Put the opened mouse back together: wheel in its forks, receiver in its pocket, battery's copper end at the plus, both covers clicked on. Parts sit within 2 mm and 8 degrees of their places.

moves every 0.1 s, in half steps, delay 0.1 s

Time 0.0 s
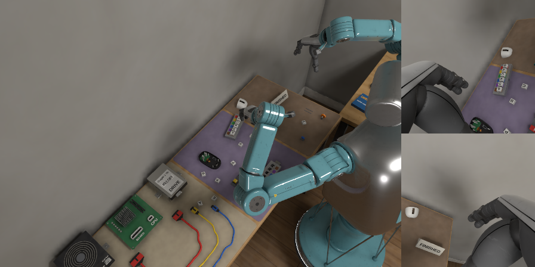C553 R585716494500600500456500590096t515488623i521606624m504606625e663693487 L530742436500600500544500410096t515512623i521394624m504394625e521746368

hold
Rm500498500
Ri498500500m500481499
Ri496500500m500456485
Ri495500500m501445462
Rm502458456
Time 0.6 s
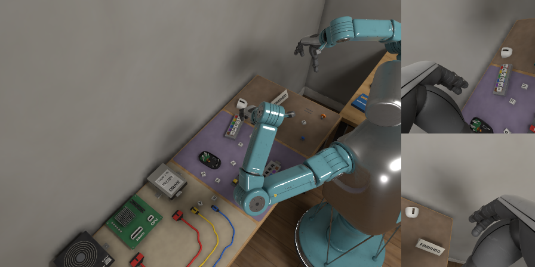C553 R585716494500600500455500590086t515488623i518605624m504573618e663693487 L530742436500600500544500410096t515512623i521394624m504394625e521746368

Ri498500500m502481468
Rm501495486
Rm501499494
Ri499499500m500500496
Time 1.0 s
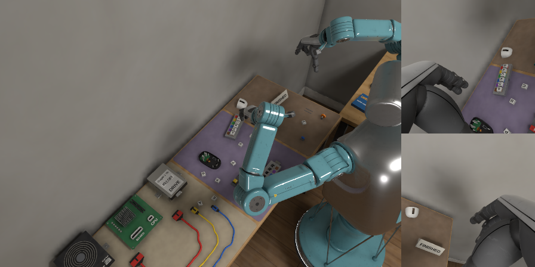C553 R585716494500600500455500590072t515488623i516605624m506543578e663693487 L530742436500600500544500410096t515512623i521394624m504394625e521746368

R502506501t500506501i499494501m500500497
R506518502500498500500t500511501i500489501
R512538504500494500500t500512501i500486501m500500499
R519560504500490500500t500513500i500487500
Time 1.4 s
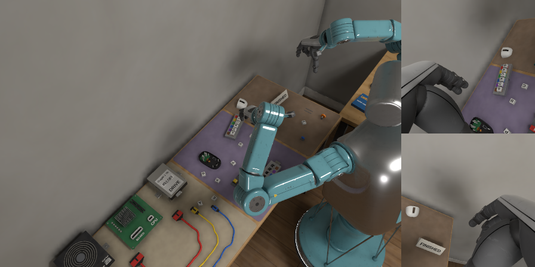C553 R586719494500600500455500589059t515496624i515596625m506543575e664693489 L530742436500600500544500410096t515512623i521394624m504394625e521746368

R525580506500488500500t500512500i500487500
R531596507500486500500t500513500i500488500e543526557
R533602509500486500500t500513500i500487500e543530554
R534604507498484499500t500512500i500495500e539536552
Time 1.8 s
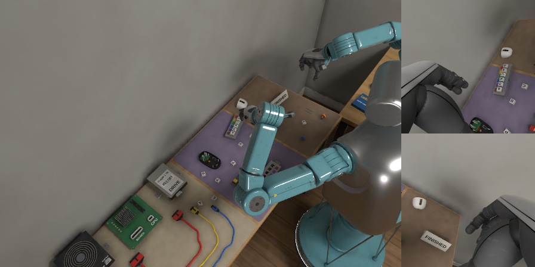C553 R591736496500600501447499584036t515511624i515580625m506543574e672698499 L530742436500600500544500410096t515512623i521394624m504394625e521746368

R534604507498484499500t500509500i500495500e534540549
R534604507500484500500t500503499i500493499e533544547
R533604506500486500500t502519496i503475494m500500497e529544542
R533604506498486499500t500501500i500499500m500501500e528546540
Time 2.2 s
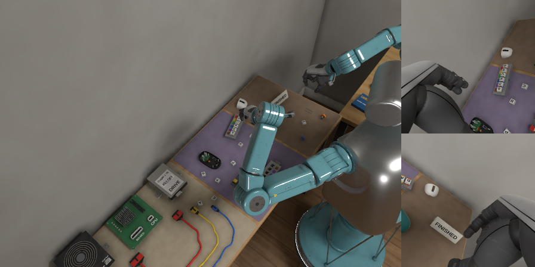C553 R598758497500600501437499578021t515521624i515571625m506543574e679706510 L530742436500600500544500410096t515512623i521394624m504394625e521746368

R533604509498484499500t501515497i501488497m500500499e525548534
R533604509500484500500t499492502i498512503m500500502
R534604507500484500500
R534604507500486500500
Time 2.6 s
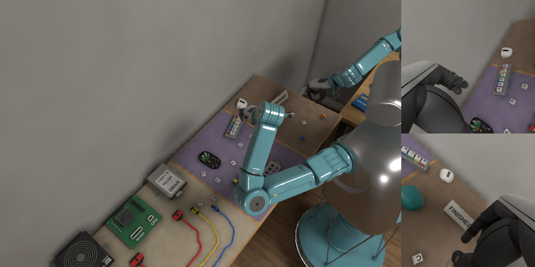C553 R605780499500600500429500570011t516528623i516565624m506544574e685716518 L530742436500600500544500410096t515512623i521394624m504394625e521746368

R542590510500488500500
R557572513500490500500e552540520
R569548517
R575530516
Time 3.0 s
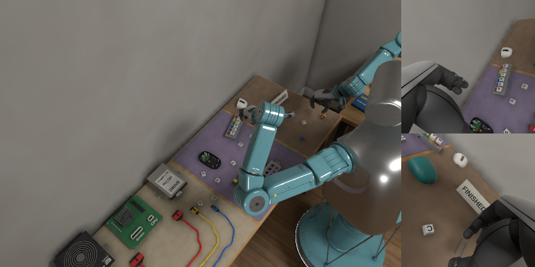C553 R616798501500600500423500564021t515522625i515572626m506544575e692728523 L530742436500600500544500410096t515512623i521394624m504394625e521746368

R564518513
R546510511
R524506507
hold
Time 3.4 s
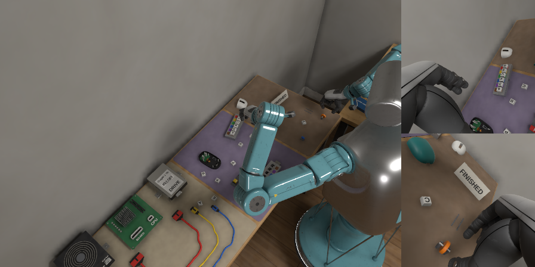C553 R628801503499600500423499564021t515522625i515572626m506544575e707732524 L530742436500600500544500410096t515512623i521394624m504394625e521746368

hold
hold
R496506499
R488514499
R480528498
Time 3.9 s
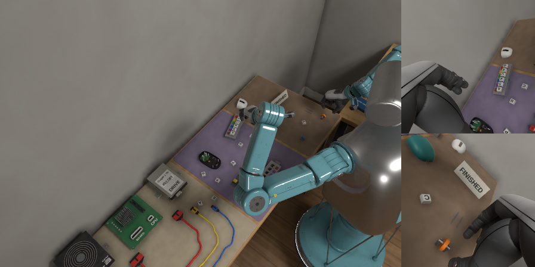C553 R628802504500600500423500564021t515522625i515572626m506544575e707732524 L530742436500600500544500410096t515512623i521394624m504394625e521746368

R477536498498502499500e464518506
R484538499e468518504
R494532498t500505500i500496500
R500526500t500507500i500494500
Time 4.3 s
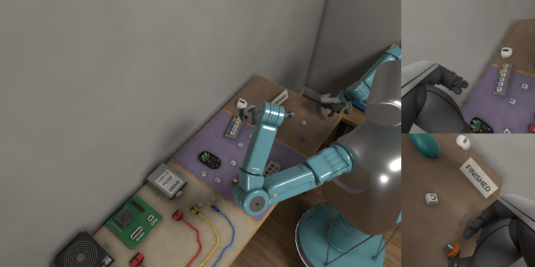C553 R624809503501600500424501565021t515522625i515572626m506544575e701736525 L530742436500600500544500410096t515512623i521394624m504394625e521746368

R500516500i500494500
R500508500t500506500i500494500
Rt500505500i501494500
Rt500505500i501494500
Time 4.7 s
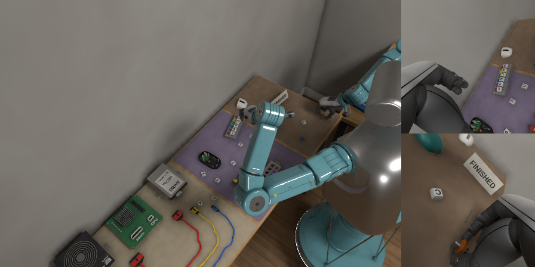C553 R624813503500600500424501565011t515528625i515565626m506544574e700739526 L530742436500600500544500410096t515512623i521394624m504394625e521746368

Rt500502499i500496499
Rt500506498i500493498m500500497
Ri501493497
Rt500509498i501491498m500500497
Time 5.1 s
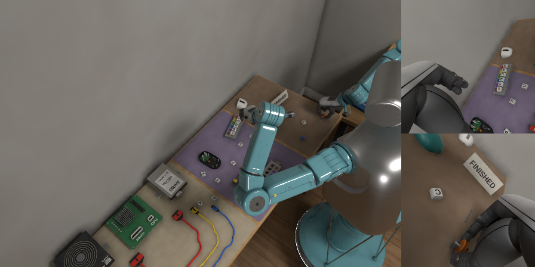C553 R624813503500600500424501565009t515529625i515563626m506544574e700739526 L530742436500600500544500410096t515512623i521394624m504394625e521746368

Rm500500497
Rt501509498i501492498m500500497
R500492500t501508498m500500497
R500480500
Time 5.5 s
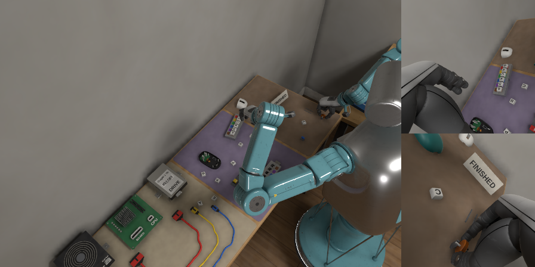C553 R624813503500600500424501565009t515530625i515563626m506544570e700739526 L530742436500600500544500410096t515512623i521394624m504394625e521746368

R500466500m500500497
R500456500
R500446500
R500442500m500501498e511456488
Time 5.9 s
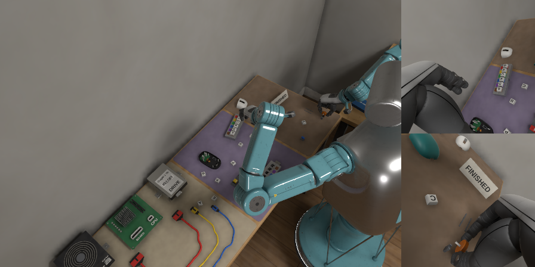C553 R624806503500600500424501565009t515530625i515563626m507544567e702735525 L530742436500600500544500410096t515512623i521394624m504394625e521746368

R500454500
R498470499
R500488500
hold
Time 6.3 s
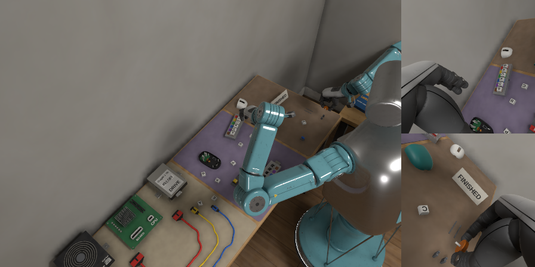C553 R624797503500600500424501565009t515530625i515563626m507545565e704728523 L530742436500600500544500410096t515512623i521394624m504394625e521746367

hold
hold
B500503502
R500500500 B500510508
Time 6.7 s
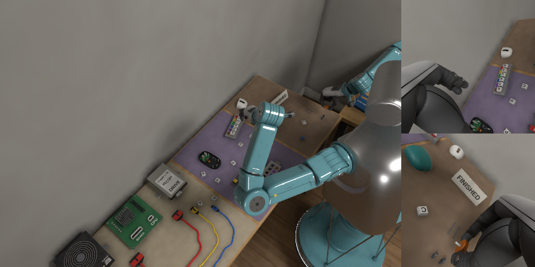C553 R624796503500600500424501565009t515530625i515563626m507545565e704728523 L530742436500600500544500410096t515512623i521394624m504394625e521746367

B500522516
B500533524
B500544531
B500552537
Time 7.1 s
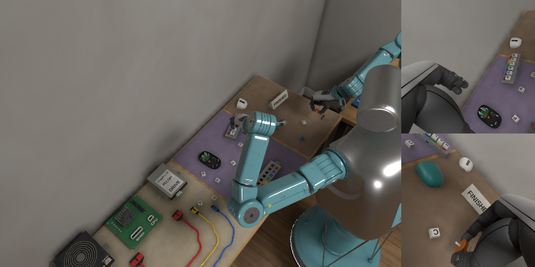C553 R608796496500600499420501560009t515530625i515563626m507545565e691728522 L518742424500600500549500413096t515512623i521394624m504394625e515746358

B499558542
B499562545
B499565547
B499565547
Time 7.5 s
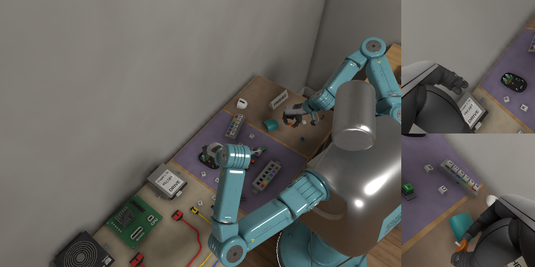C553 R574796477500600500413501549009t515530625i515563626m507545565e654728513 L494742393500600500560500420096t515512623i521394624m504394625e500746329

B499563546
B499559543
B499553539
B499546533
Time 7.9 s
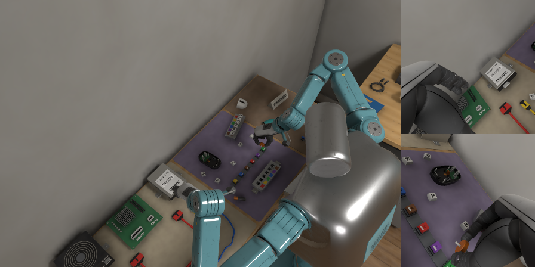C553 R540796452501600500407501537009t515530625i515563626m507545565e614728498 L472742358500600500571500429096t515512623i521394624m504394625e487746294

B500537526
B500526519
B500515511
hold
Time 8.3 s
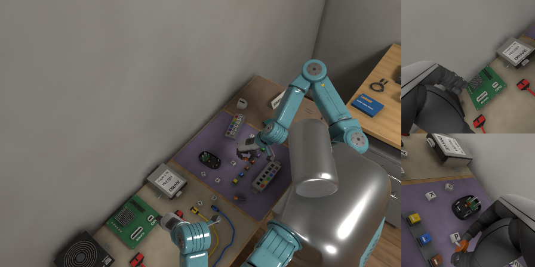C553 R524796436501600500405501530009t515530625i515563626m507545565e591728486 L463742337500600500576500435096t515512623i521394624m504394625e482746273

hold
hold
hold
hold
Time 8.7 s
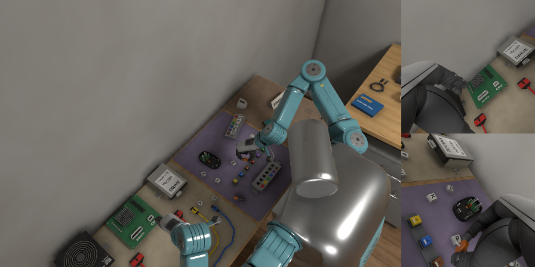C553 R524796436500600500405501530009t515530625i515563626m507545565e590728486 L463742338500600500576500435096t515512623i521394624m504394625e482746271

hold
hold
R490502503500502500500
R477502508500506500500
R456504518500510500500
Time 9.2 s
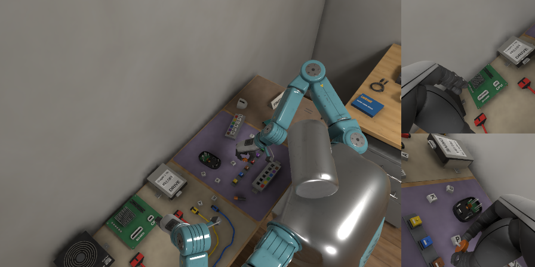C553 R524796436501600500405501530009t515530625i515563626m507545565e589728486 L463742337500600500576500435096t515512623i521394624m504394625e482746271

R438506525500514500500
R425508530500516500500
R420508534500518500500e453506479
R417508535502520501500e450508477
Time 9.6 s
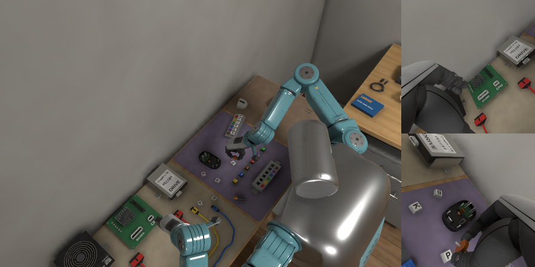C553 R511798441501600499408501539009t515530625i515563626m507545565e582730483 L463742337500600500576500435096t515512623i521394624m504394625e482746271

R417508535500520503500e448512473
R418510533499518502500e452512474
R418508533500518503500
R422510531502518501500
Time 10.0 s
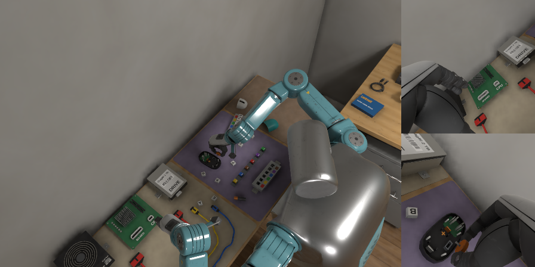C553 R496799447501600499414501550009t515530625i515563626m507545565e572732478 L463742337500600500576500435096t515512623i521394624m504394625e482746271

R432512528502516501500
R456518518500510500500
R480520508
R493516503
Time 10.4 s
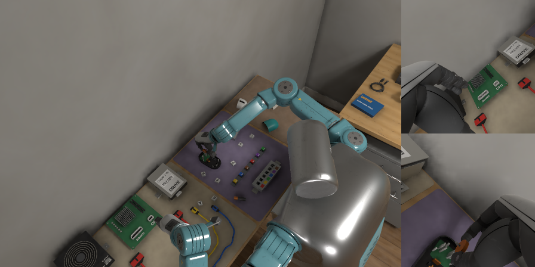C553 R481802453501600499420501560009t515530625i515563626m507545565e563736472 L463742337500600500576500435096t515512623i521394624m504394625e482746271

R499506502500500503500
hold
hold
R500510500
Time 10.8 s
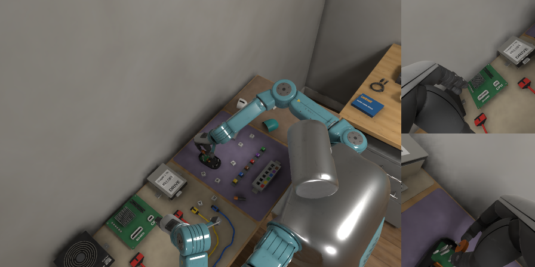C553 R479804454500600499421501561009t515530625i515563626m507545565e562738472 L463742337500600500576500435096t515512623i521394624m504394625e482746271

R500518500
R502522501
R502520501
R500518500e493504495
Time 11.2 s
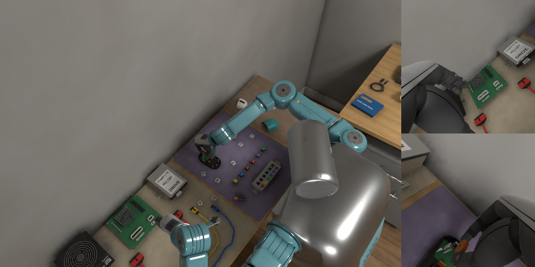C553 R479807454500600499421501561009t515530625i515563626m507545565e562739472 L463742337500600500576500435096t515512623i521394624m504394625e482746271

R500516500501502498500
R500508500
R501502498500500500500
hold
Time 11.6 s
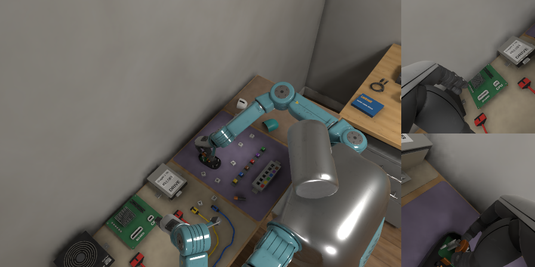C553 R479810454501600500421501562009t515530625i515563626m507545565e561740471 L463742337500600500576500435096t515512623i521394624m504394625e482746271

R500500500
Rt501506499i501494499
Rt500502500i500498500
Rt500499500i500501500
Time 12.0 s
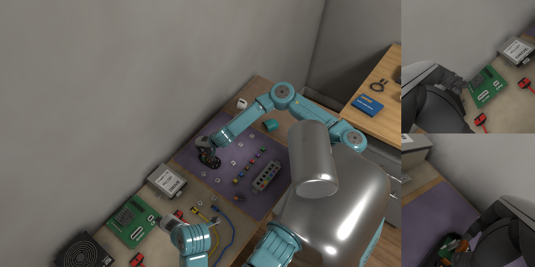C553 R479810454500600500421501561010t515530625i515563626m507545565e561740472 L463742337500600500576500435096t515512623i521394624m504394625e482746271

Rt500499500
Rt500498500i500502500
Rt500498500i500502500
Rt500495500i500506500m500500501
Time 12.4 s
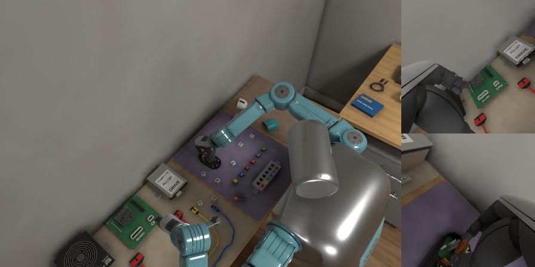C553 R479810454500600500421501561013t515528625i515565626m507545565e561740472 L463742337500600500576500435096t515512623i521394624m504394625e482746271

Ri500506499m500498504
Ri500504499m500499503
Rm500499507
R500498500
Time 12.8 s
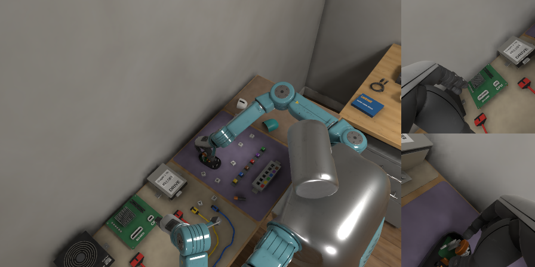C553 R479810454500600500421501561019t515523625i515570625m507544568e561740472 L463742337500600500576500435096t515512623i521394624m504394625e482746271

R500486500m500500505
R500470500
R504448501500498500500
R515434503500494500500t500505499i500498500
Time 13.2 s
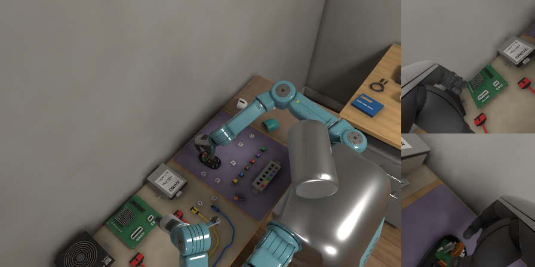C553 R479807454500600499421501561019t515523625i515571625m507543574e562739472 L463742337500600500576500435096t515512623i521394624m504394625e482746271

R540450509500482500500t500506499i500496500
R567478515500470500500e572478548
R582494519500462500500t500503500i500496500e587488554
R588498518500460500500t500499500i500499500e596492551
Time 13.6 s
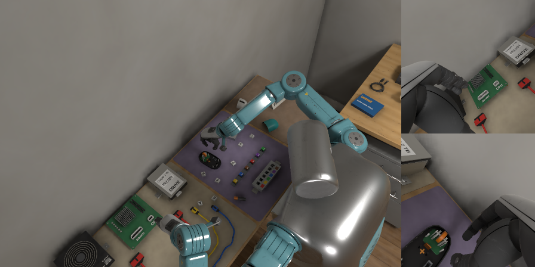C553 R487798456500600500414500551013t515528624i515568625m507543574e571733478 L463742337500600500576500435096t515512623i521394624m504394625e482746271

R589500516500460500500t500504499i500496499m500500499
R588500518498460499500t500499500i500501500m499500501
R588502518500460497500t500503499i500497499m500500499
R587502519500462497500t500504499i500496499m500500497
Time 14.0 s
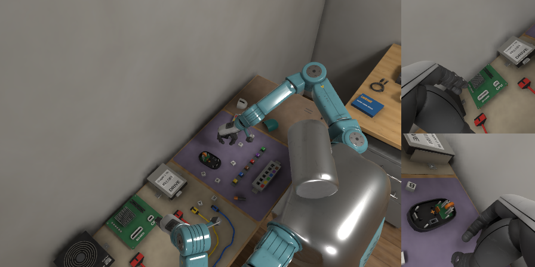C553 R508797460500600500402500521010t515530624i515566625m506543574e593733488 L463742337500600500576500435096t515512623i521394624m504394625e482746271

R586502516501462498500
R586500516500460500500m500500497
R587500519498460499500t500497501i500503501m500500503
R587500519500462497500t500497501i500503501e595516493
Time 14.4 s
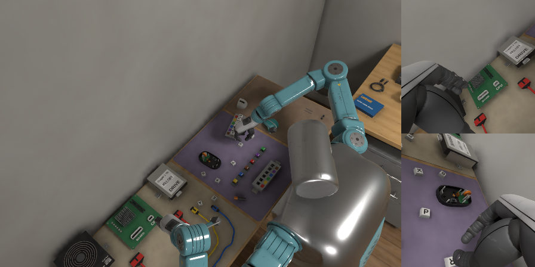C553 R526797463500600500400500492004t515533623i516561624m507543570e615735491 L463742337500600500576500435096t515512623i521394624m504394625e482746271

R587500519501462498500t500502500i500498500m500500501e590520487
R585500518501460498500t500499501i500502501m500500501e588524483
R588502518500460497500t500503500i500498500m499500500e581528479
R588500518498460499500t500497501i500502501m499500502
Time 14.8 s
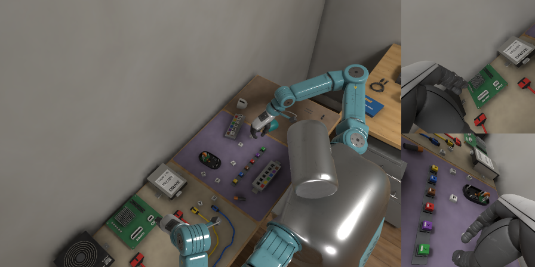C553 R544797467500600501406500465007t515532624i516564625m507543573e635740489 L463742337500600500576500435096t515512623i521394624m504394625e482746271

R587500519498460499500
R587502519500460497500
R587502519501460498500
R588502518501460498500
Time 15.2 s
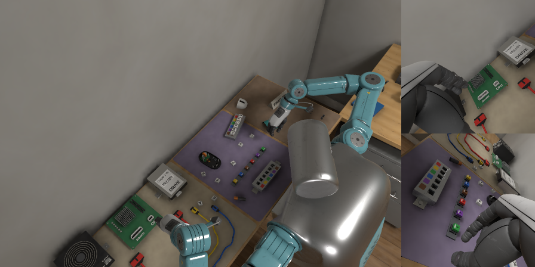C553 R563798471499600500420499440009t515530624i516565626m506543574e650746483 L463742337500600500576500435096t515512623i521394624m504394625e482746271

R589504519500468497500
R591508520500476497500
R589512519500486497500e552530454
R585514518e548532453
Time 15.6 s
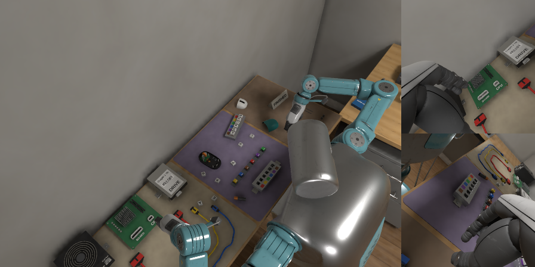C553 R579798474498600500433499425009t515530624i516565626m506543574e661751475 L463742337500600500576500435096t515512623i521394624m504394625e482746271

R565512516
R544508511
R521506505
hold
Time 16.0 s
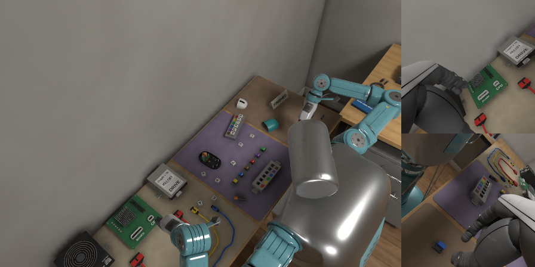C553 R593801477499600500435499424009t515530624i516565626m506543574e669756467 L463742337500600500576500435096t515512623i521394624m504394625e482746271

hold
hold
R501506496501500498500
R501514488
R502526480
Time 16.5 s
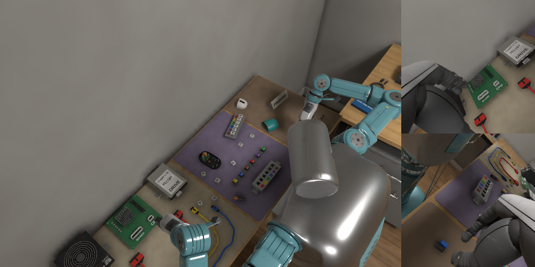C553 R594801477500600500435500424009t515530624i516565626m506543574e670756466 L463742337500600500576500435096t515512623i521394624m504394625e482746271

R502536477
R501538484
R499534494t500503500i500497500
R500526500t500505500i500494500
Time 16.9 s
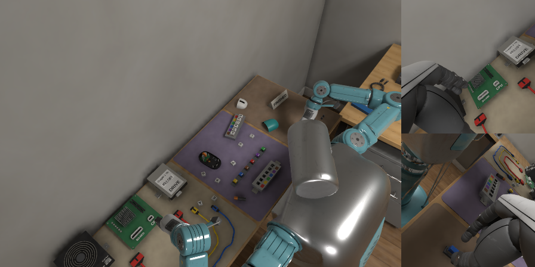C553 R594808473500600500435500424009t515530624i516565626m506543574e671757465 L463742337500600500576500435096t515512623i521394624m504394625e482746271

R500516500t500505500
R500508500t500505500i500494500
Rt500504500i501494500
Rt500504500i501494500
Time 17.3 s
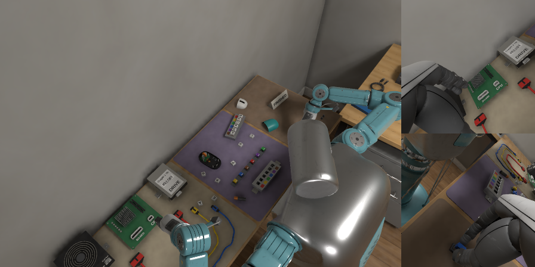C553 R594812473500600500435500424001t515535624i516559626m506543575e671757465 L463742337500600500576500435096t515512623i521394624m504394625e482746271

Rt500505500i501493499
Rt500503499i500495498m500500499
Rt500507497i501492496m501500497
Rt500508497
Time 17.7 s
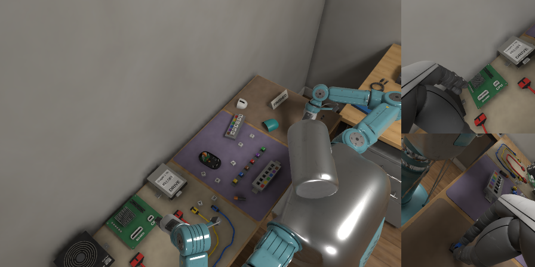C553 R594812473500600500435500424000t515537625i516555626m506543574e671756465 L463742337500600500576500435096t515512623i521394624m504394625e482746271

Rt501510497i502491497m500500497
R500498500m500500497
R500490500m500500497
R500478500
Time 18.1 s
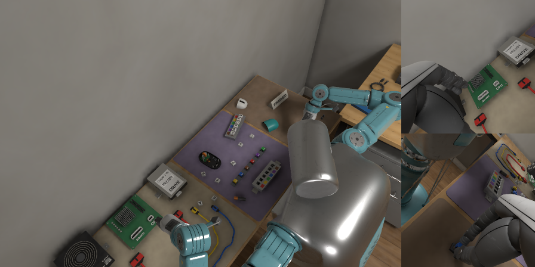C553 R594812473500600500435500424000t515538624i517555626m506543571e671757465 L463742337500600500576500435096t515512623i521394624m504394625e482746271

R500464500i501490497m500500497
R497454498e500504500
R476446496e485496519
R451446490m500500497e469484537
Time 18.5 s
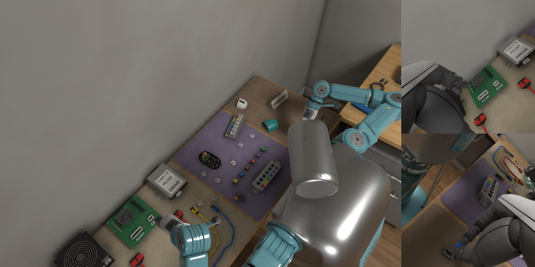C553 R594805473500600501435500424000t515538624i517555626m506543567e671757465 L463742337500600500576500435096t515512623i521394624m504394625e482746271

R424464483e448470556
R404486479
R396500478500498500500i501491497m500501498
R394502477
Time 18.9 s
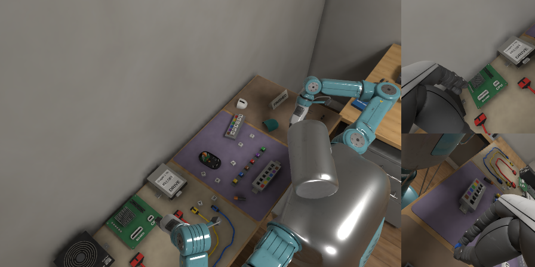C553 R582797470501600501435501424000t515538624i517555626m506544565e661751475 L463742337500600500576500435096t515512623i521394624m504394625e482746271

R394502477e401456555
R394500477
R393500479
R393502479499498502500
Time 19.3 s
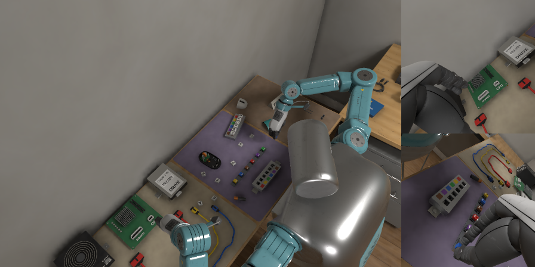C553 R560797465501600501436501423000t515538624i516555626m506545563e640742487 L463742337500600500576500435096t515512623i521394624m504394625e482745271

R393502479
R394500477e388480510
R394500477502500501500e390480501
R393500479e393486493
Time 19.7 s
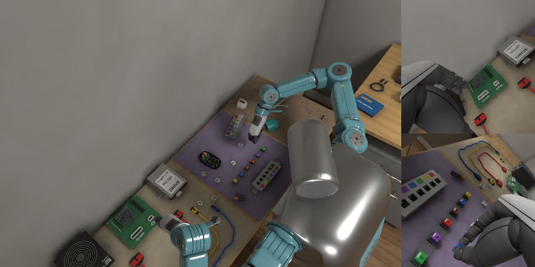C553 R535797460501600500437501422000t515538624i516555626m506545563e616738492 L463742337500600500576500435096t515512623i521394624m504394625e482746271

R394500477500498503500e393496486
R396502478e397502479
R396502478e397506472
R396502478e400508464
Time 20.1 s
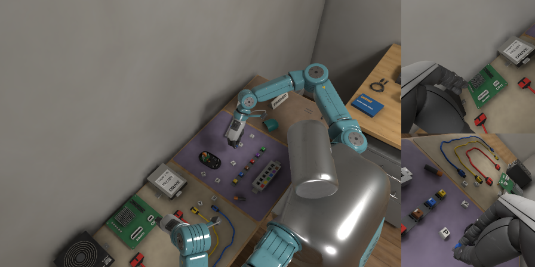C553 R512798455501600500438501422000t515538624i516555626m506545563e593736489 L463742337500600500576500435096t515512623i521394624m504394625e482746271

R406510481502498501500
R423518485
R455526491
R482526497
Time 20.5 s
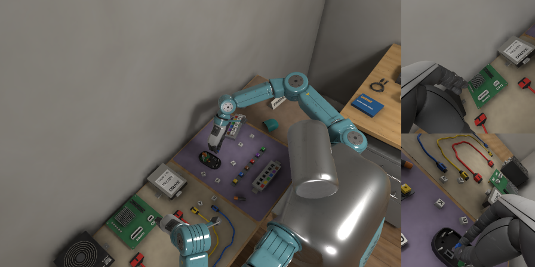C553 R494799451501600501439501421000t515538624i516555626m506545563e574740481 L463742337500600500576500435096t515512623i521394624m504394625e482746271

R497516500
hold
hold
hold
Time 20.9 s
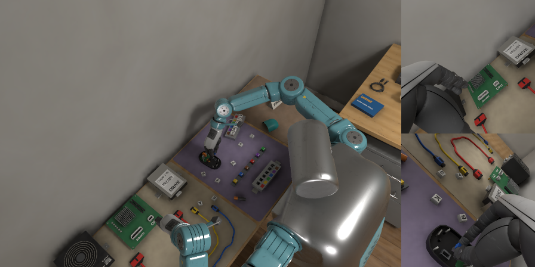C553 R490803450501600501439501421000t515538624i516555626m506545563e572742480 L463742337500600500576500435096t515512623i521394624m504394625e482746271

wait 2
R500506500497502500500
R500514500t502508497
R499524502496502502500
R497528500496504502500
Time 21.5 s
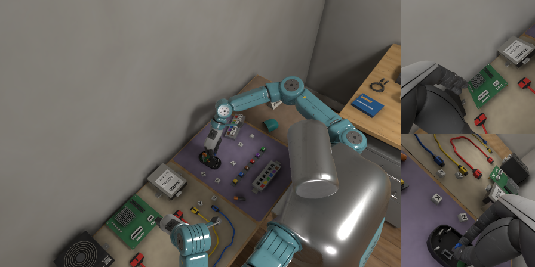C553 R491804450500600500438500422000t515538624i516555626m506545563e572743480 L463742337500600500576500435096t515512623i521394624m504394625e482746271

R500526500
R500522500
R500518500
R500514500
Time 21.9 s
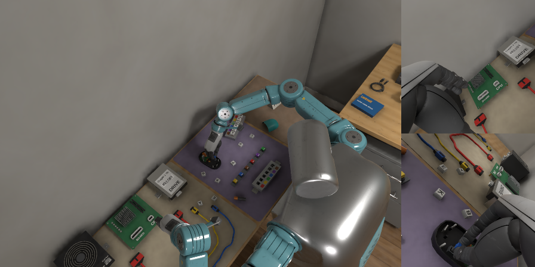C553 R490809450499600498436498423000t516538624i516555626m506545563e572747481 L463742337500600500576500435096t515512623i521394624m504394625e482746271

R500508500
hold
hold
Rt501506499i501493498
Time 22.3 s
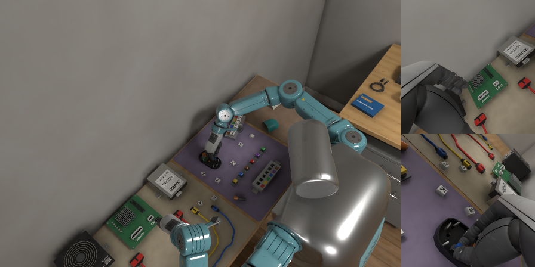C553 R490811450499600498436498423000t516538624i516555626m506545563e572748481 L463742337500600500576500435096t515512623i521394624m504394625e482746271

Rt500502499i500498499
Rt500499500i500501500
Ri500501500
Rt500498500i500502500
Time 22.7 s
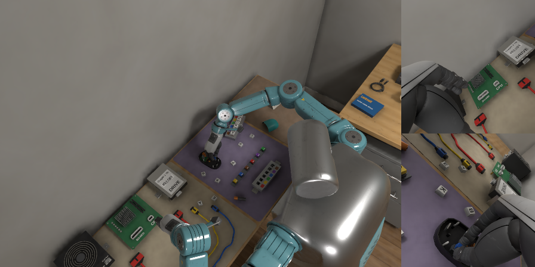C553 R490811450499600498436498423000t515537624i516555626m506545563e572748481 L463742337500600500576500435096t515512623i521394624m504394625e482746271

Rt500497500i499502500
Rt500495500i499504500
Rt500495500
Rt501495500
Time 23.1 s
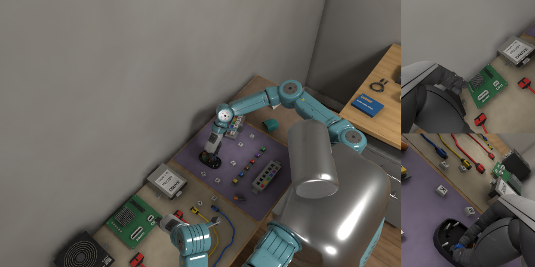C553 R490811450499600498436498423002t515534624i516558626m506545563e572748481 L463742337500600500576500435096t515512623i521394624m504394625e482746271

hold
R500498500
R500488500e500486500
R500472500t500500501m500500501e504476501
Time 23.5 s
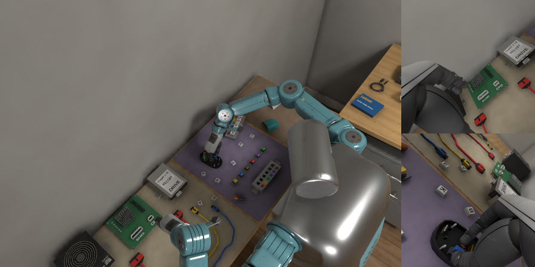C553 R490811450499600498436498423007t516530624i515560626m506545563e572748481 L463742337500600500576500435096t515512623i521394624m504394625e482746271

R502446497500498500500t499503500i500501499m500498504e504468501
R507430490500494500500t499500500i500504499m500499507e507462500
R519444462500484500500t499495500i499508500m500500505
R534470434500472500500i500507500m500500503
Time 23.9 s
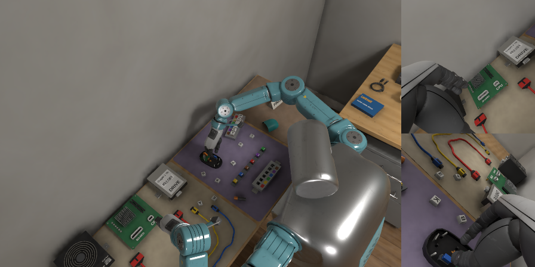C553 R491801449499600498438498422006t516531624i516561625m507543567e573741481 L463742337500600500576500435096t515512623i521394624m504394625e482746271

R543490418501464498500m500500502
R545498415501460498500i500502500m500500502e490494493
R546500413500460500500m500500502e487492491
R548502414500462500500m500500502e484494489
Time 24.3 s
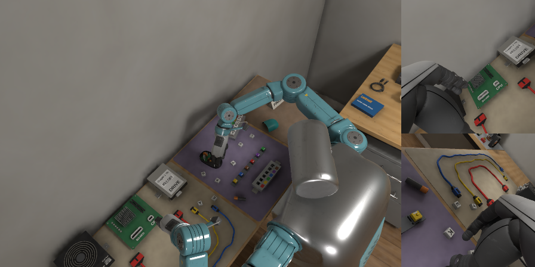C553 R498797436500600499455499411015t515526624i516568625m507543570e573739480 L463742337500600500576500435096t515512623i521394624m504394625e482746271

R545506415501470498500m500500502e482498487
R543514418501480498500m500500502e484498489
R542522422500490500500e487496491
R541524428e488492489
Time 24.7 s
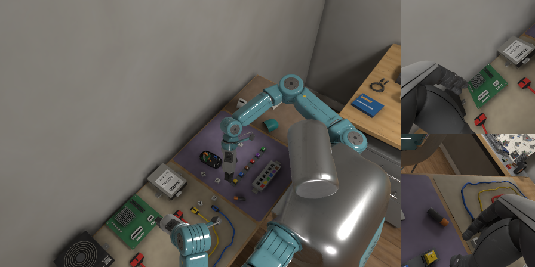C553 R509799416500600500479500402016t515525624i515569626m507543573e569738478 L463742337500600500576500435096t515512623i521394624m504394625e482746271

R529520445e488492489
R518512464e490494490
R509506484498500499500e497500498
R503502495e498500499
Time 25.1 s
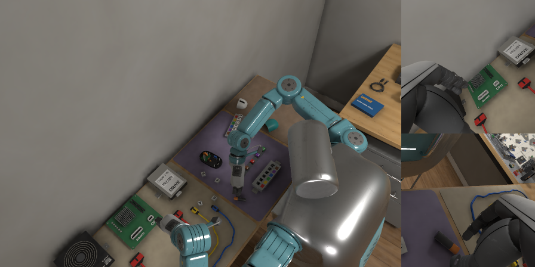C553 R515803405500600500480500402016t515525624i515569626m507543574e567736475 L463742337500600500576500435096t515512623i521394624m504394625e482746271

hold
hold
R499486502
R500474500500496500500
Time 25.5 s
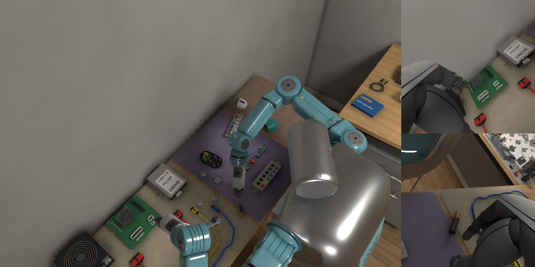C553 R516803403500600500481500402016t515525624i515569626m507543574e567736475 L463742337500600500576500435096t515512623i521394624m504394625e482746271

R500472497500486503500
R499478494500476503500
R499488494500468503500
R499496494500462503500e480516486
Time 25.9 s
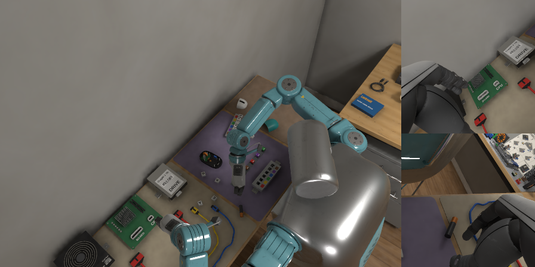C553 R515798403499600500490500401016t515525624i515569626m507543574e566736475 L463742337500600500576500435096t515512623i521394624m504394625e482746271

R499498494499460504500
R500500493499460504500
R500502493499462504500
R499500494500462503500
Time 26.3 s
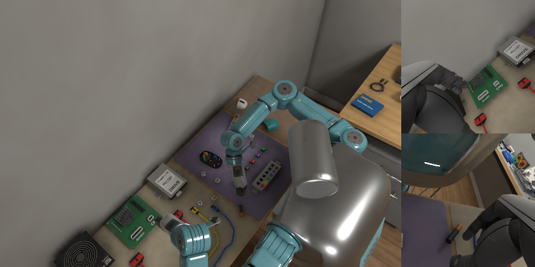C553 R515797401496600499518500402016t515525624i515569626m507543574e562740472 L463742337500600500576500435096t515512623i521394624m504394625e482746271

R500500493500462503500e476510478
R499500492498462503500
R497500493498462503500e477504474
R499500494498462503500
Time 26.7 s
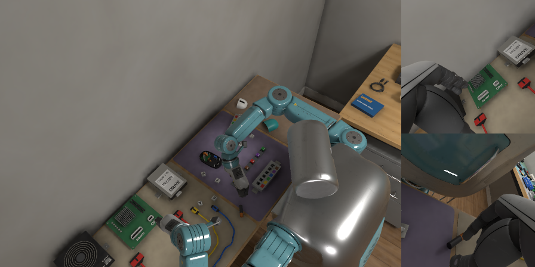C553 R515798400495600497541500409016t515525624i515569626m507543574e557743467 L463742337500600500576500435096t515512623i521394624m504394625e482746271

R500500493499462504500
R499502494498462503500
R499500494498460503500
R499500494498460503500
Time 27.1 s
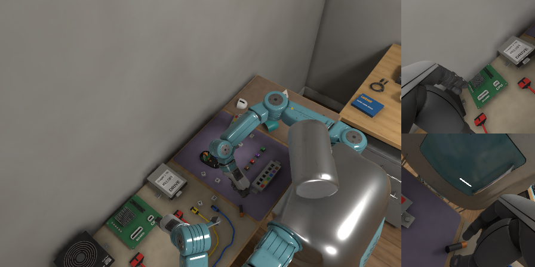C553 R515798399493600493568500426016t515525624i515569626m507543574e552744462 L463742337500600500576500435096t515512623i521394624m504394625e482746271

R499500494498462503500e477520470
R497500493499462502500
R499500494497462500500
R499500494496462502500
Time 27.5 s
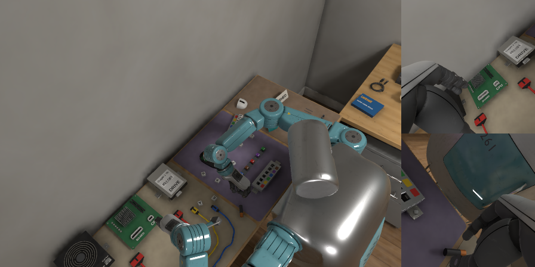C553 R515797397494599489586500449016t515525624i515569626m507543574e548748456 L463742337500600500576500435096t515512623i521394624m504394625e482746271

R499500494496462502500e483490471
R497500493496462502500
R497500493497462500500
R498504489497462500500
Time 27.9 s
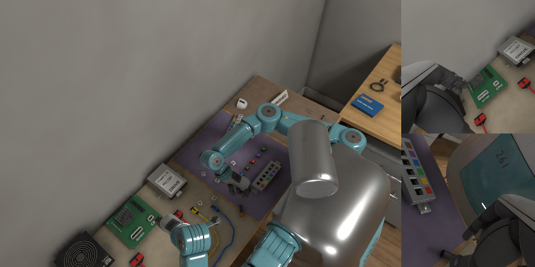C553 R514797396496599485597500475016t515525624i515569626m507543574e545747450 L463742337500600500576500435096t515512623i521394624m504394625e482746271

R496516471497470500500
R493528454499480502500e483510451
R493528454500490500500e484508452
R496520468
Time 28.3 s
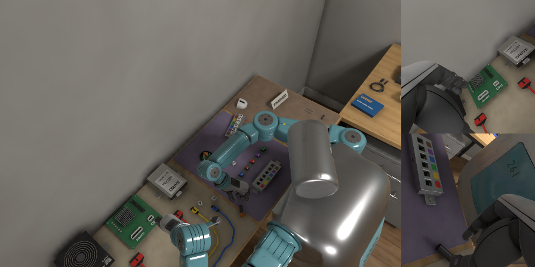C553 R514801390500598482600500496016t515525624i515569626m507543574e541749441 L463742337500600500576500435096t515512623i521394624m504394625e482746271

R497510483
R499504494499500502500
hold
hold
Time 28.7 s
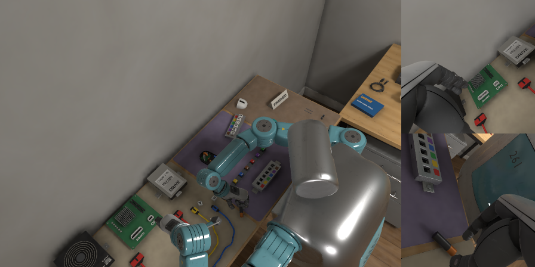C553 R513803385500598482600500498016t515525624i515569626m507543574e540750436 L463742337500600500576500435096t515512623i521394624m504394625e482746271

R505506503
R509516509500498500500
R515528513
R517536514502498501500
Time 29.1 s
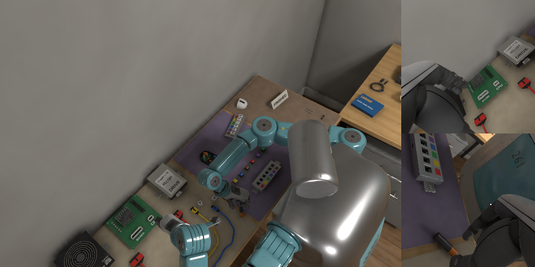C553 R514805386500598482600500499016t515525624i515569626m507543574e540751438 L463742337500600500576500435096t515512623i521394624m504394625e482746271

R510538510
R505534503501498498500t500503500i500496500
R502526501t500505500i500494500
R500518500500500500500t500505500i500494500
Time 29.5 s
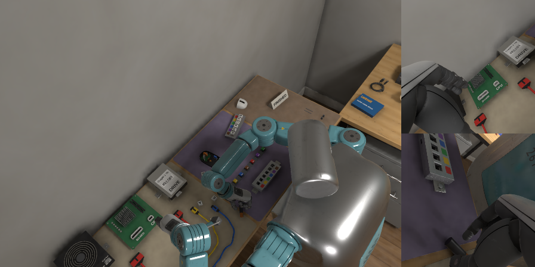C553 R516812388500599483600500500015t515526624i515568626m507543574e541755440 L463742337500600500576500435096t515512623i521394624m504394625e482746271

Rt500505500i500494500
Rt500504500i500494500
Rt500504500i501493500
Rt500505500i501492499
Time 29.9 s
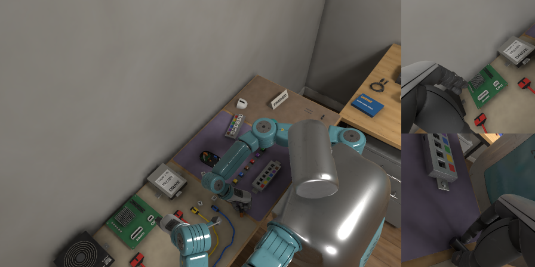C553 R516814388500599483600500500007t515531624i515563626m507543574e541757440 L463742337500600500576500435096t515512623i521394624m504394625e482746271

Rt500505500i501490499
Rt500501500i501493499
Rt501504498i502491497
Rt501509497i502487495m500500497
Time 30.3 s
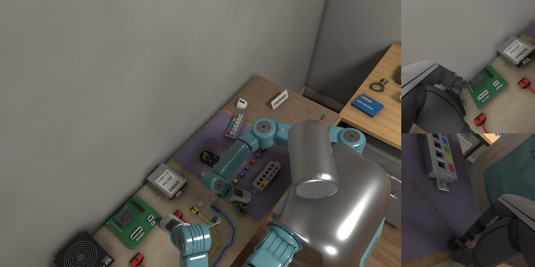C553 R517814388500599483600500500002t515535625i515560627m507543574e541757440 L463742337500600500576500435096t515512623i521394624m504394625e482746271

Rt501512496i502486495
R497496500m500500497
R497486500i502488496m500500497
R500480500t501511497m500500497
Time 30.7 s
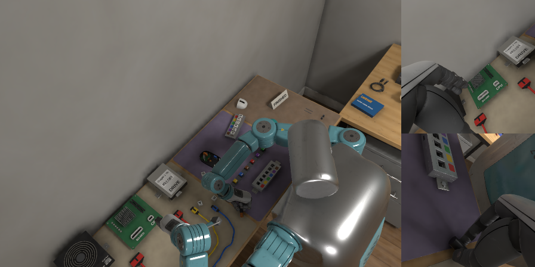C553 R516814388500599483600500500001t515534624i516558626m507543571e541757440 L463742337500600500576500435096t515512623i521394624m504394625e482746271

R501478498m500500497
R500486500
Rm500500497
hold
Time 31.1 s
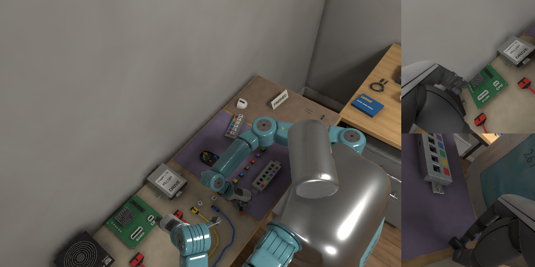C553 R516810388500599483600500500002t515534625i516557626m507543568e541755440 L463742337500600500576500435096t515512623i521394624m504394625e482746271

hold
R500490500t501512496m500501497
R500478500
R500462500
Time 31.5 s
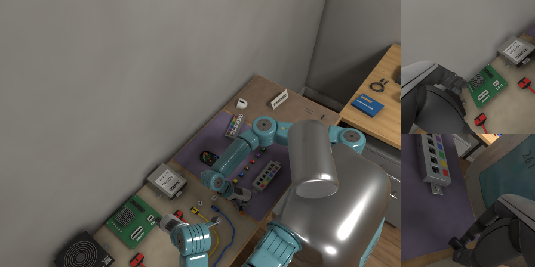C553 R516809388500599483600500500002t515534625i516557626m507544565e541754440 L463742337500600500576500435096t515512623i521394624m504394625e482746271

R499452502500502500500
R496452509500510500500
R492460519500522500500
R489476526500530500500
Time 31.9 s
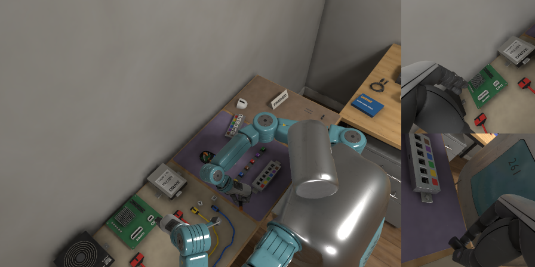C553 R516799389499599483600501495002t515534624i516557626m507545563e541750442 L463742337500600500576500435096t515512623i521394624m504394625e482746271

R487492530500536500500e515494538
R485500531498538499500e517496539
R484500533498538499500
R486500534500536500500
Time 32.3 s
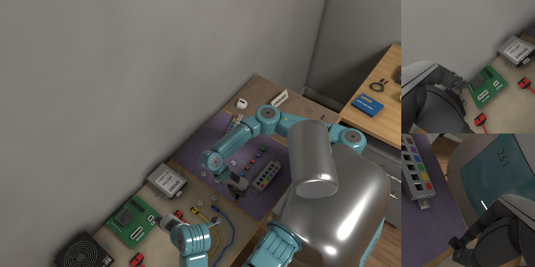C553 R513797395495598483596500473002t515534624i516557626m507545563e545749449 L463742337500600500576500435096t515512623i521394624m504394625e482746271

R485500531500536500500
R485500531500538500500
R485500531500538500500
R485500531500536500500
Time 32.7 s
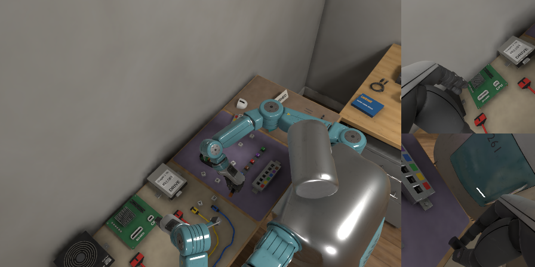C553 R510797402491599485585500448002t515534624i516557626m507545563e549750457 L463742337500600500576500435096t515512623i521394624m504394625e482746271

R485500531500536500500e523494530
R485500531500538500500e524492532
R485500531500538500500
R485500531500536500500
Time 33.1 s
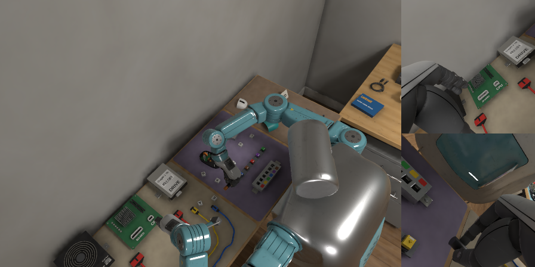C553 R506797409487599489565500424002t515534624i516557626m507545563e554749464 L463742337500600500576500435096t515512623i521394624m504394625e482746271

R485500531500536500500
R485500531500538500500
R485500531500538500500
R485500531500536500500e524492524
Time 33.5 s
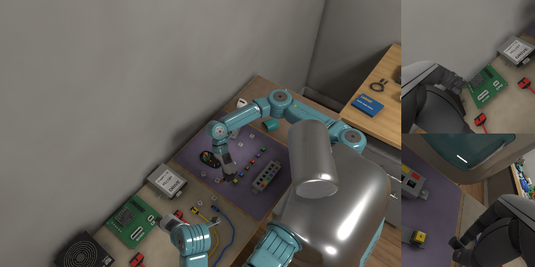C553 R503797416485599493542500409002t515534624i516557626m507545563e559749470 L463742337500600500576500435096t515512623i521394624m504394625e482746271

R485500531500536500500e526490523
R485500531500538500500e524492522
R485498531500538500500
R485500531500538500500
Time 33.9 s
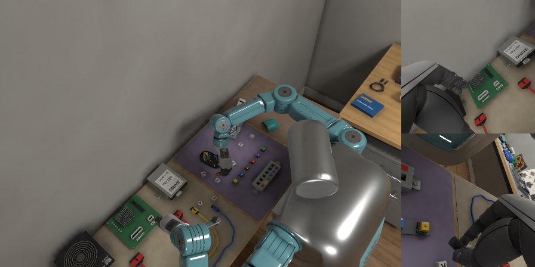C553 R500798423484599497516500401002t515534624i516557626m507545563e564748475 L463742337500600500576500435096t515512623i521394624m504394625e482746271

R483500532500536500500
R484500530500536500500
R485500531500538500500
R485500531499538502500e521484515
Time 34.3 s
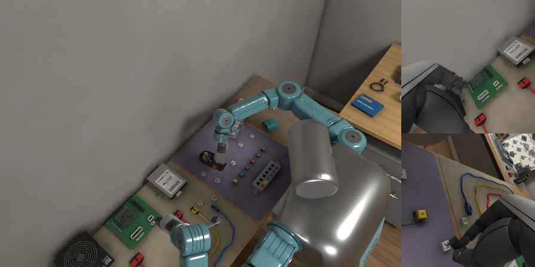C553 R496797430484599502489500401002t515534624i516557626m507545563e569747478 L463742337500600500576500435096t515512623i521394624m504394625e482746271

R484500533500536503500
R484498530500536500500
R484498530500538500500
R484500533500538500500
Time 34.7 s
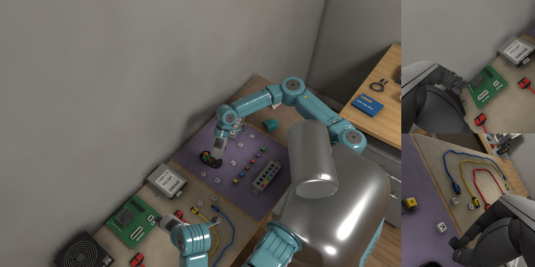C553 R493797436485599506463500407002t515534624i516557626m507545563e573744481 L463742337500600500576500435096t515512623i521394624m504394625e482746271

R485502531500536500500t502511496i502489496
R487516525500530500500
R489528522500524500500
R494536513500516500500e500502500
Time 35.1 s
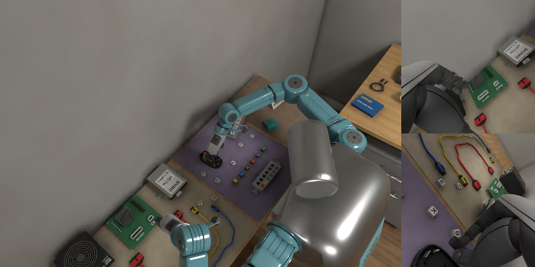C553 R490799442487599509441500419002t516534624i516557626m507545563e575742482 L463742337500600500576500435096t515512623i521394624m504394625e482746271

R497530505
R500516500
hold
hold
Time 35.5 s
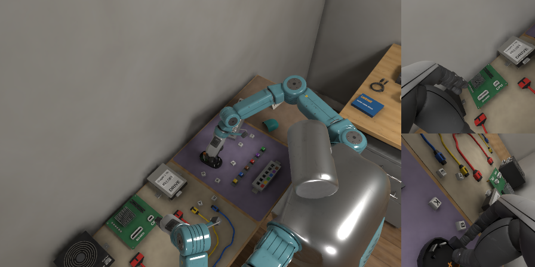C553 R489805444487599510437500422002t516534624i516557626m507545563e575744482 L463742337500600500576500435096t515512623i521394624m504394625e482746271

R500500500
R500502500
R503508502502498501500
R507516505503494502500
R507526505503494502500
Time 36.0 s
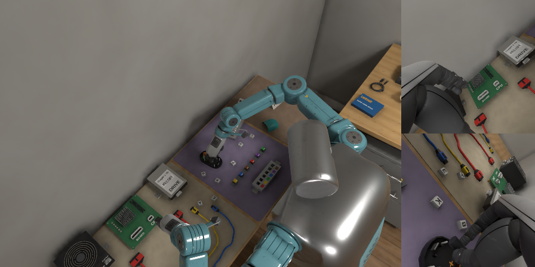C553 R490805444487599510438500422002t516534624i516557626m507545563e575744482 L463742337500600500576500435096t515512623i521394624m504394625e482746271

R505530503503494502500
R503528502
R503520500t501509498i501492498
R501512498t500503499i500497499
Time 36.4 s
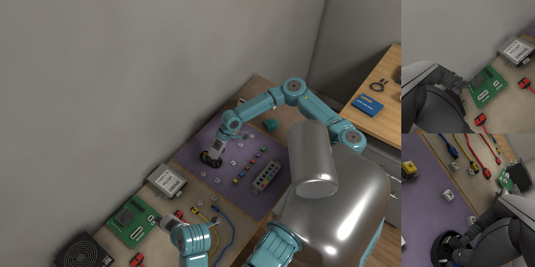C553 R491811445485598512441501419002t516534624i516557626m507545563e576747483 L463742337500600500576500435096t515512623i521394624m504394625e482746271

R500504500t500499500i500501500
Rt500499500
Rt500498500i500502500
Rt500497500i500502500
Rt500495500i499504499
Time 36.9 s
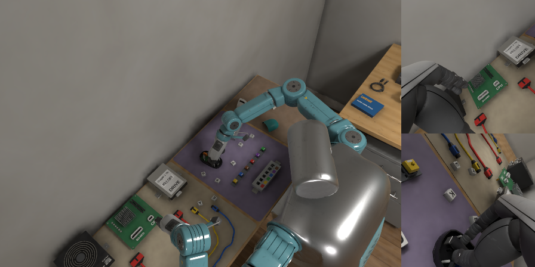C553 R491812445485598512441500419004t516533624i516559626m507545563e576748483 L463742337500600500576500435096t515512623i521394624m504394625e482746271

Rt500494500
Ri500502500
Rt501495501
Rt501495501i500502501
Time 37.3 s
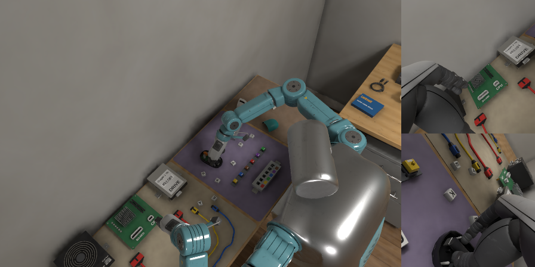C553 R491812445485598512441501419007t516531623i516561625m507545563e576748483 L463742337500600500576500435096t515512623i521394624m504394625e482746271

Rt500495501
Rt500495501i499504501
Rt500494501
Ri499505501
hold
R500494500
R500484500t500493501i500506501
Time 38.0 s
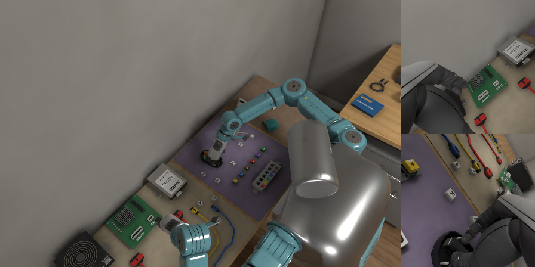C553 R491812445485598512441501419008t516530624i516560625m507544563e576748483 L463742337500600500576500435096t515512623i521394624m504394625e482746271

R500478500i499506501
R500478500t500498501i500503501m500500501
R499486502t499505500i500499499m500500504
R498496503t499505500i501493499m499499511
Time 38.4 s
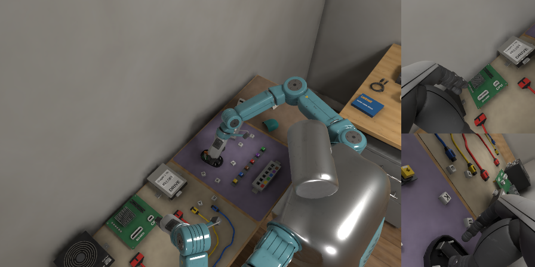C553 R491808445485598512441501419017t516524625i515566626m507544563e576746483 L463742337500600500576500435096t515512623i521394624m504394625e482746271

R497500505t499507500i501491499
R497500505t499506500i500494500
R497500505t500505500i500494500
R495500504t500506500i500494500
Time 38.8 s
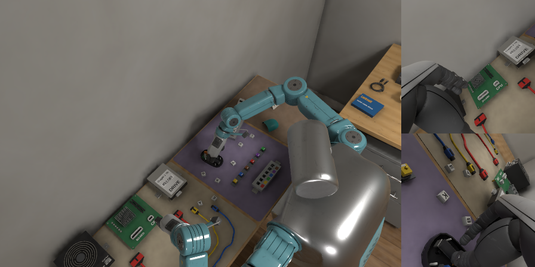C553 R490808446485598512441501419004t515532625i516558626m506543574e576746483 L463742337500600500576500435096t515512623i521394624m504394625e482746271

R495500504t500505500i501494500
R498502503t500506500i501495500
R499510502t500506499i501496499
R500520500t500506499e497504498
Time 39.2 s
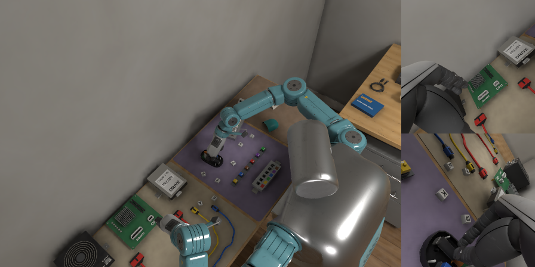C553 R490808446485598512441501419000t515537625i517553626m506543574e576747483 L463742337500600500576500435096t515512623i521394624m504394625e482746271

R500530500t501506498i501493498e497508498
R500536500t502513495i502485494m500500498
R502542501t502508497i502490496m500500497
R502542501t501507498i501493498
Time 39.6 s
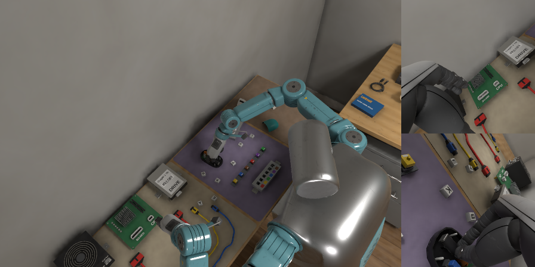C553 R489811446484598512441500419000t514540624i517550625m506543573e575748482 L463742337500600500576500435096t515512623i521394624m504394625e482746271

R502542501t502507498
R502540501501498496500
R502532501
R502518501
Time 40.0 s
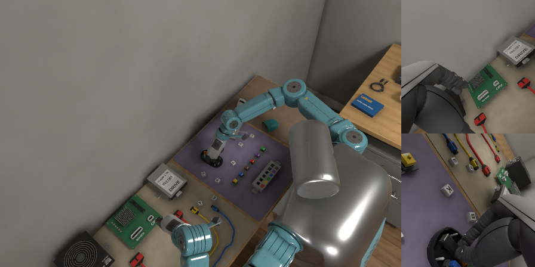C553 R489812446483598513441500419000t514539624i517550625m506543571e575749482 L464742337500600500576500435096t515512623i521394624m504394625e482746271

R500494503
R500470503
R500460500t502508498i501493498
R501464498t502509497i502492497e503476500
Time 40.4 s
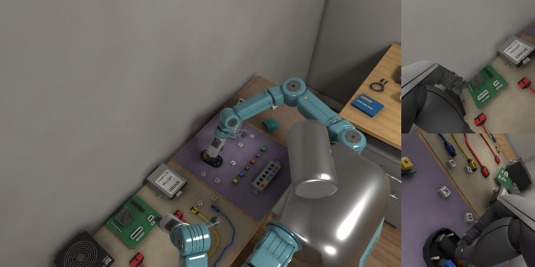C553 R489809447485598513441501419000t514539624i517550625m506543571e575747483 L463742337500600500576500435096t515512623i521394624m504394625e482746271

R500482500t502510497i502490496
Rt502508498i501495498
R500500500t501510497i500495498
Rt501510498i500496499
hold
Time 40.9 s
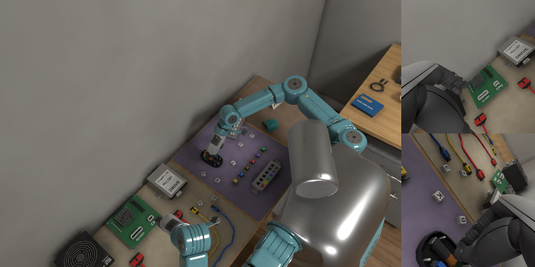C553 R489805447485598512441501419000t514538625i518548624m506543571e576744482 L463742337500600500576500435096t515512623i521394624m504394625e482746271

Rt501507499i500499500m500500499
Rt501504499i500499500
Ri501498499
Ri501497499
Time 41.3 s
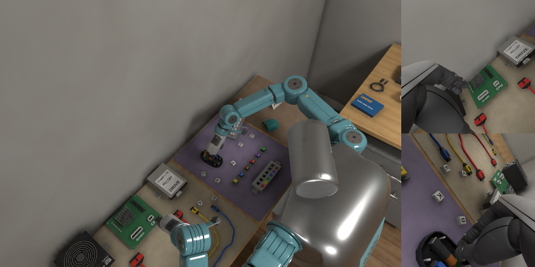C553 R489804447485598512441501419000t514540625i517551625m506543570e576744482 L463742337500600500576500435096t515512623i521394624m504394625e482746271

Rt501505498
R500498500t501504498m500500499
R502486501
R505474503500498500500
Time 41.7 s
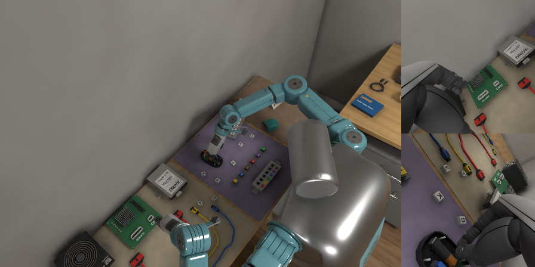C553 R490804447485598512441501419000t514541624i517552626m506543570e576744482 L463742337500600500576500435096t515512623i521394624m504394625e482746271

R516466511498490499500m500500499
R532468525498482496500
R546480539496474495500
R554494548496468495500
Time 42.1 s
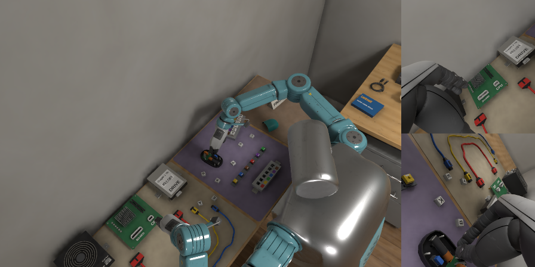C553 R494797450485598510449501414000t514541624i517552626m506544569e579743484 L463742337500600500576500435096t515512623i521394624m504394625e482746271

R559502551497464493500e531514515
R560502550497464493500e524506512
R559500549497464493500
R560500550499464492500t501503499
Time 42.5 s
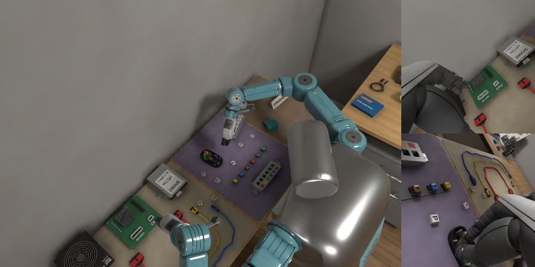C553 R507797460487599504472500404000t514541624i517552626m506543569e586746487 L463742337500600500576500435096t515512623i521394624m504394625e482746271

R560500550499464492500
R558500550500464493500
R558502550500464493500i501497499e508496503
R560502550501464491500
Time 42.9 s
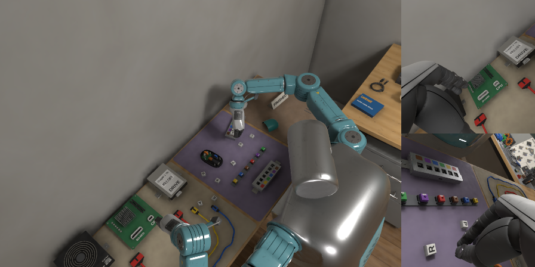C553 R519797471491600500499500400000t514540624i517551626m506543569e590748489 L463742337500600500576500435096t515512623i521394624m504394625e482746271

R560500550501464491500
R559500549501464491500
R559500549503464492500
R560502550503466492500e510492502
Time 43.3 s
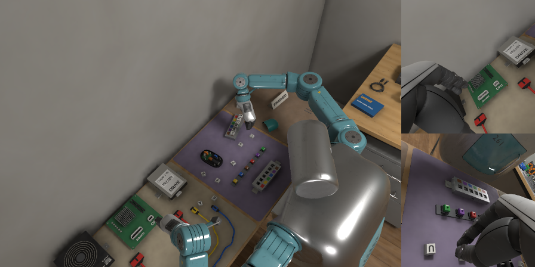C553 R532797481497600499525500403000t514540624i518551626m506543569e592747489 L463742337500600500576500435096t515512623i521394624m504394625e482746271

R564506552503474495500
R564510552502484497500
R564516552
R557514547
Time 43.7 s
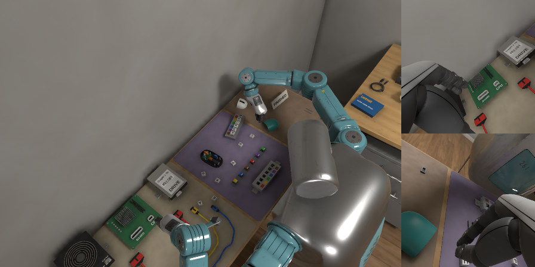C553 R546799492500600500540500408000t514540624i518551626m506543569e597747491 L463742337500600500576500435096t515512623i521394624m504394625e482746271

R542510534
R525506520
R511504508
hold
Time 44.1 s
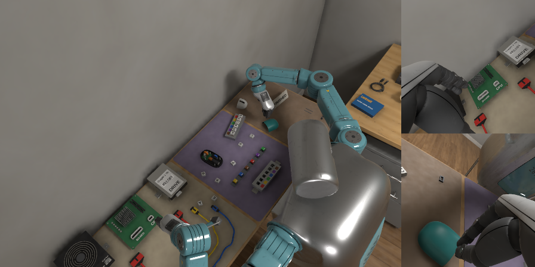C553 R554801498500600500540500408000t514540624i518551626m506543569e603748492 L463742337500600500576500435096t515512623i521394624m504394625e482746271

Ri500498499
Rt501503499
Rt501502499
Rt500494501i499509502m500499506
Rt500479503i500526504m499504528
Rt499462502i503545500m499527549
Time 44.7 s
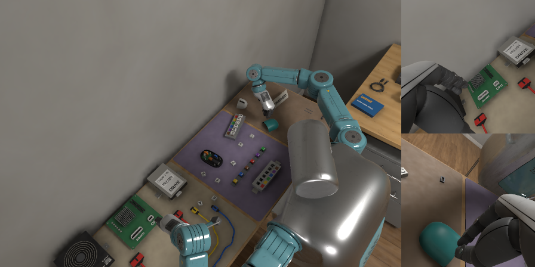C553 R554801498500600500540500408000t514538624i517556627m506542572e604749492 L463742337500600500576500435096t515512623i521394624m504394625e482746271

Rt501457499i505545496m500551547
Rt501467497i506529495m501557528
Ri504513497
Rt500491498i502504499m501519501
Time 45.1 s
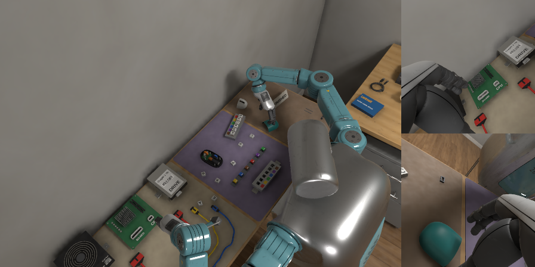C553 R554801498500600500540500408084t515496625i522603625m505587625e604748492 L463742337500600500576500435096t515512623i521394624m504394625e482746271

hold
hold
R507508497t500508501i500496501m500496499
R516518494t500514501i500490501m500490499e518500503
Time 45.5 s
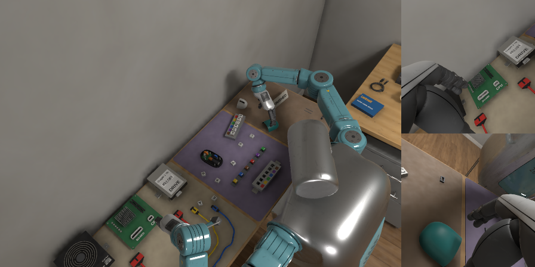C553 R554801498500600500540500408096t515488623i524607624m506606626e604748492 L463742337500600500576500435096t515512623i521394624m504394625e482746271

R527530490t500514501i500488501m500489500
R534540487t500506500i500489500m500489500
R527544490498500499500t500503500i500495500m500494500
R513540495t500504500i500495500m500495500
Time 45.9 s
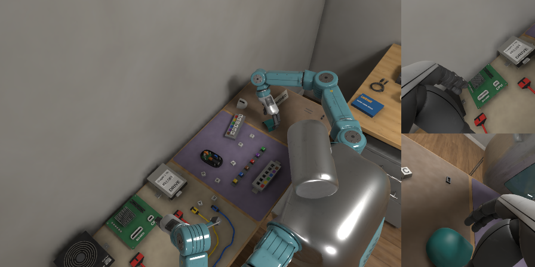C553 R560808496500600500540500408076t515502624i523592625m506592625e609750492 L463742337500600500576500435096t515512623i521394624m504394625e482746271

R501532498t500507500i500495500m500495500
R500520500i500495500m500495500
R500510500t500505500i500495500m500495500
Rt500505500i500495500m500495500
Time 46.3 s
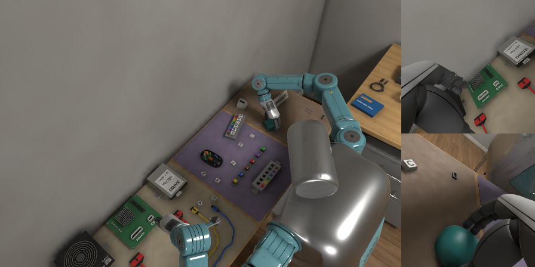C553 R561814496501600500540500408064t515508624i523587625m506587625e610753492 L463742337500600500576500435096t515512623i521394624m504394625e482746271

Rt500505500i500495500m500495500
Rt500504500i500495500m500495500
Rt500499500i500495500m501500500
Ri500495500m500501500
Rt500511499m500495499
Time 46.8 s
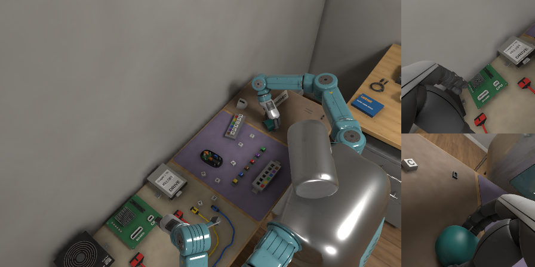C553 R561814496501600500540500408056t515511624i523581625m506582625e610753492 L463742337500600500576500435096t515512623i521394624m504394625e482746271

Rt501523497i500492499m500489498
Rt502532494i499488498m500486497
Rt503529494i499487498
R500498500t503529494i499484498m499484497
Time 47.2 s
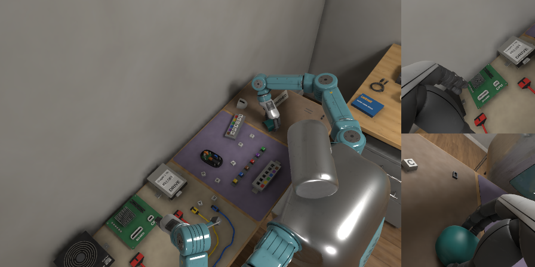C553 R560814496500600500540500408051t515514624i524579625m507581625e610753492 L463742337500600500576500435096t515512623i521394624m504394625e482746271

R500490500
R500478500
R500464500
R498452499
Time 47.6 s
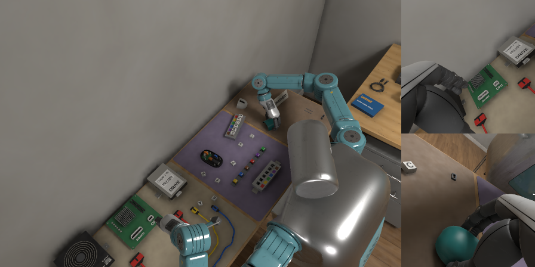C553 R561812496501600500540500408048t515516624i524578626m506579625e610752492 L463742337500600500576500435096t515512623i521394624m504394625e482746271

R487438491500504500500e501470498
R472432480500512500500
R448454463500524500500
R427484451500532500500
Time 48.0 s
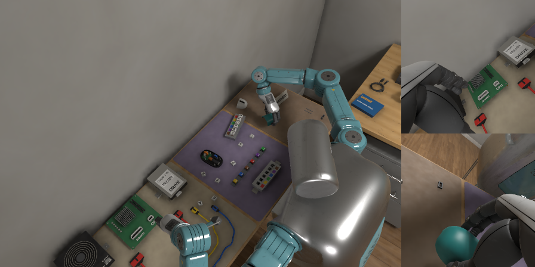C553 R559801495500600500538500408048t516515624i524577626m506578625e610747492 L463742337500600500576500435096t515512623i521394624m504394625e482746271

R417500444498536499500
R415500443499538502500e459498496
R416500441499538502500e460494494
R416500441500536500500e461496492
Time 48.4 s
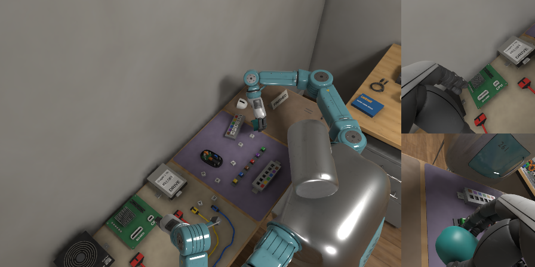C553 R544797484501600500516500401048t516515624i524577626m506578625e602747492 L463742337500600500576500435096t515512623i521394624m504394625e482746271

R416500441500536500500e457500492
R415500443499538502500e458498490
R415500443500538503500
R416500441500538503500
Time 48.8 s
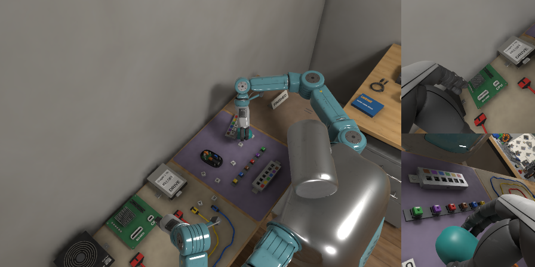C553 R524797471501600500486500401048t516515624i524577626m506578625e593746490 L463742337500600500576500435096t515512623i521394624m504394625e482746271

R416500441499536502500
R415500443499536502500e451492480
R417500444500536500500e448486476
R422502448502536501500e451488476
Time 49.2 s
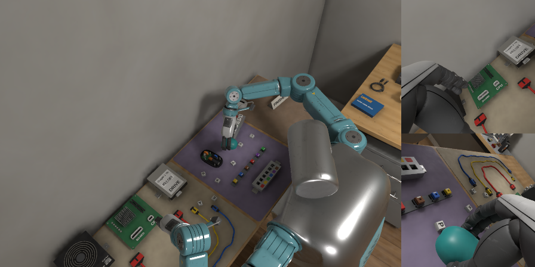C553 R506797458501600499460500408048t516515624i524577626m506578625e583746486 L463742337500600500576500435096t515512623i521394624m504394625e482746271

R435512457500530503500e459496479
R451524468500522503500
R473530483502512501500
R490528493
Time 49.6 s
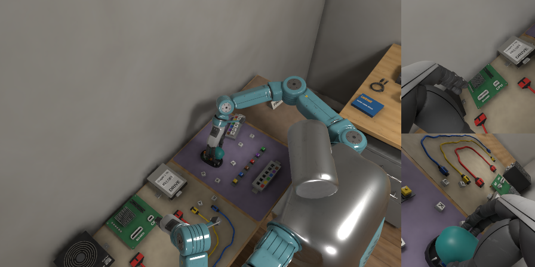C553 R492800449501600499441500419048t516515624i524577626m506578625e574744481 L463742337500600500576500435096t515512623i521394624m504394625e482746271

R497518500
R500506500499500502500
R500500500
hold
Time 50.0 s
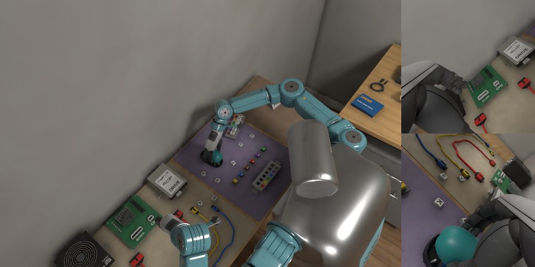C553 R491804448500600500440500420048t516515624i524577626m506578625e572746481 L463742337500600500576500435096t515512623i521394624m504394625e482746271

hold
Rt502530493i498486497m500486496
R502500501
hold
hold
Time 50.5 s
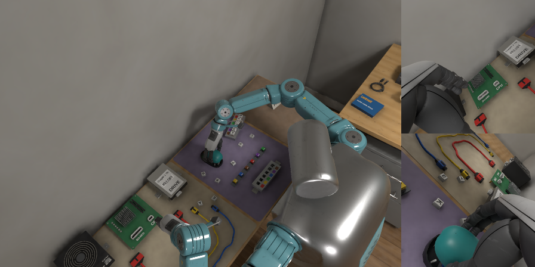C553 R491803448500600499440500420050t516514625i524579626m507580626e573747481 L463742337500600500576500435096t515512623i521394624m504394625e482746271

hold
R500510500
R500520500
R500528500
R500526500
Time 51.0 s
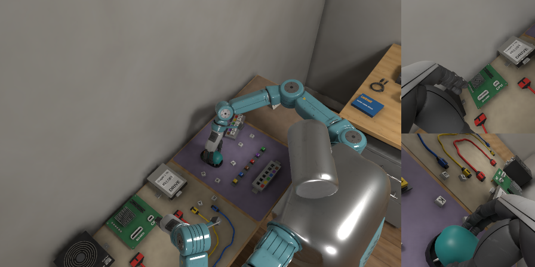C553 R491805448500600499440500420051t516514625i524580625m507581626e573748481 L463742337500600500576500435096t515512623i521394624m504394625e482746271

R500524500
R500520500502500501500
R500520500
R500524500
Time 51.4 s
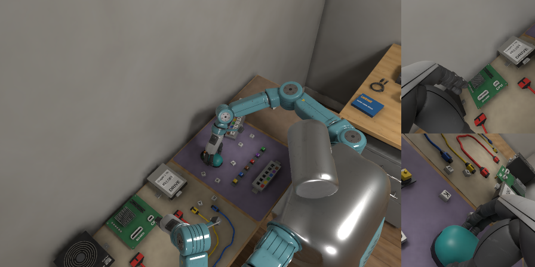C553 R491811448499600500440500420052t516513624i524579625m507581625e572751481 L463742337500600500576500435096t515512623i521394624m504394625e482746271

R500534500e495512497
R502540501
R500540503
hold
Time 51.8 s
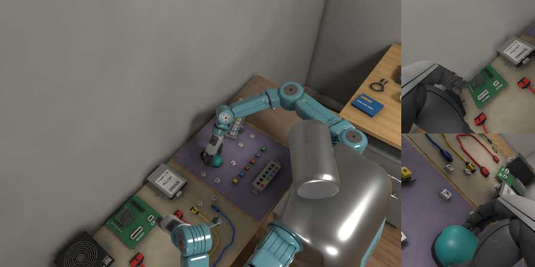C553 R491811448498600500439499420052t516512624i524578625m507579625e572751480 L464742337500600500576500435096t515512623i521394624m504394625e482746271

R503530502
R503520502
R502510504
R502500504
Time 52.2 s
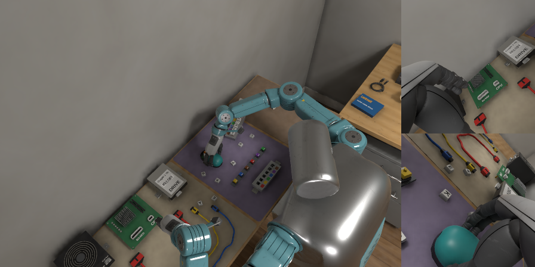C553 R491811448499600500440500420052t516512624i524578625m507579625e572751480 L463742337500600500576500435096t515512623i521394624m504394625e482746271

R502496501
R502492501
R500492500
R500494500
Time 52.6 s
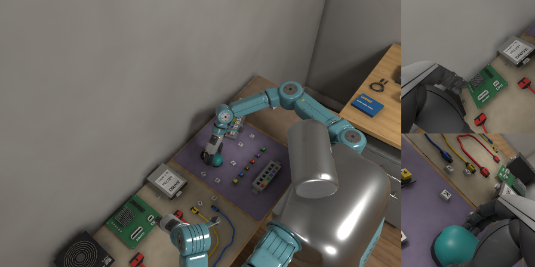C553 R491810448500600500440500420052t516512624i524579625m507580625e572750481 L463742337500600500576500435096t515512623i521394624m504394625e482746271

hold
hold
R500504500
R500508500t501524496i499489499m499489498
R500508500t500508500i500496500m500496500
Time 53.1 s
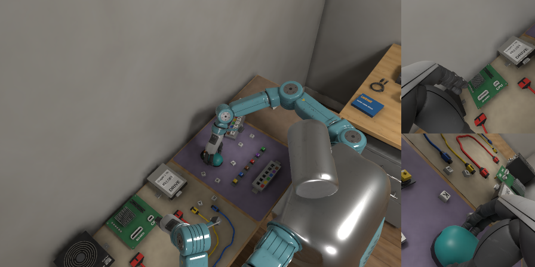C553 R491810448500600500440500420052t516512624i524579625m507580625e572750481 L463742337500600500576500435096t515512623i521394624m504394625e482746271

Rt500499500i500501500m500501500
Rt500499500i500501500
Rt500499500i500502500m500502500
Rt500498500i500502500m500502500
Rt500495500i500506500m500506500
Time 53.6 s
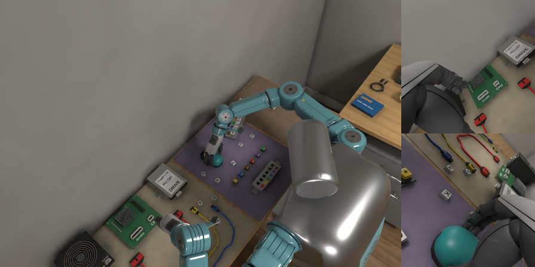C553 R491811448500600500440500420057t516510624i524581625m507582625e572751481 L463742337500600500576500435096t515512623i521394624m504394625e482746271

Rt500495500i500506500m500506500
Rt500497500m500504500
Rt499500500m500501500
R500498500
R500488500
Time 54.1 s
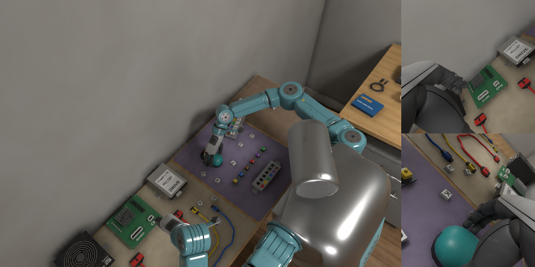C553 R491811448500600500440500420067t516505624i524587625m507588625e572751481 L463742337500600500576500435096t515512623i521394624m504394625e482746271

R500472500
R500448500e503466502
R502432504500504500500t500497500i500503500m500503500e509456504
R505446513500518500500
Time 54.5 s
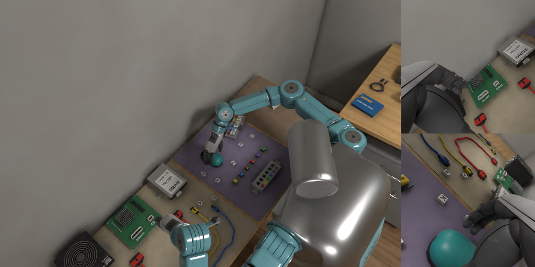C553 R491807448500600500440500420066t515506624i524587625m507588625e573747481 L463742337500600500576500435096t515512623i521394624m504394625e482746271

R511470522500530500500
R515490528498536499500t500499500
R514498529498538499500
R514500529500538500500
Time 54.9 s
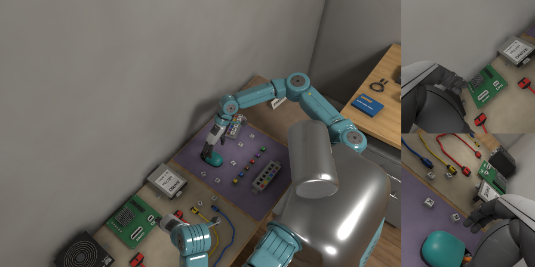C553 R493797452500600500426500433072t515503624i524590625m507590625e579741484 L463742337500600500576500435096t515512623i521394624m504394625e482746271

R514500529500538500500e533466509
R514500529500538500500
R514500529500538500500
R515500528500538500500
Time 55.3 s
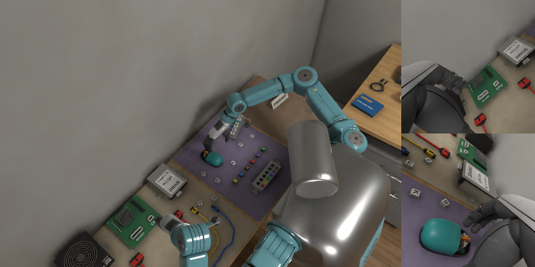C553 R496797458500600500410500456072t515503624i524590625m507590625e585734486 L463742337500600500576500435096t515512623i521394624m504394625e482746271

R515500528500538500500
R515500528500540500500
R514500529500540500500
R512500528500538500500
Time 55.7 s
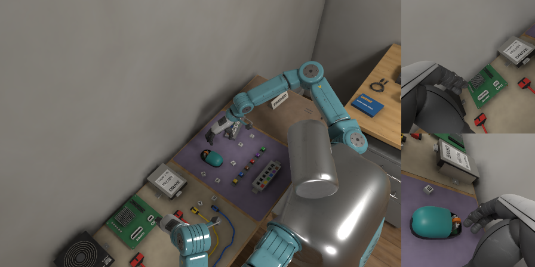C553 R499797463500600500402500479072t515503624i524590625m507590625e590728486 L463742337500600500576500435096t515512623i521394624m504394625e482746271

R512500528500538500500e513492502
R514500529500540500500
R515500528500540500500
R515500528500538500500
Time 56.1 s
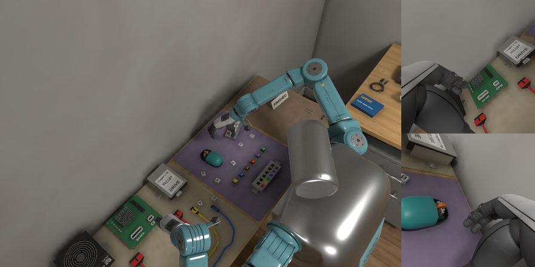C553 R501797469499600500400499507072t515503624i524590625m507590625e593726486 L463742337500600500576500435096t515512623i521394624m504394625e482746271

R515500528500538500500
R514500529498538499500
R514500529498538499500
R514500529501540498500
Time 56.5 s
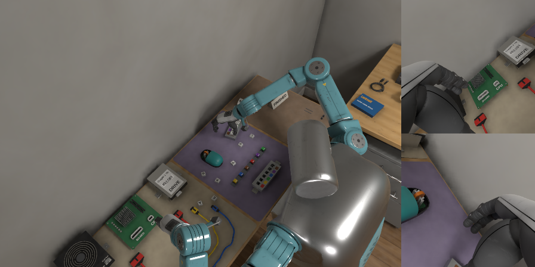C553 R505797476500600500407500538072t515503624i524590625m507590625e594725486 L463742337500600500576500435096t515512623i521394624m504394625e482746271

R514500529501540498500e493492495
R512500528500538500500e493492495
R512500528500538500500e493492495
R515502528500538500500
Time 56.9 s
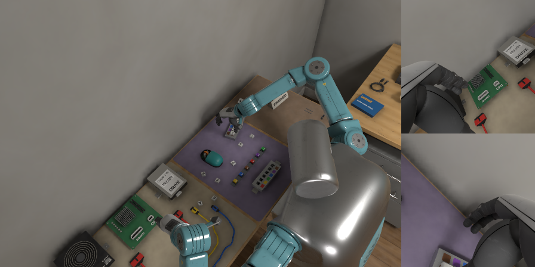C553 R508797482500600500422500562072t515503624i524590625m507590625e594724486 L463742337500600500576500435096t515512623i521394624m504394625e482746271

R515500528501538498500
R515500528501538498500
R512500528500538500500
R514500529500538500500
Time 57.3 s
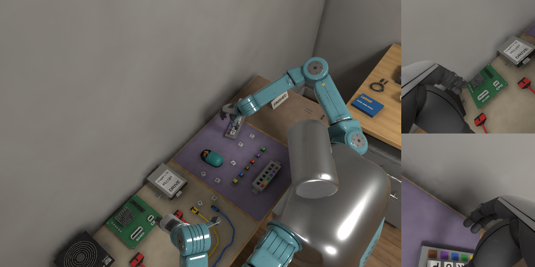C553 R511797488500600500439500580072t515503624i524590625m507590625e592723485 L463742337500600500576500435096t515512623i521394624m504394625e482746271

R515500528500538500500
R515500528500538500500e485498494
R512500528500538500500e487506498
R514500529501538498500e489514502
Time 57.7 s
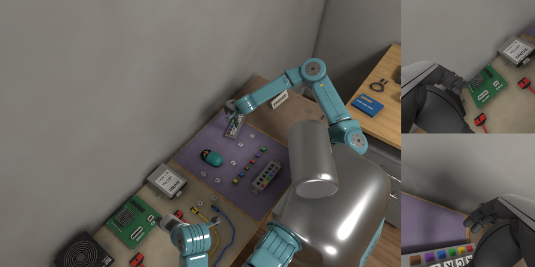C553 R514797494500600499467501594072t515503624i524590625m507590625e590724484 L463742337500600500576500435096t515512623i521394624m504394625e482746271

R515502528501538498500e487516501
R514500529500538500500
R512498528500538500500
R514500529500538500500
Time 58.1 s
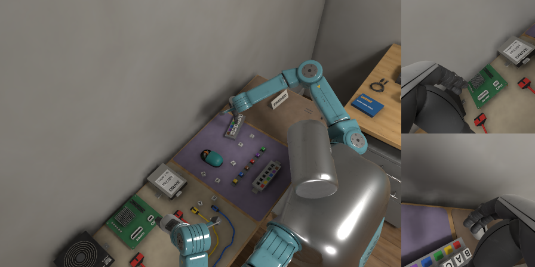C553 R516798500500600500491500600072t515503624i524590625m507590625e588726484 L463742337500600500576500435096t515512623i521394624m504394625e482746271

R514502529500538500500
R514500529500538500500
R515500530501538498500
R522504542501532498500
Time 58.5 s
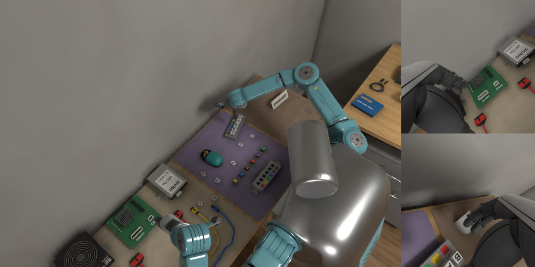C553 R520797507500600499523501597072t515503624i524590625m507590625e584728484 L463742337500600500576500435096t515512623i521394624m504394625e482746271

R527510556500526500500e500508503
R533512567502516501500
R535514571
R529512557
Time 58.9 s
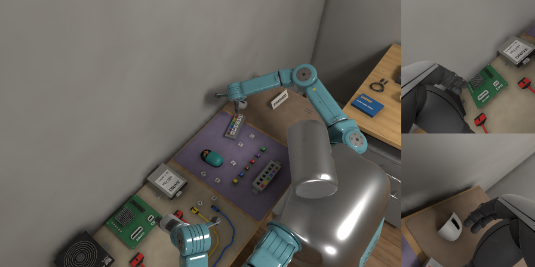C553 R525799518500600500541500591072t515503624i524590625m507590625e584730484 L463742337500600500576500435096t515512623i521394624m504394625e482746271

R518510537
R507504517
hold
R502500501500500500500
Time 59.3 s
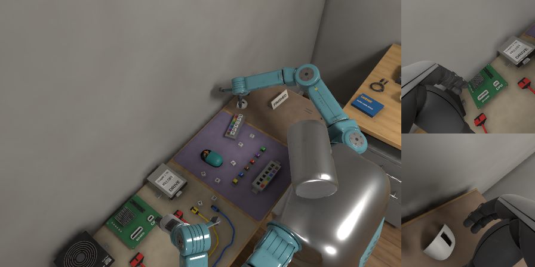C553 R529801526500600500541500591072t515503624i524590625m507590625e588733486 L463742337500600500576500435096t515512623i521394624m504394625e482746271

hold
hold
R497506505
R492516514
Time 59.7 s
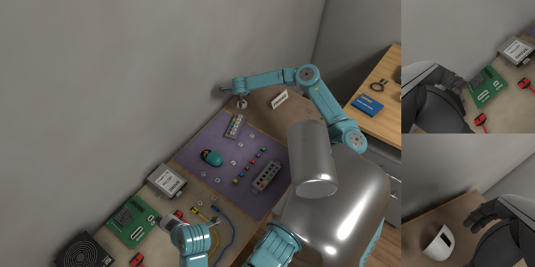C553 R530801527500600500541500591072t515503624i524590625m507590625e588733486 L463742337500600500576500435096t515512623i521394624m504394625e482746271

R489532526
R487542532e481544499
R491544523e486540500
R498540510t500502500i500497500m500497500
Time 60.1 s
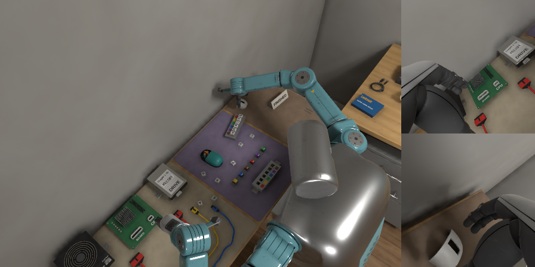C553 R528807531500600500541500591072t515503624i524590625m507590625e584738486 L463742337500600500576500435096t515512623i521394624m504394625e482746271

R499530502t500505500i500495500m500495500
R500520500i500495500m500495500
R500510500t500504500i500495500m500495500
Rt500504500i500495500m500495500
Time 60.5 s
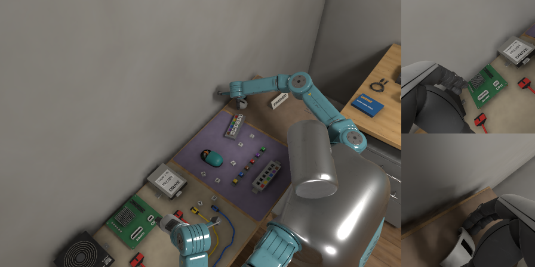C553 R527813533500600500541500591064t515507624i524586625m507586625e583743486 L463742337500600500576500435096t515512623i521394624m504394625e482746271

Rt500504500i500495500m500495500
Rt500504500i500495500m500495500
Rt500504500i500495500m500495500
Rt500499500i500501500m500495500
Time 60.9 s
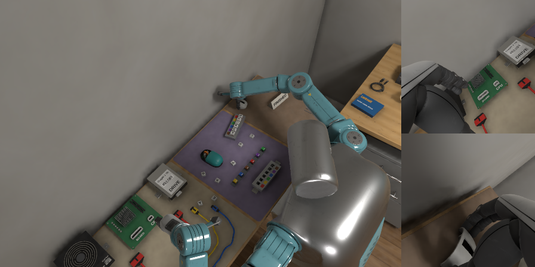C553 R527814533500600500541500591056t515510624i524581625m507580625e583743486 L463742337500600500576500435096t515512623i521394624m504394625e482746271

Ri500501500m500498500
Rt501511499i499495499m500496499
Rt501524497i499488499m500492498
Rt502532494i499485498m499487496
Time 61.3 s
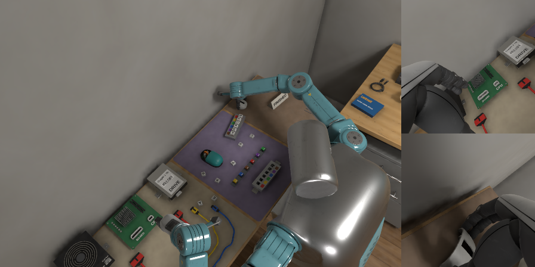C553 R527814533500600500541500591054t515510624i524580625m507578626e583743486 L463742337500600500576500435096t515512623i521394624m504394625e482746271

R500498500t502529494
R500490500t502530494i498483497m499484496
R500476500
R500458500
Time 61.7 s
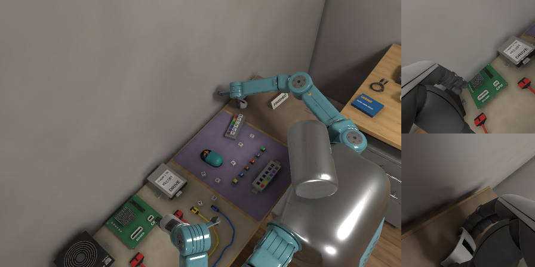C553 R527813533500600500541500591049t515514624i524579625m506577625e583743486 L463742337500600500576500435096t515512623i521394624m504394625e482746271

R498446499500498500500i499484497
R496438492500490500500
R490438483500480500500
R485458472500470500500e523466502
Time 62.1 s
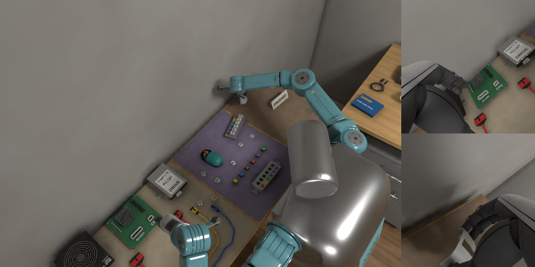C553 R527803532500600500539500592048t515513624i524578625m506576625e585737486 L463742337500600500576500435096t515512623i521394624m504394625e482746271

R480484466498464499500e519476501
R479498463498462499500
R479502463500462500500
R479500463500462500500
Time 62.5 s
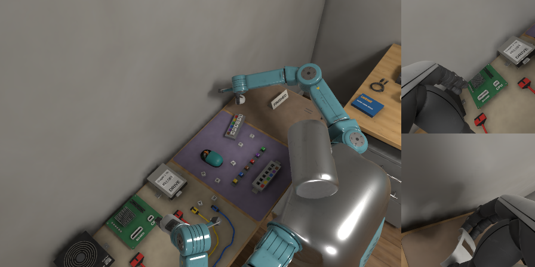C553 R523797525501600500515500599048t515513624i524578625m506576625e589732487 L463742337500600500576500435096t515512623i521394624m504394625e482746271

R479500463500462500500
R476500464499460502500
R478500465499460502500
R479500463500462500500e509494501
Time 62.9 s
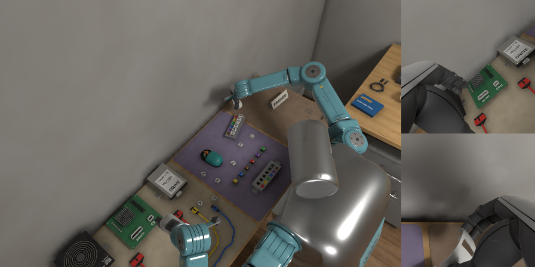C553 R518797518500600500487500599048t515513624i524578625m506576625e593732488 L463742337500600500576500435096t515512623i521394624m504394625e482746271

R479500463500462500500e507492500
R479500463500462500500
R481500465500462500500
R479500463497460500500
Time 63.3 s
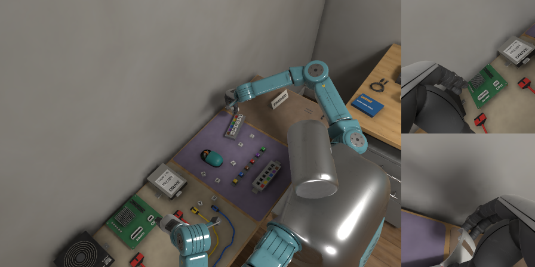C553 R514797510500600500460500591048t515513624i524578625m506576625e595731488 L463742337500600500576500435096t515512623i521394624m504394625e482746271

R479500463497460500500
R478500465500462500500
R478500465500462500500
R478502462500462500500e498498499
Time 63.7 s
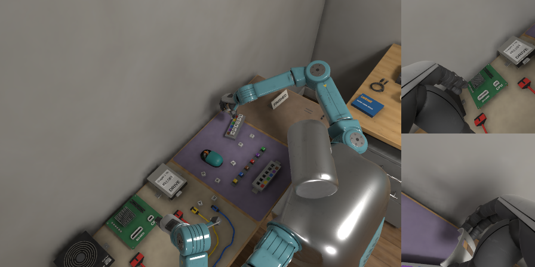C553 R510797502501600500435500576048t515513624i524578625m506576625e597732489 L463742337500600500576500435096t515512623i521394624m504394625e482746271

R479500463499462502500e500500500
R479500463499460502500e496500499
R481502465500460500500
R478500465500462500500
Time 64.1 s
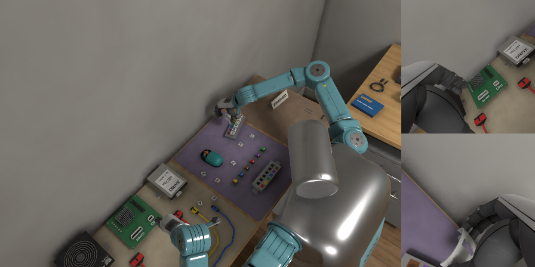C553 R505797494500600500416500555048t515513624i524578625m506576625e597732489 L463742337500600500576500435096t515512623i521394624m504394625e482746271

R479498463500462500500
R478500462500462500500
R479500463500460500500
R478500465500460500500
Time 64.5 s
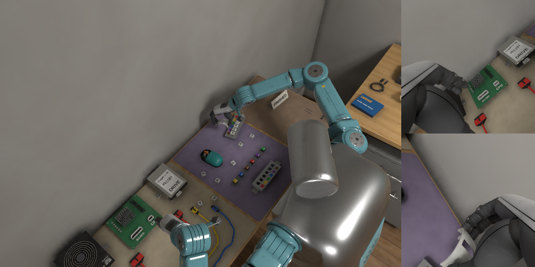C553 R501797487500600501404500529048t515513624i524578625m506576625e594733488 L463742337500600500576500435096t515512623i521394624m504394625e482746271

R478500465499462502500
R479500463499462502500
R479500463500460500500
R479500463500460500500
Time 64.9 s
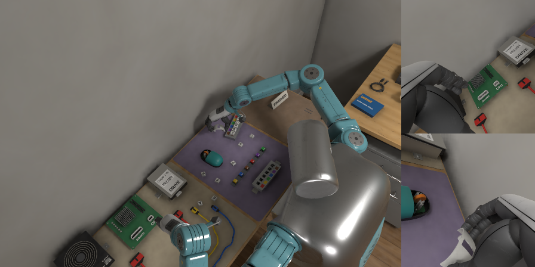C553 R496797479500600500400500501048t515513624i524578625m506576625e591736488 L463742337500600500576500435096t515512623i521394624m504394625e482746271

R479500463500462500500
R479500463500462500500e468514490
R479500463500460500500
R479500463500460500500
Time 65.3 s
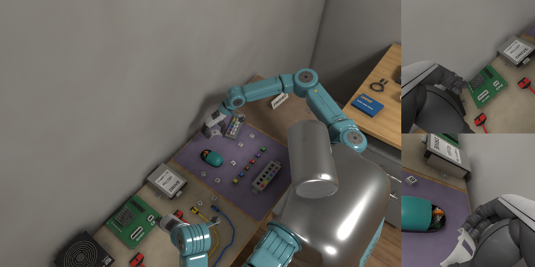C553 R492797472500600500403500477048t515513624i524578625m506576625e585740487 L463742337500600500576500435096t515512623i521394624m504394625e482746271

R479502463500460500500
R478500465500462500500
R478500465500462500500
R479500463500460500500
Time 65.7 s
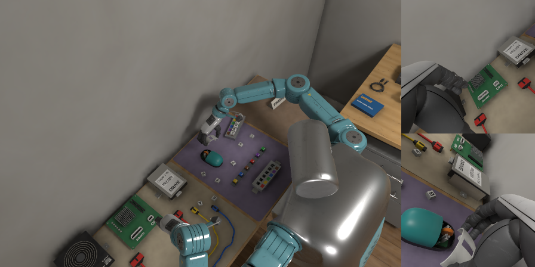C553 R488797465500600500414500450048t515513624i524578625m506576625e577745483 L463742337500600500576500435096t515512623i521394624m504394625e482746271

R479502463502462501500
R481510467502466501500
R485520472500472500500
R490528483500482500500
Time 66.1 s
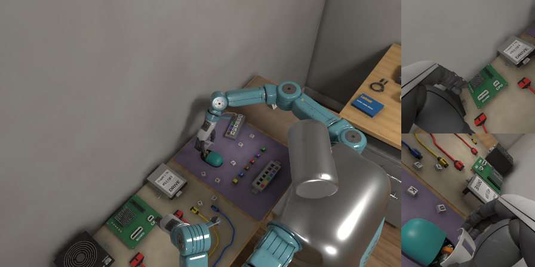C553 R483798456500600500433500426048t515513624i524578625m506576625e568748477 L463742337500600500576500435096t515512623i521394624m504394625e482746271

R496530495e486510492
R500520500
hold
R500500500500500500500
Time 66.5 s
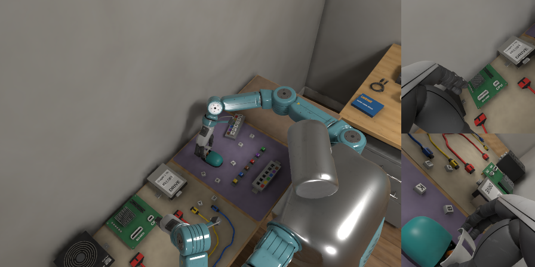C553 R482803454500600500439500421048t515513624i524578625m506576625e565751475 L463742337500600500576500435096t515512623i521394624m504394625e482746271

hold
hold
R500508503
R499516504
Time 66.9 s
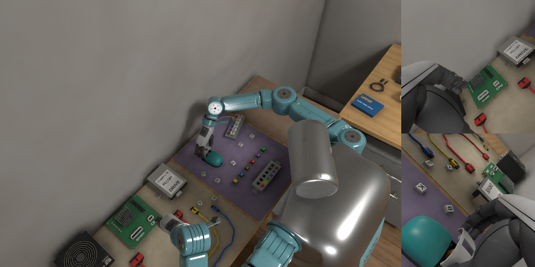C553 R482804454500600500439500421048t515513624i524578625m506576625e565751475 L463742337500600500576500435096t515512623i521394624m504394625e482746271

R499526504500498497500
R500530503
R500526500
R500518500
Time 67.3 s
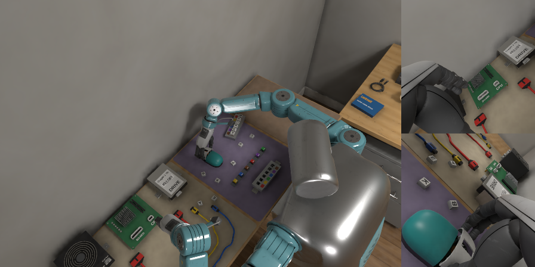C553 R482807455501600500440500420049t515513625i524578625m506576625e564754474 L463742337500600500576500435096t515512623i521394624m504394625e482746271

R500520500
R502526501
R502534501
R502540501
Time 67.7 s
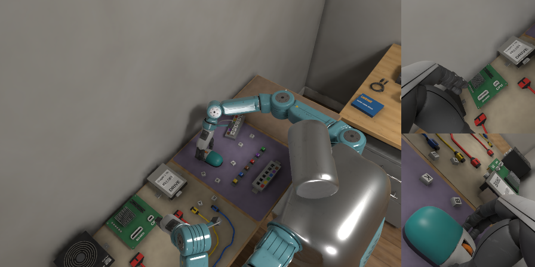C553 R482811455500600500440500420050t514512624i524578625m506576625e563756474 L463742337500600500576500435096t515512623i521394624m504394625e482746271

R502540501501500498500
R503538502
R503528502
R502518504
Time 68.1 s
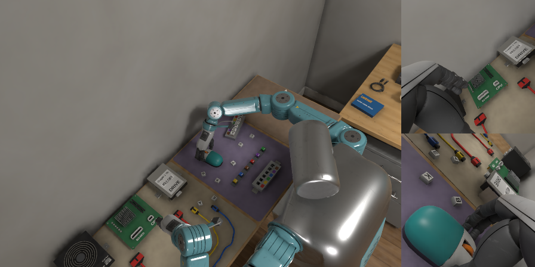C553 R481811454500600500440500420051t514510624i524577625m506575625e563756474 L464742337500600500576500435096t515512623i521394624m504394625e482746271

R502510504
R503500502
R503494502
R500492503
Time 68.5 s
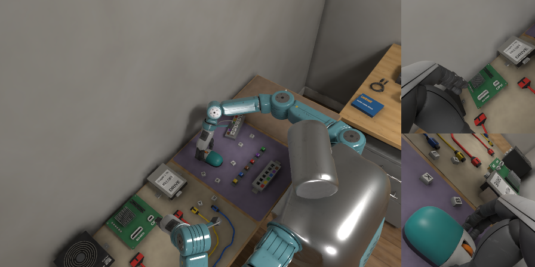C553 R482811455501600500440501420050t514511624i524577625m506575625e563756474 L463742337500600500576500435096t515512623i521394624m504394625e482746271

R500492500
R500494500
hold
hold
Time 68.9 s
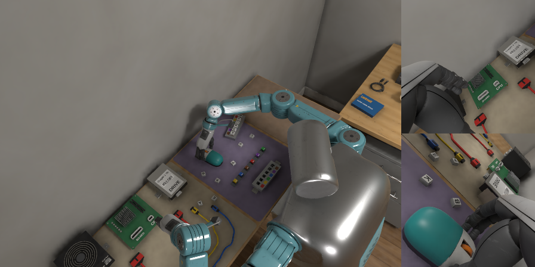C553 R482810455501600500440501420050t514511624i524577625m506575625e564755474 L463742337500600500576500435096t515512623i521394624m504394625e482746271

hold
R500504500
R500510500t502524496i499488498m500489497e498498499
Rt501508499i500496499m500496499
Rt500499500i500501500m500501500
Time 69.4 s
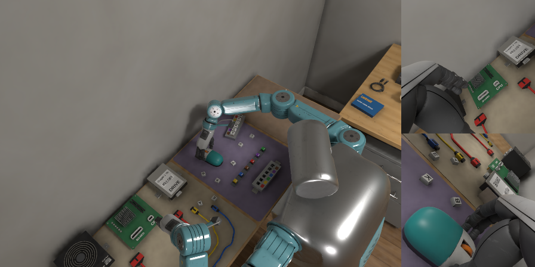C553 R482811455501600500440501420050t514511624i524577625m506575625e564755474 L463742337500600500576500435096t515512623i521394624m504394625e482746271

Rt500499500i500501500m500501500
Rt500499500i500502500m500502500
Rt500499500i500502500m500502500
Rt500496500i500506500m500507500
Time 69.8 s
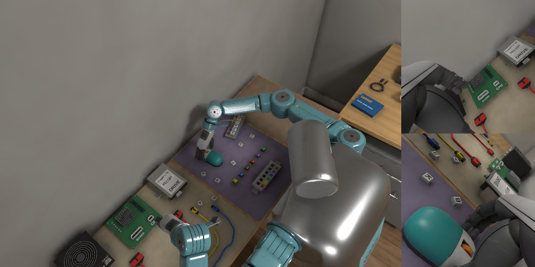C553 R482811455501600500440501420055t514509624i524579625m506577625e564755474 L463742337500600500576500435096t515512623i521394624m504394625e482746271

Rt500494500i500507500m500509500
Rt501497500
Rt501500500
R500498500
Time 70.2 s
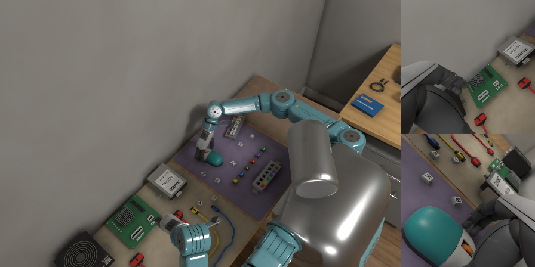C553 R482811455501600500440501420067t514504624i524586625m506586625e564755474 L463742337500600500576500435096t515512623i521394624m504394625e482746271

R500488500t500502500
R500470500
R501446498
R506426495
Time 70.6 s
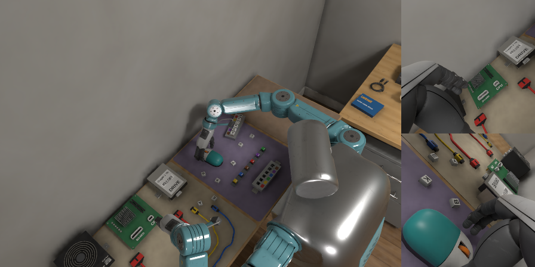C553 R482808455501600500440501420066t515506624i524587625m506587625e564754474 L463742337500600500576500435096t515512623i521394624m504394625e482746271

R525426478
R540438464e539458528
R541462465e534468524
R530482475e526482516
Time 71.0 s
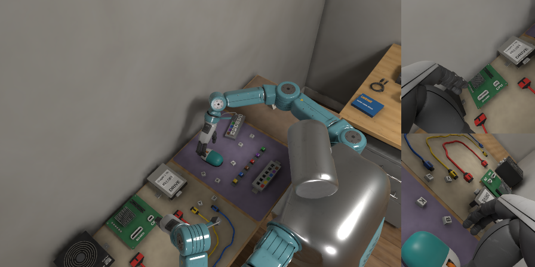C553 R486794451500600501440501420066t515506624i524587625m506587625e569746478 L463742337500600500576500435096t515512623i521394624m504394625e482746271

R515496486
hold
R500500500
hold
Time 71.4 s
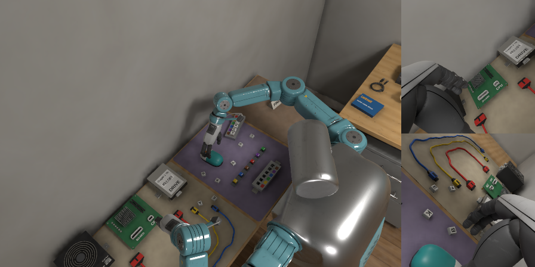C553 R490791447501600500440501420066t515506624i524587625m506587625e572743480 L463742337500600500576500435096t515512623i521394624m504394625e482746271

hold
hold
hold
hold
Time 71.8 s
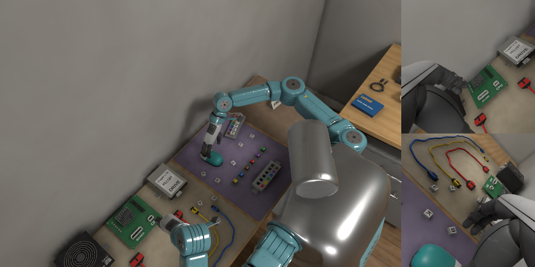C553 R490791448501600500440501420066t515506624i524587625m506587625e572743480 L463742337500600500576500435096t515512623i521394624m504394625e482746271

hold
hold
hold
hold
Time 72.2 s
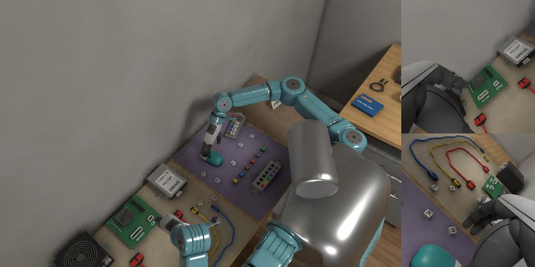C553 R490791448501600500440501420066t515506624i524587625m506587625e572743480 L463742337500600500576500435096t515512623i521394624m504394625e482746271

done
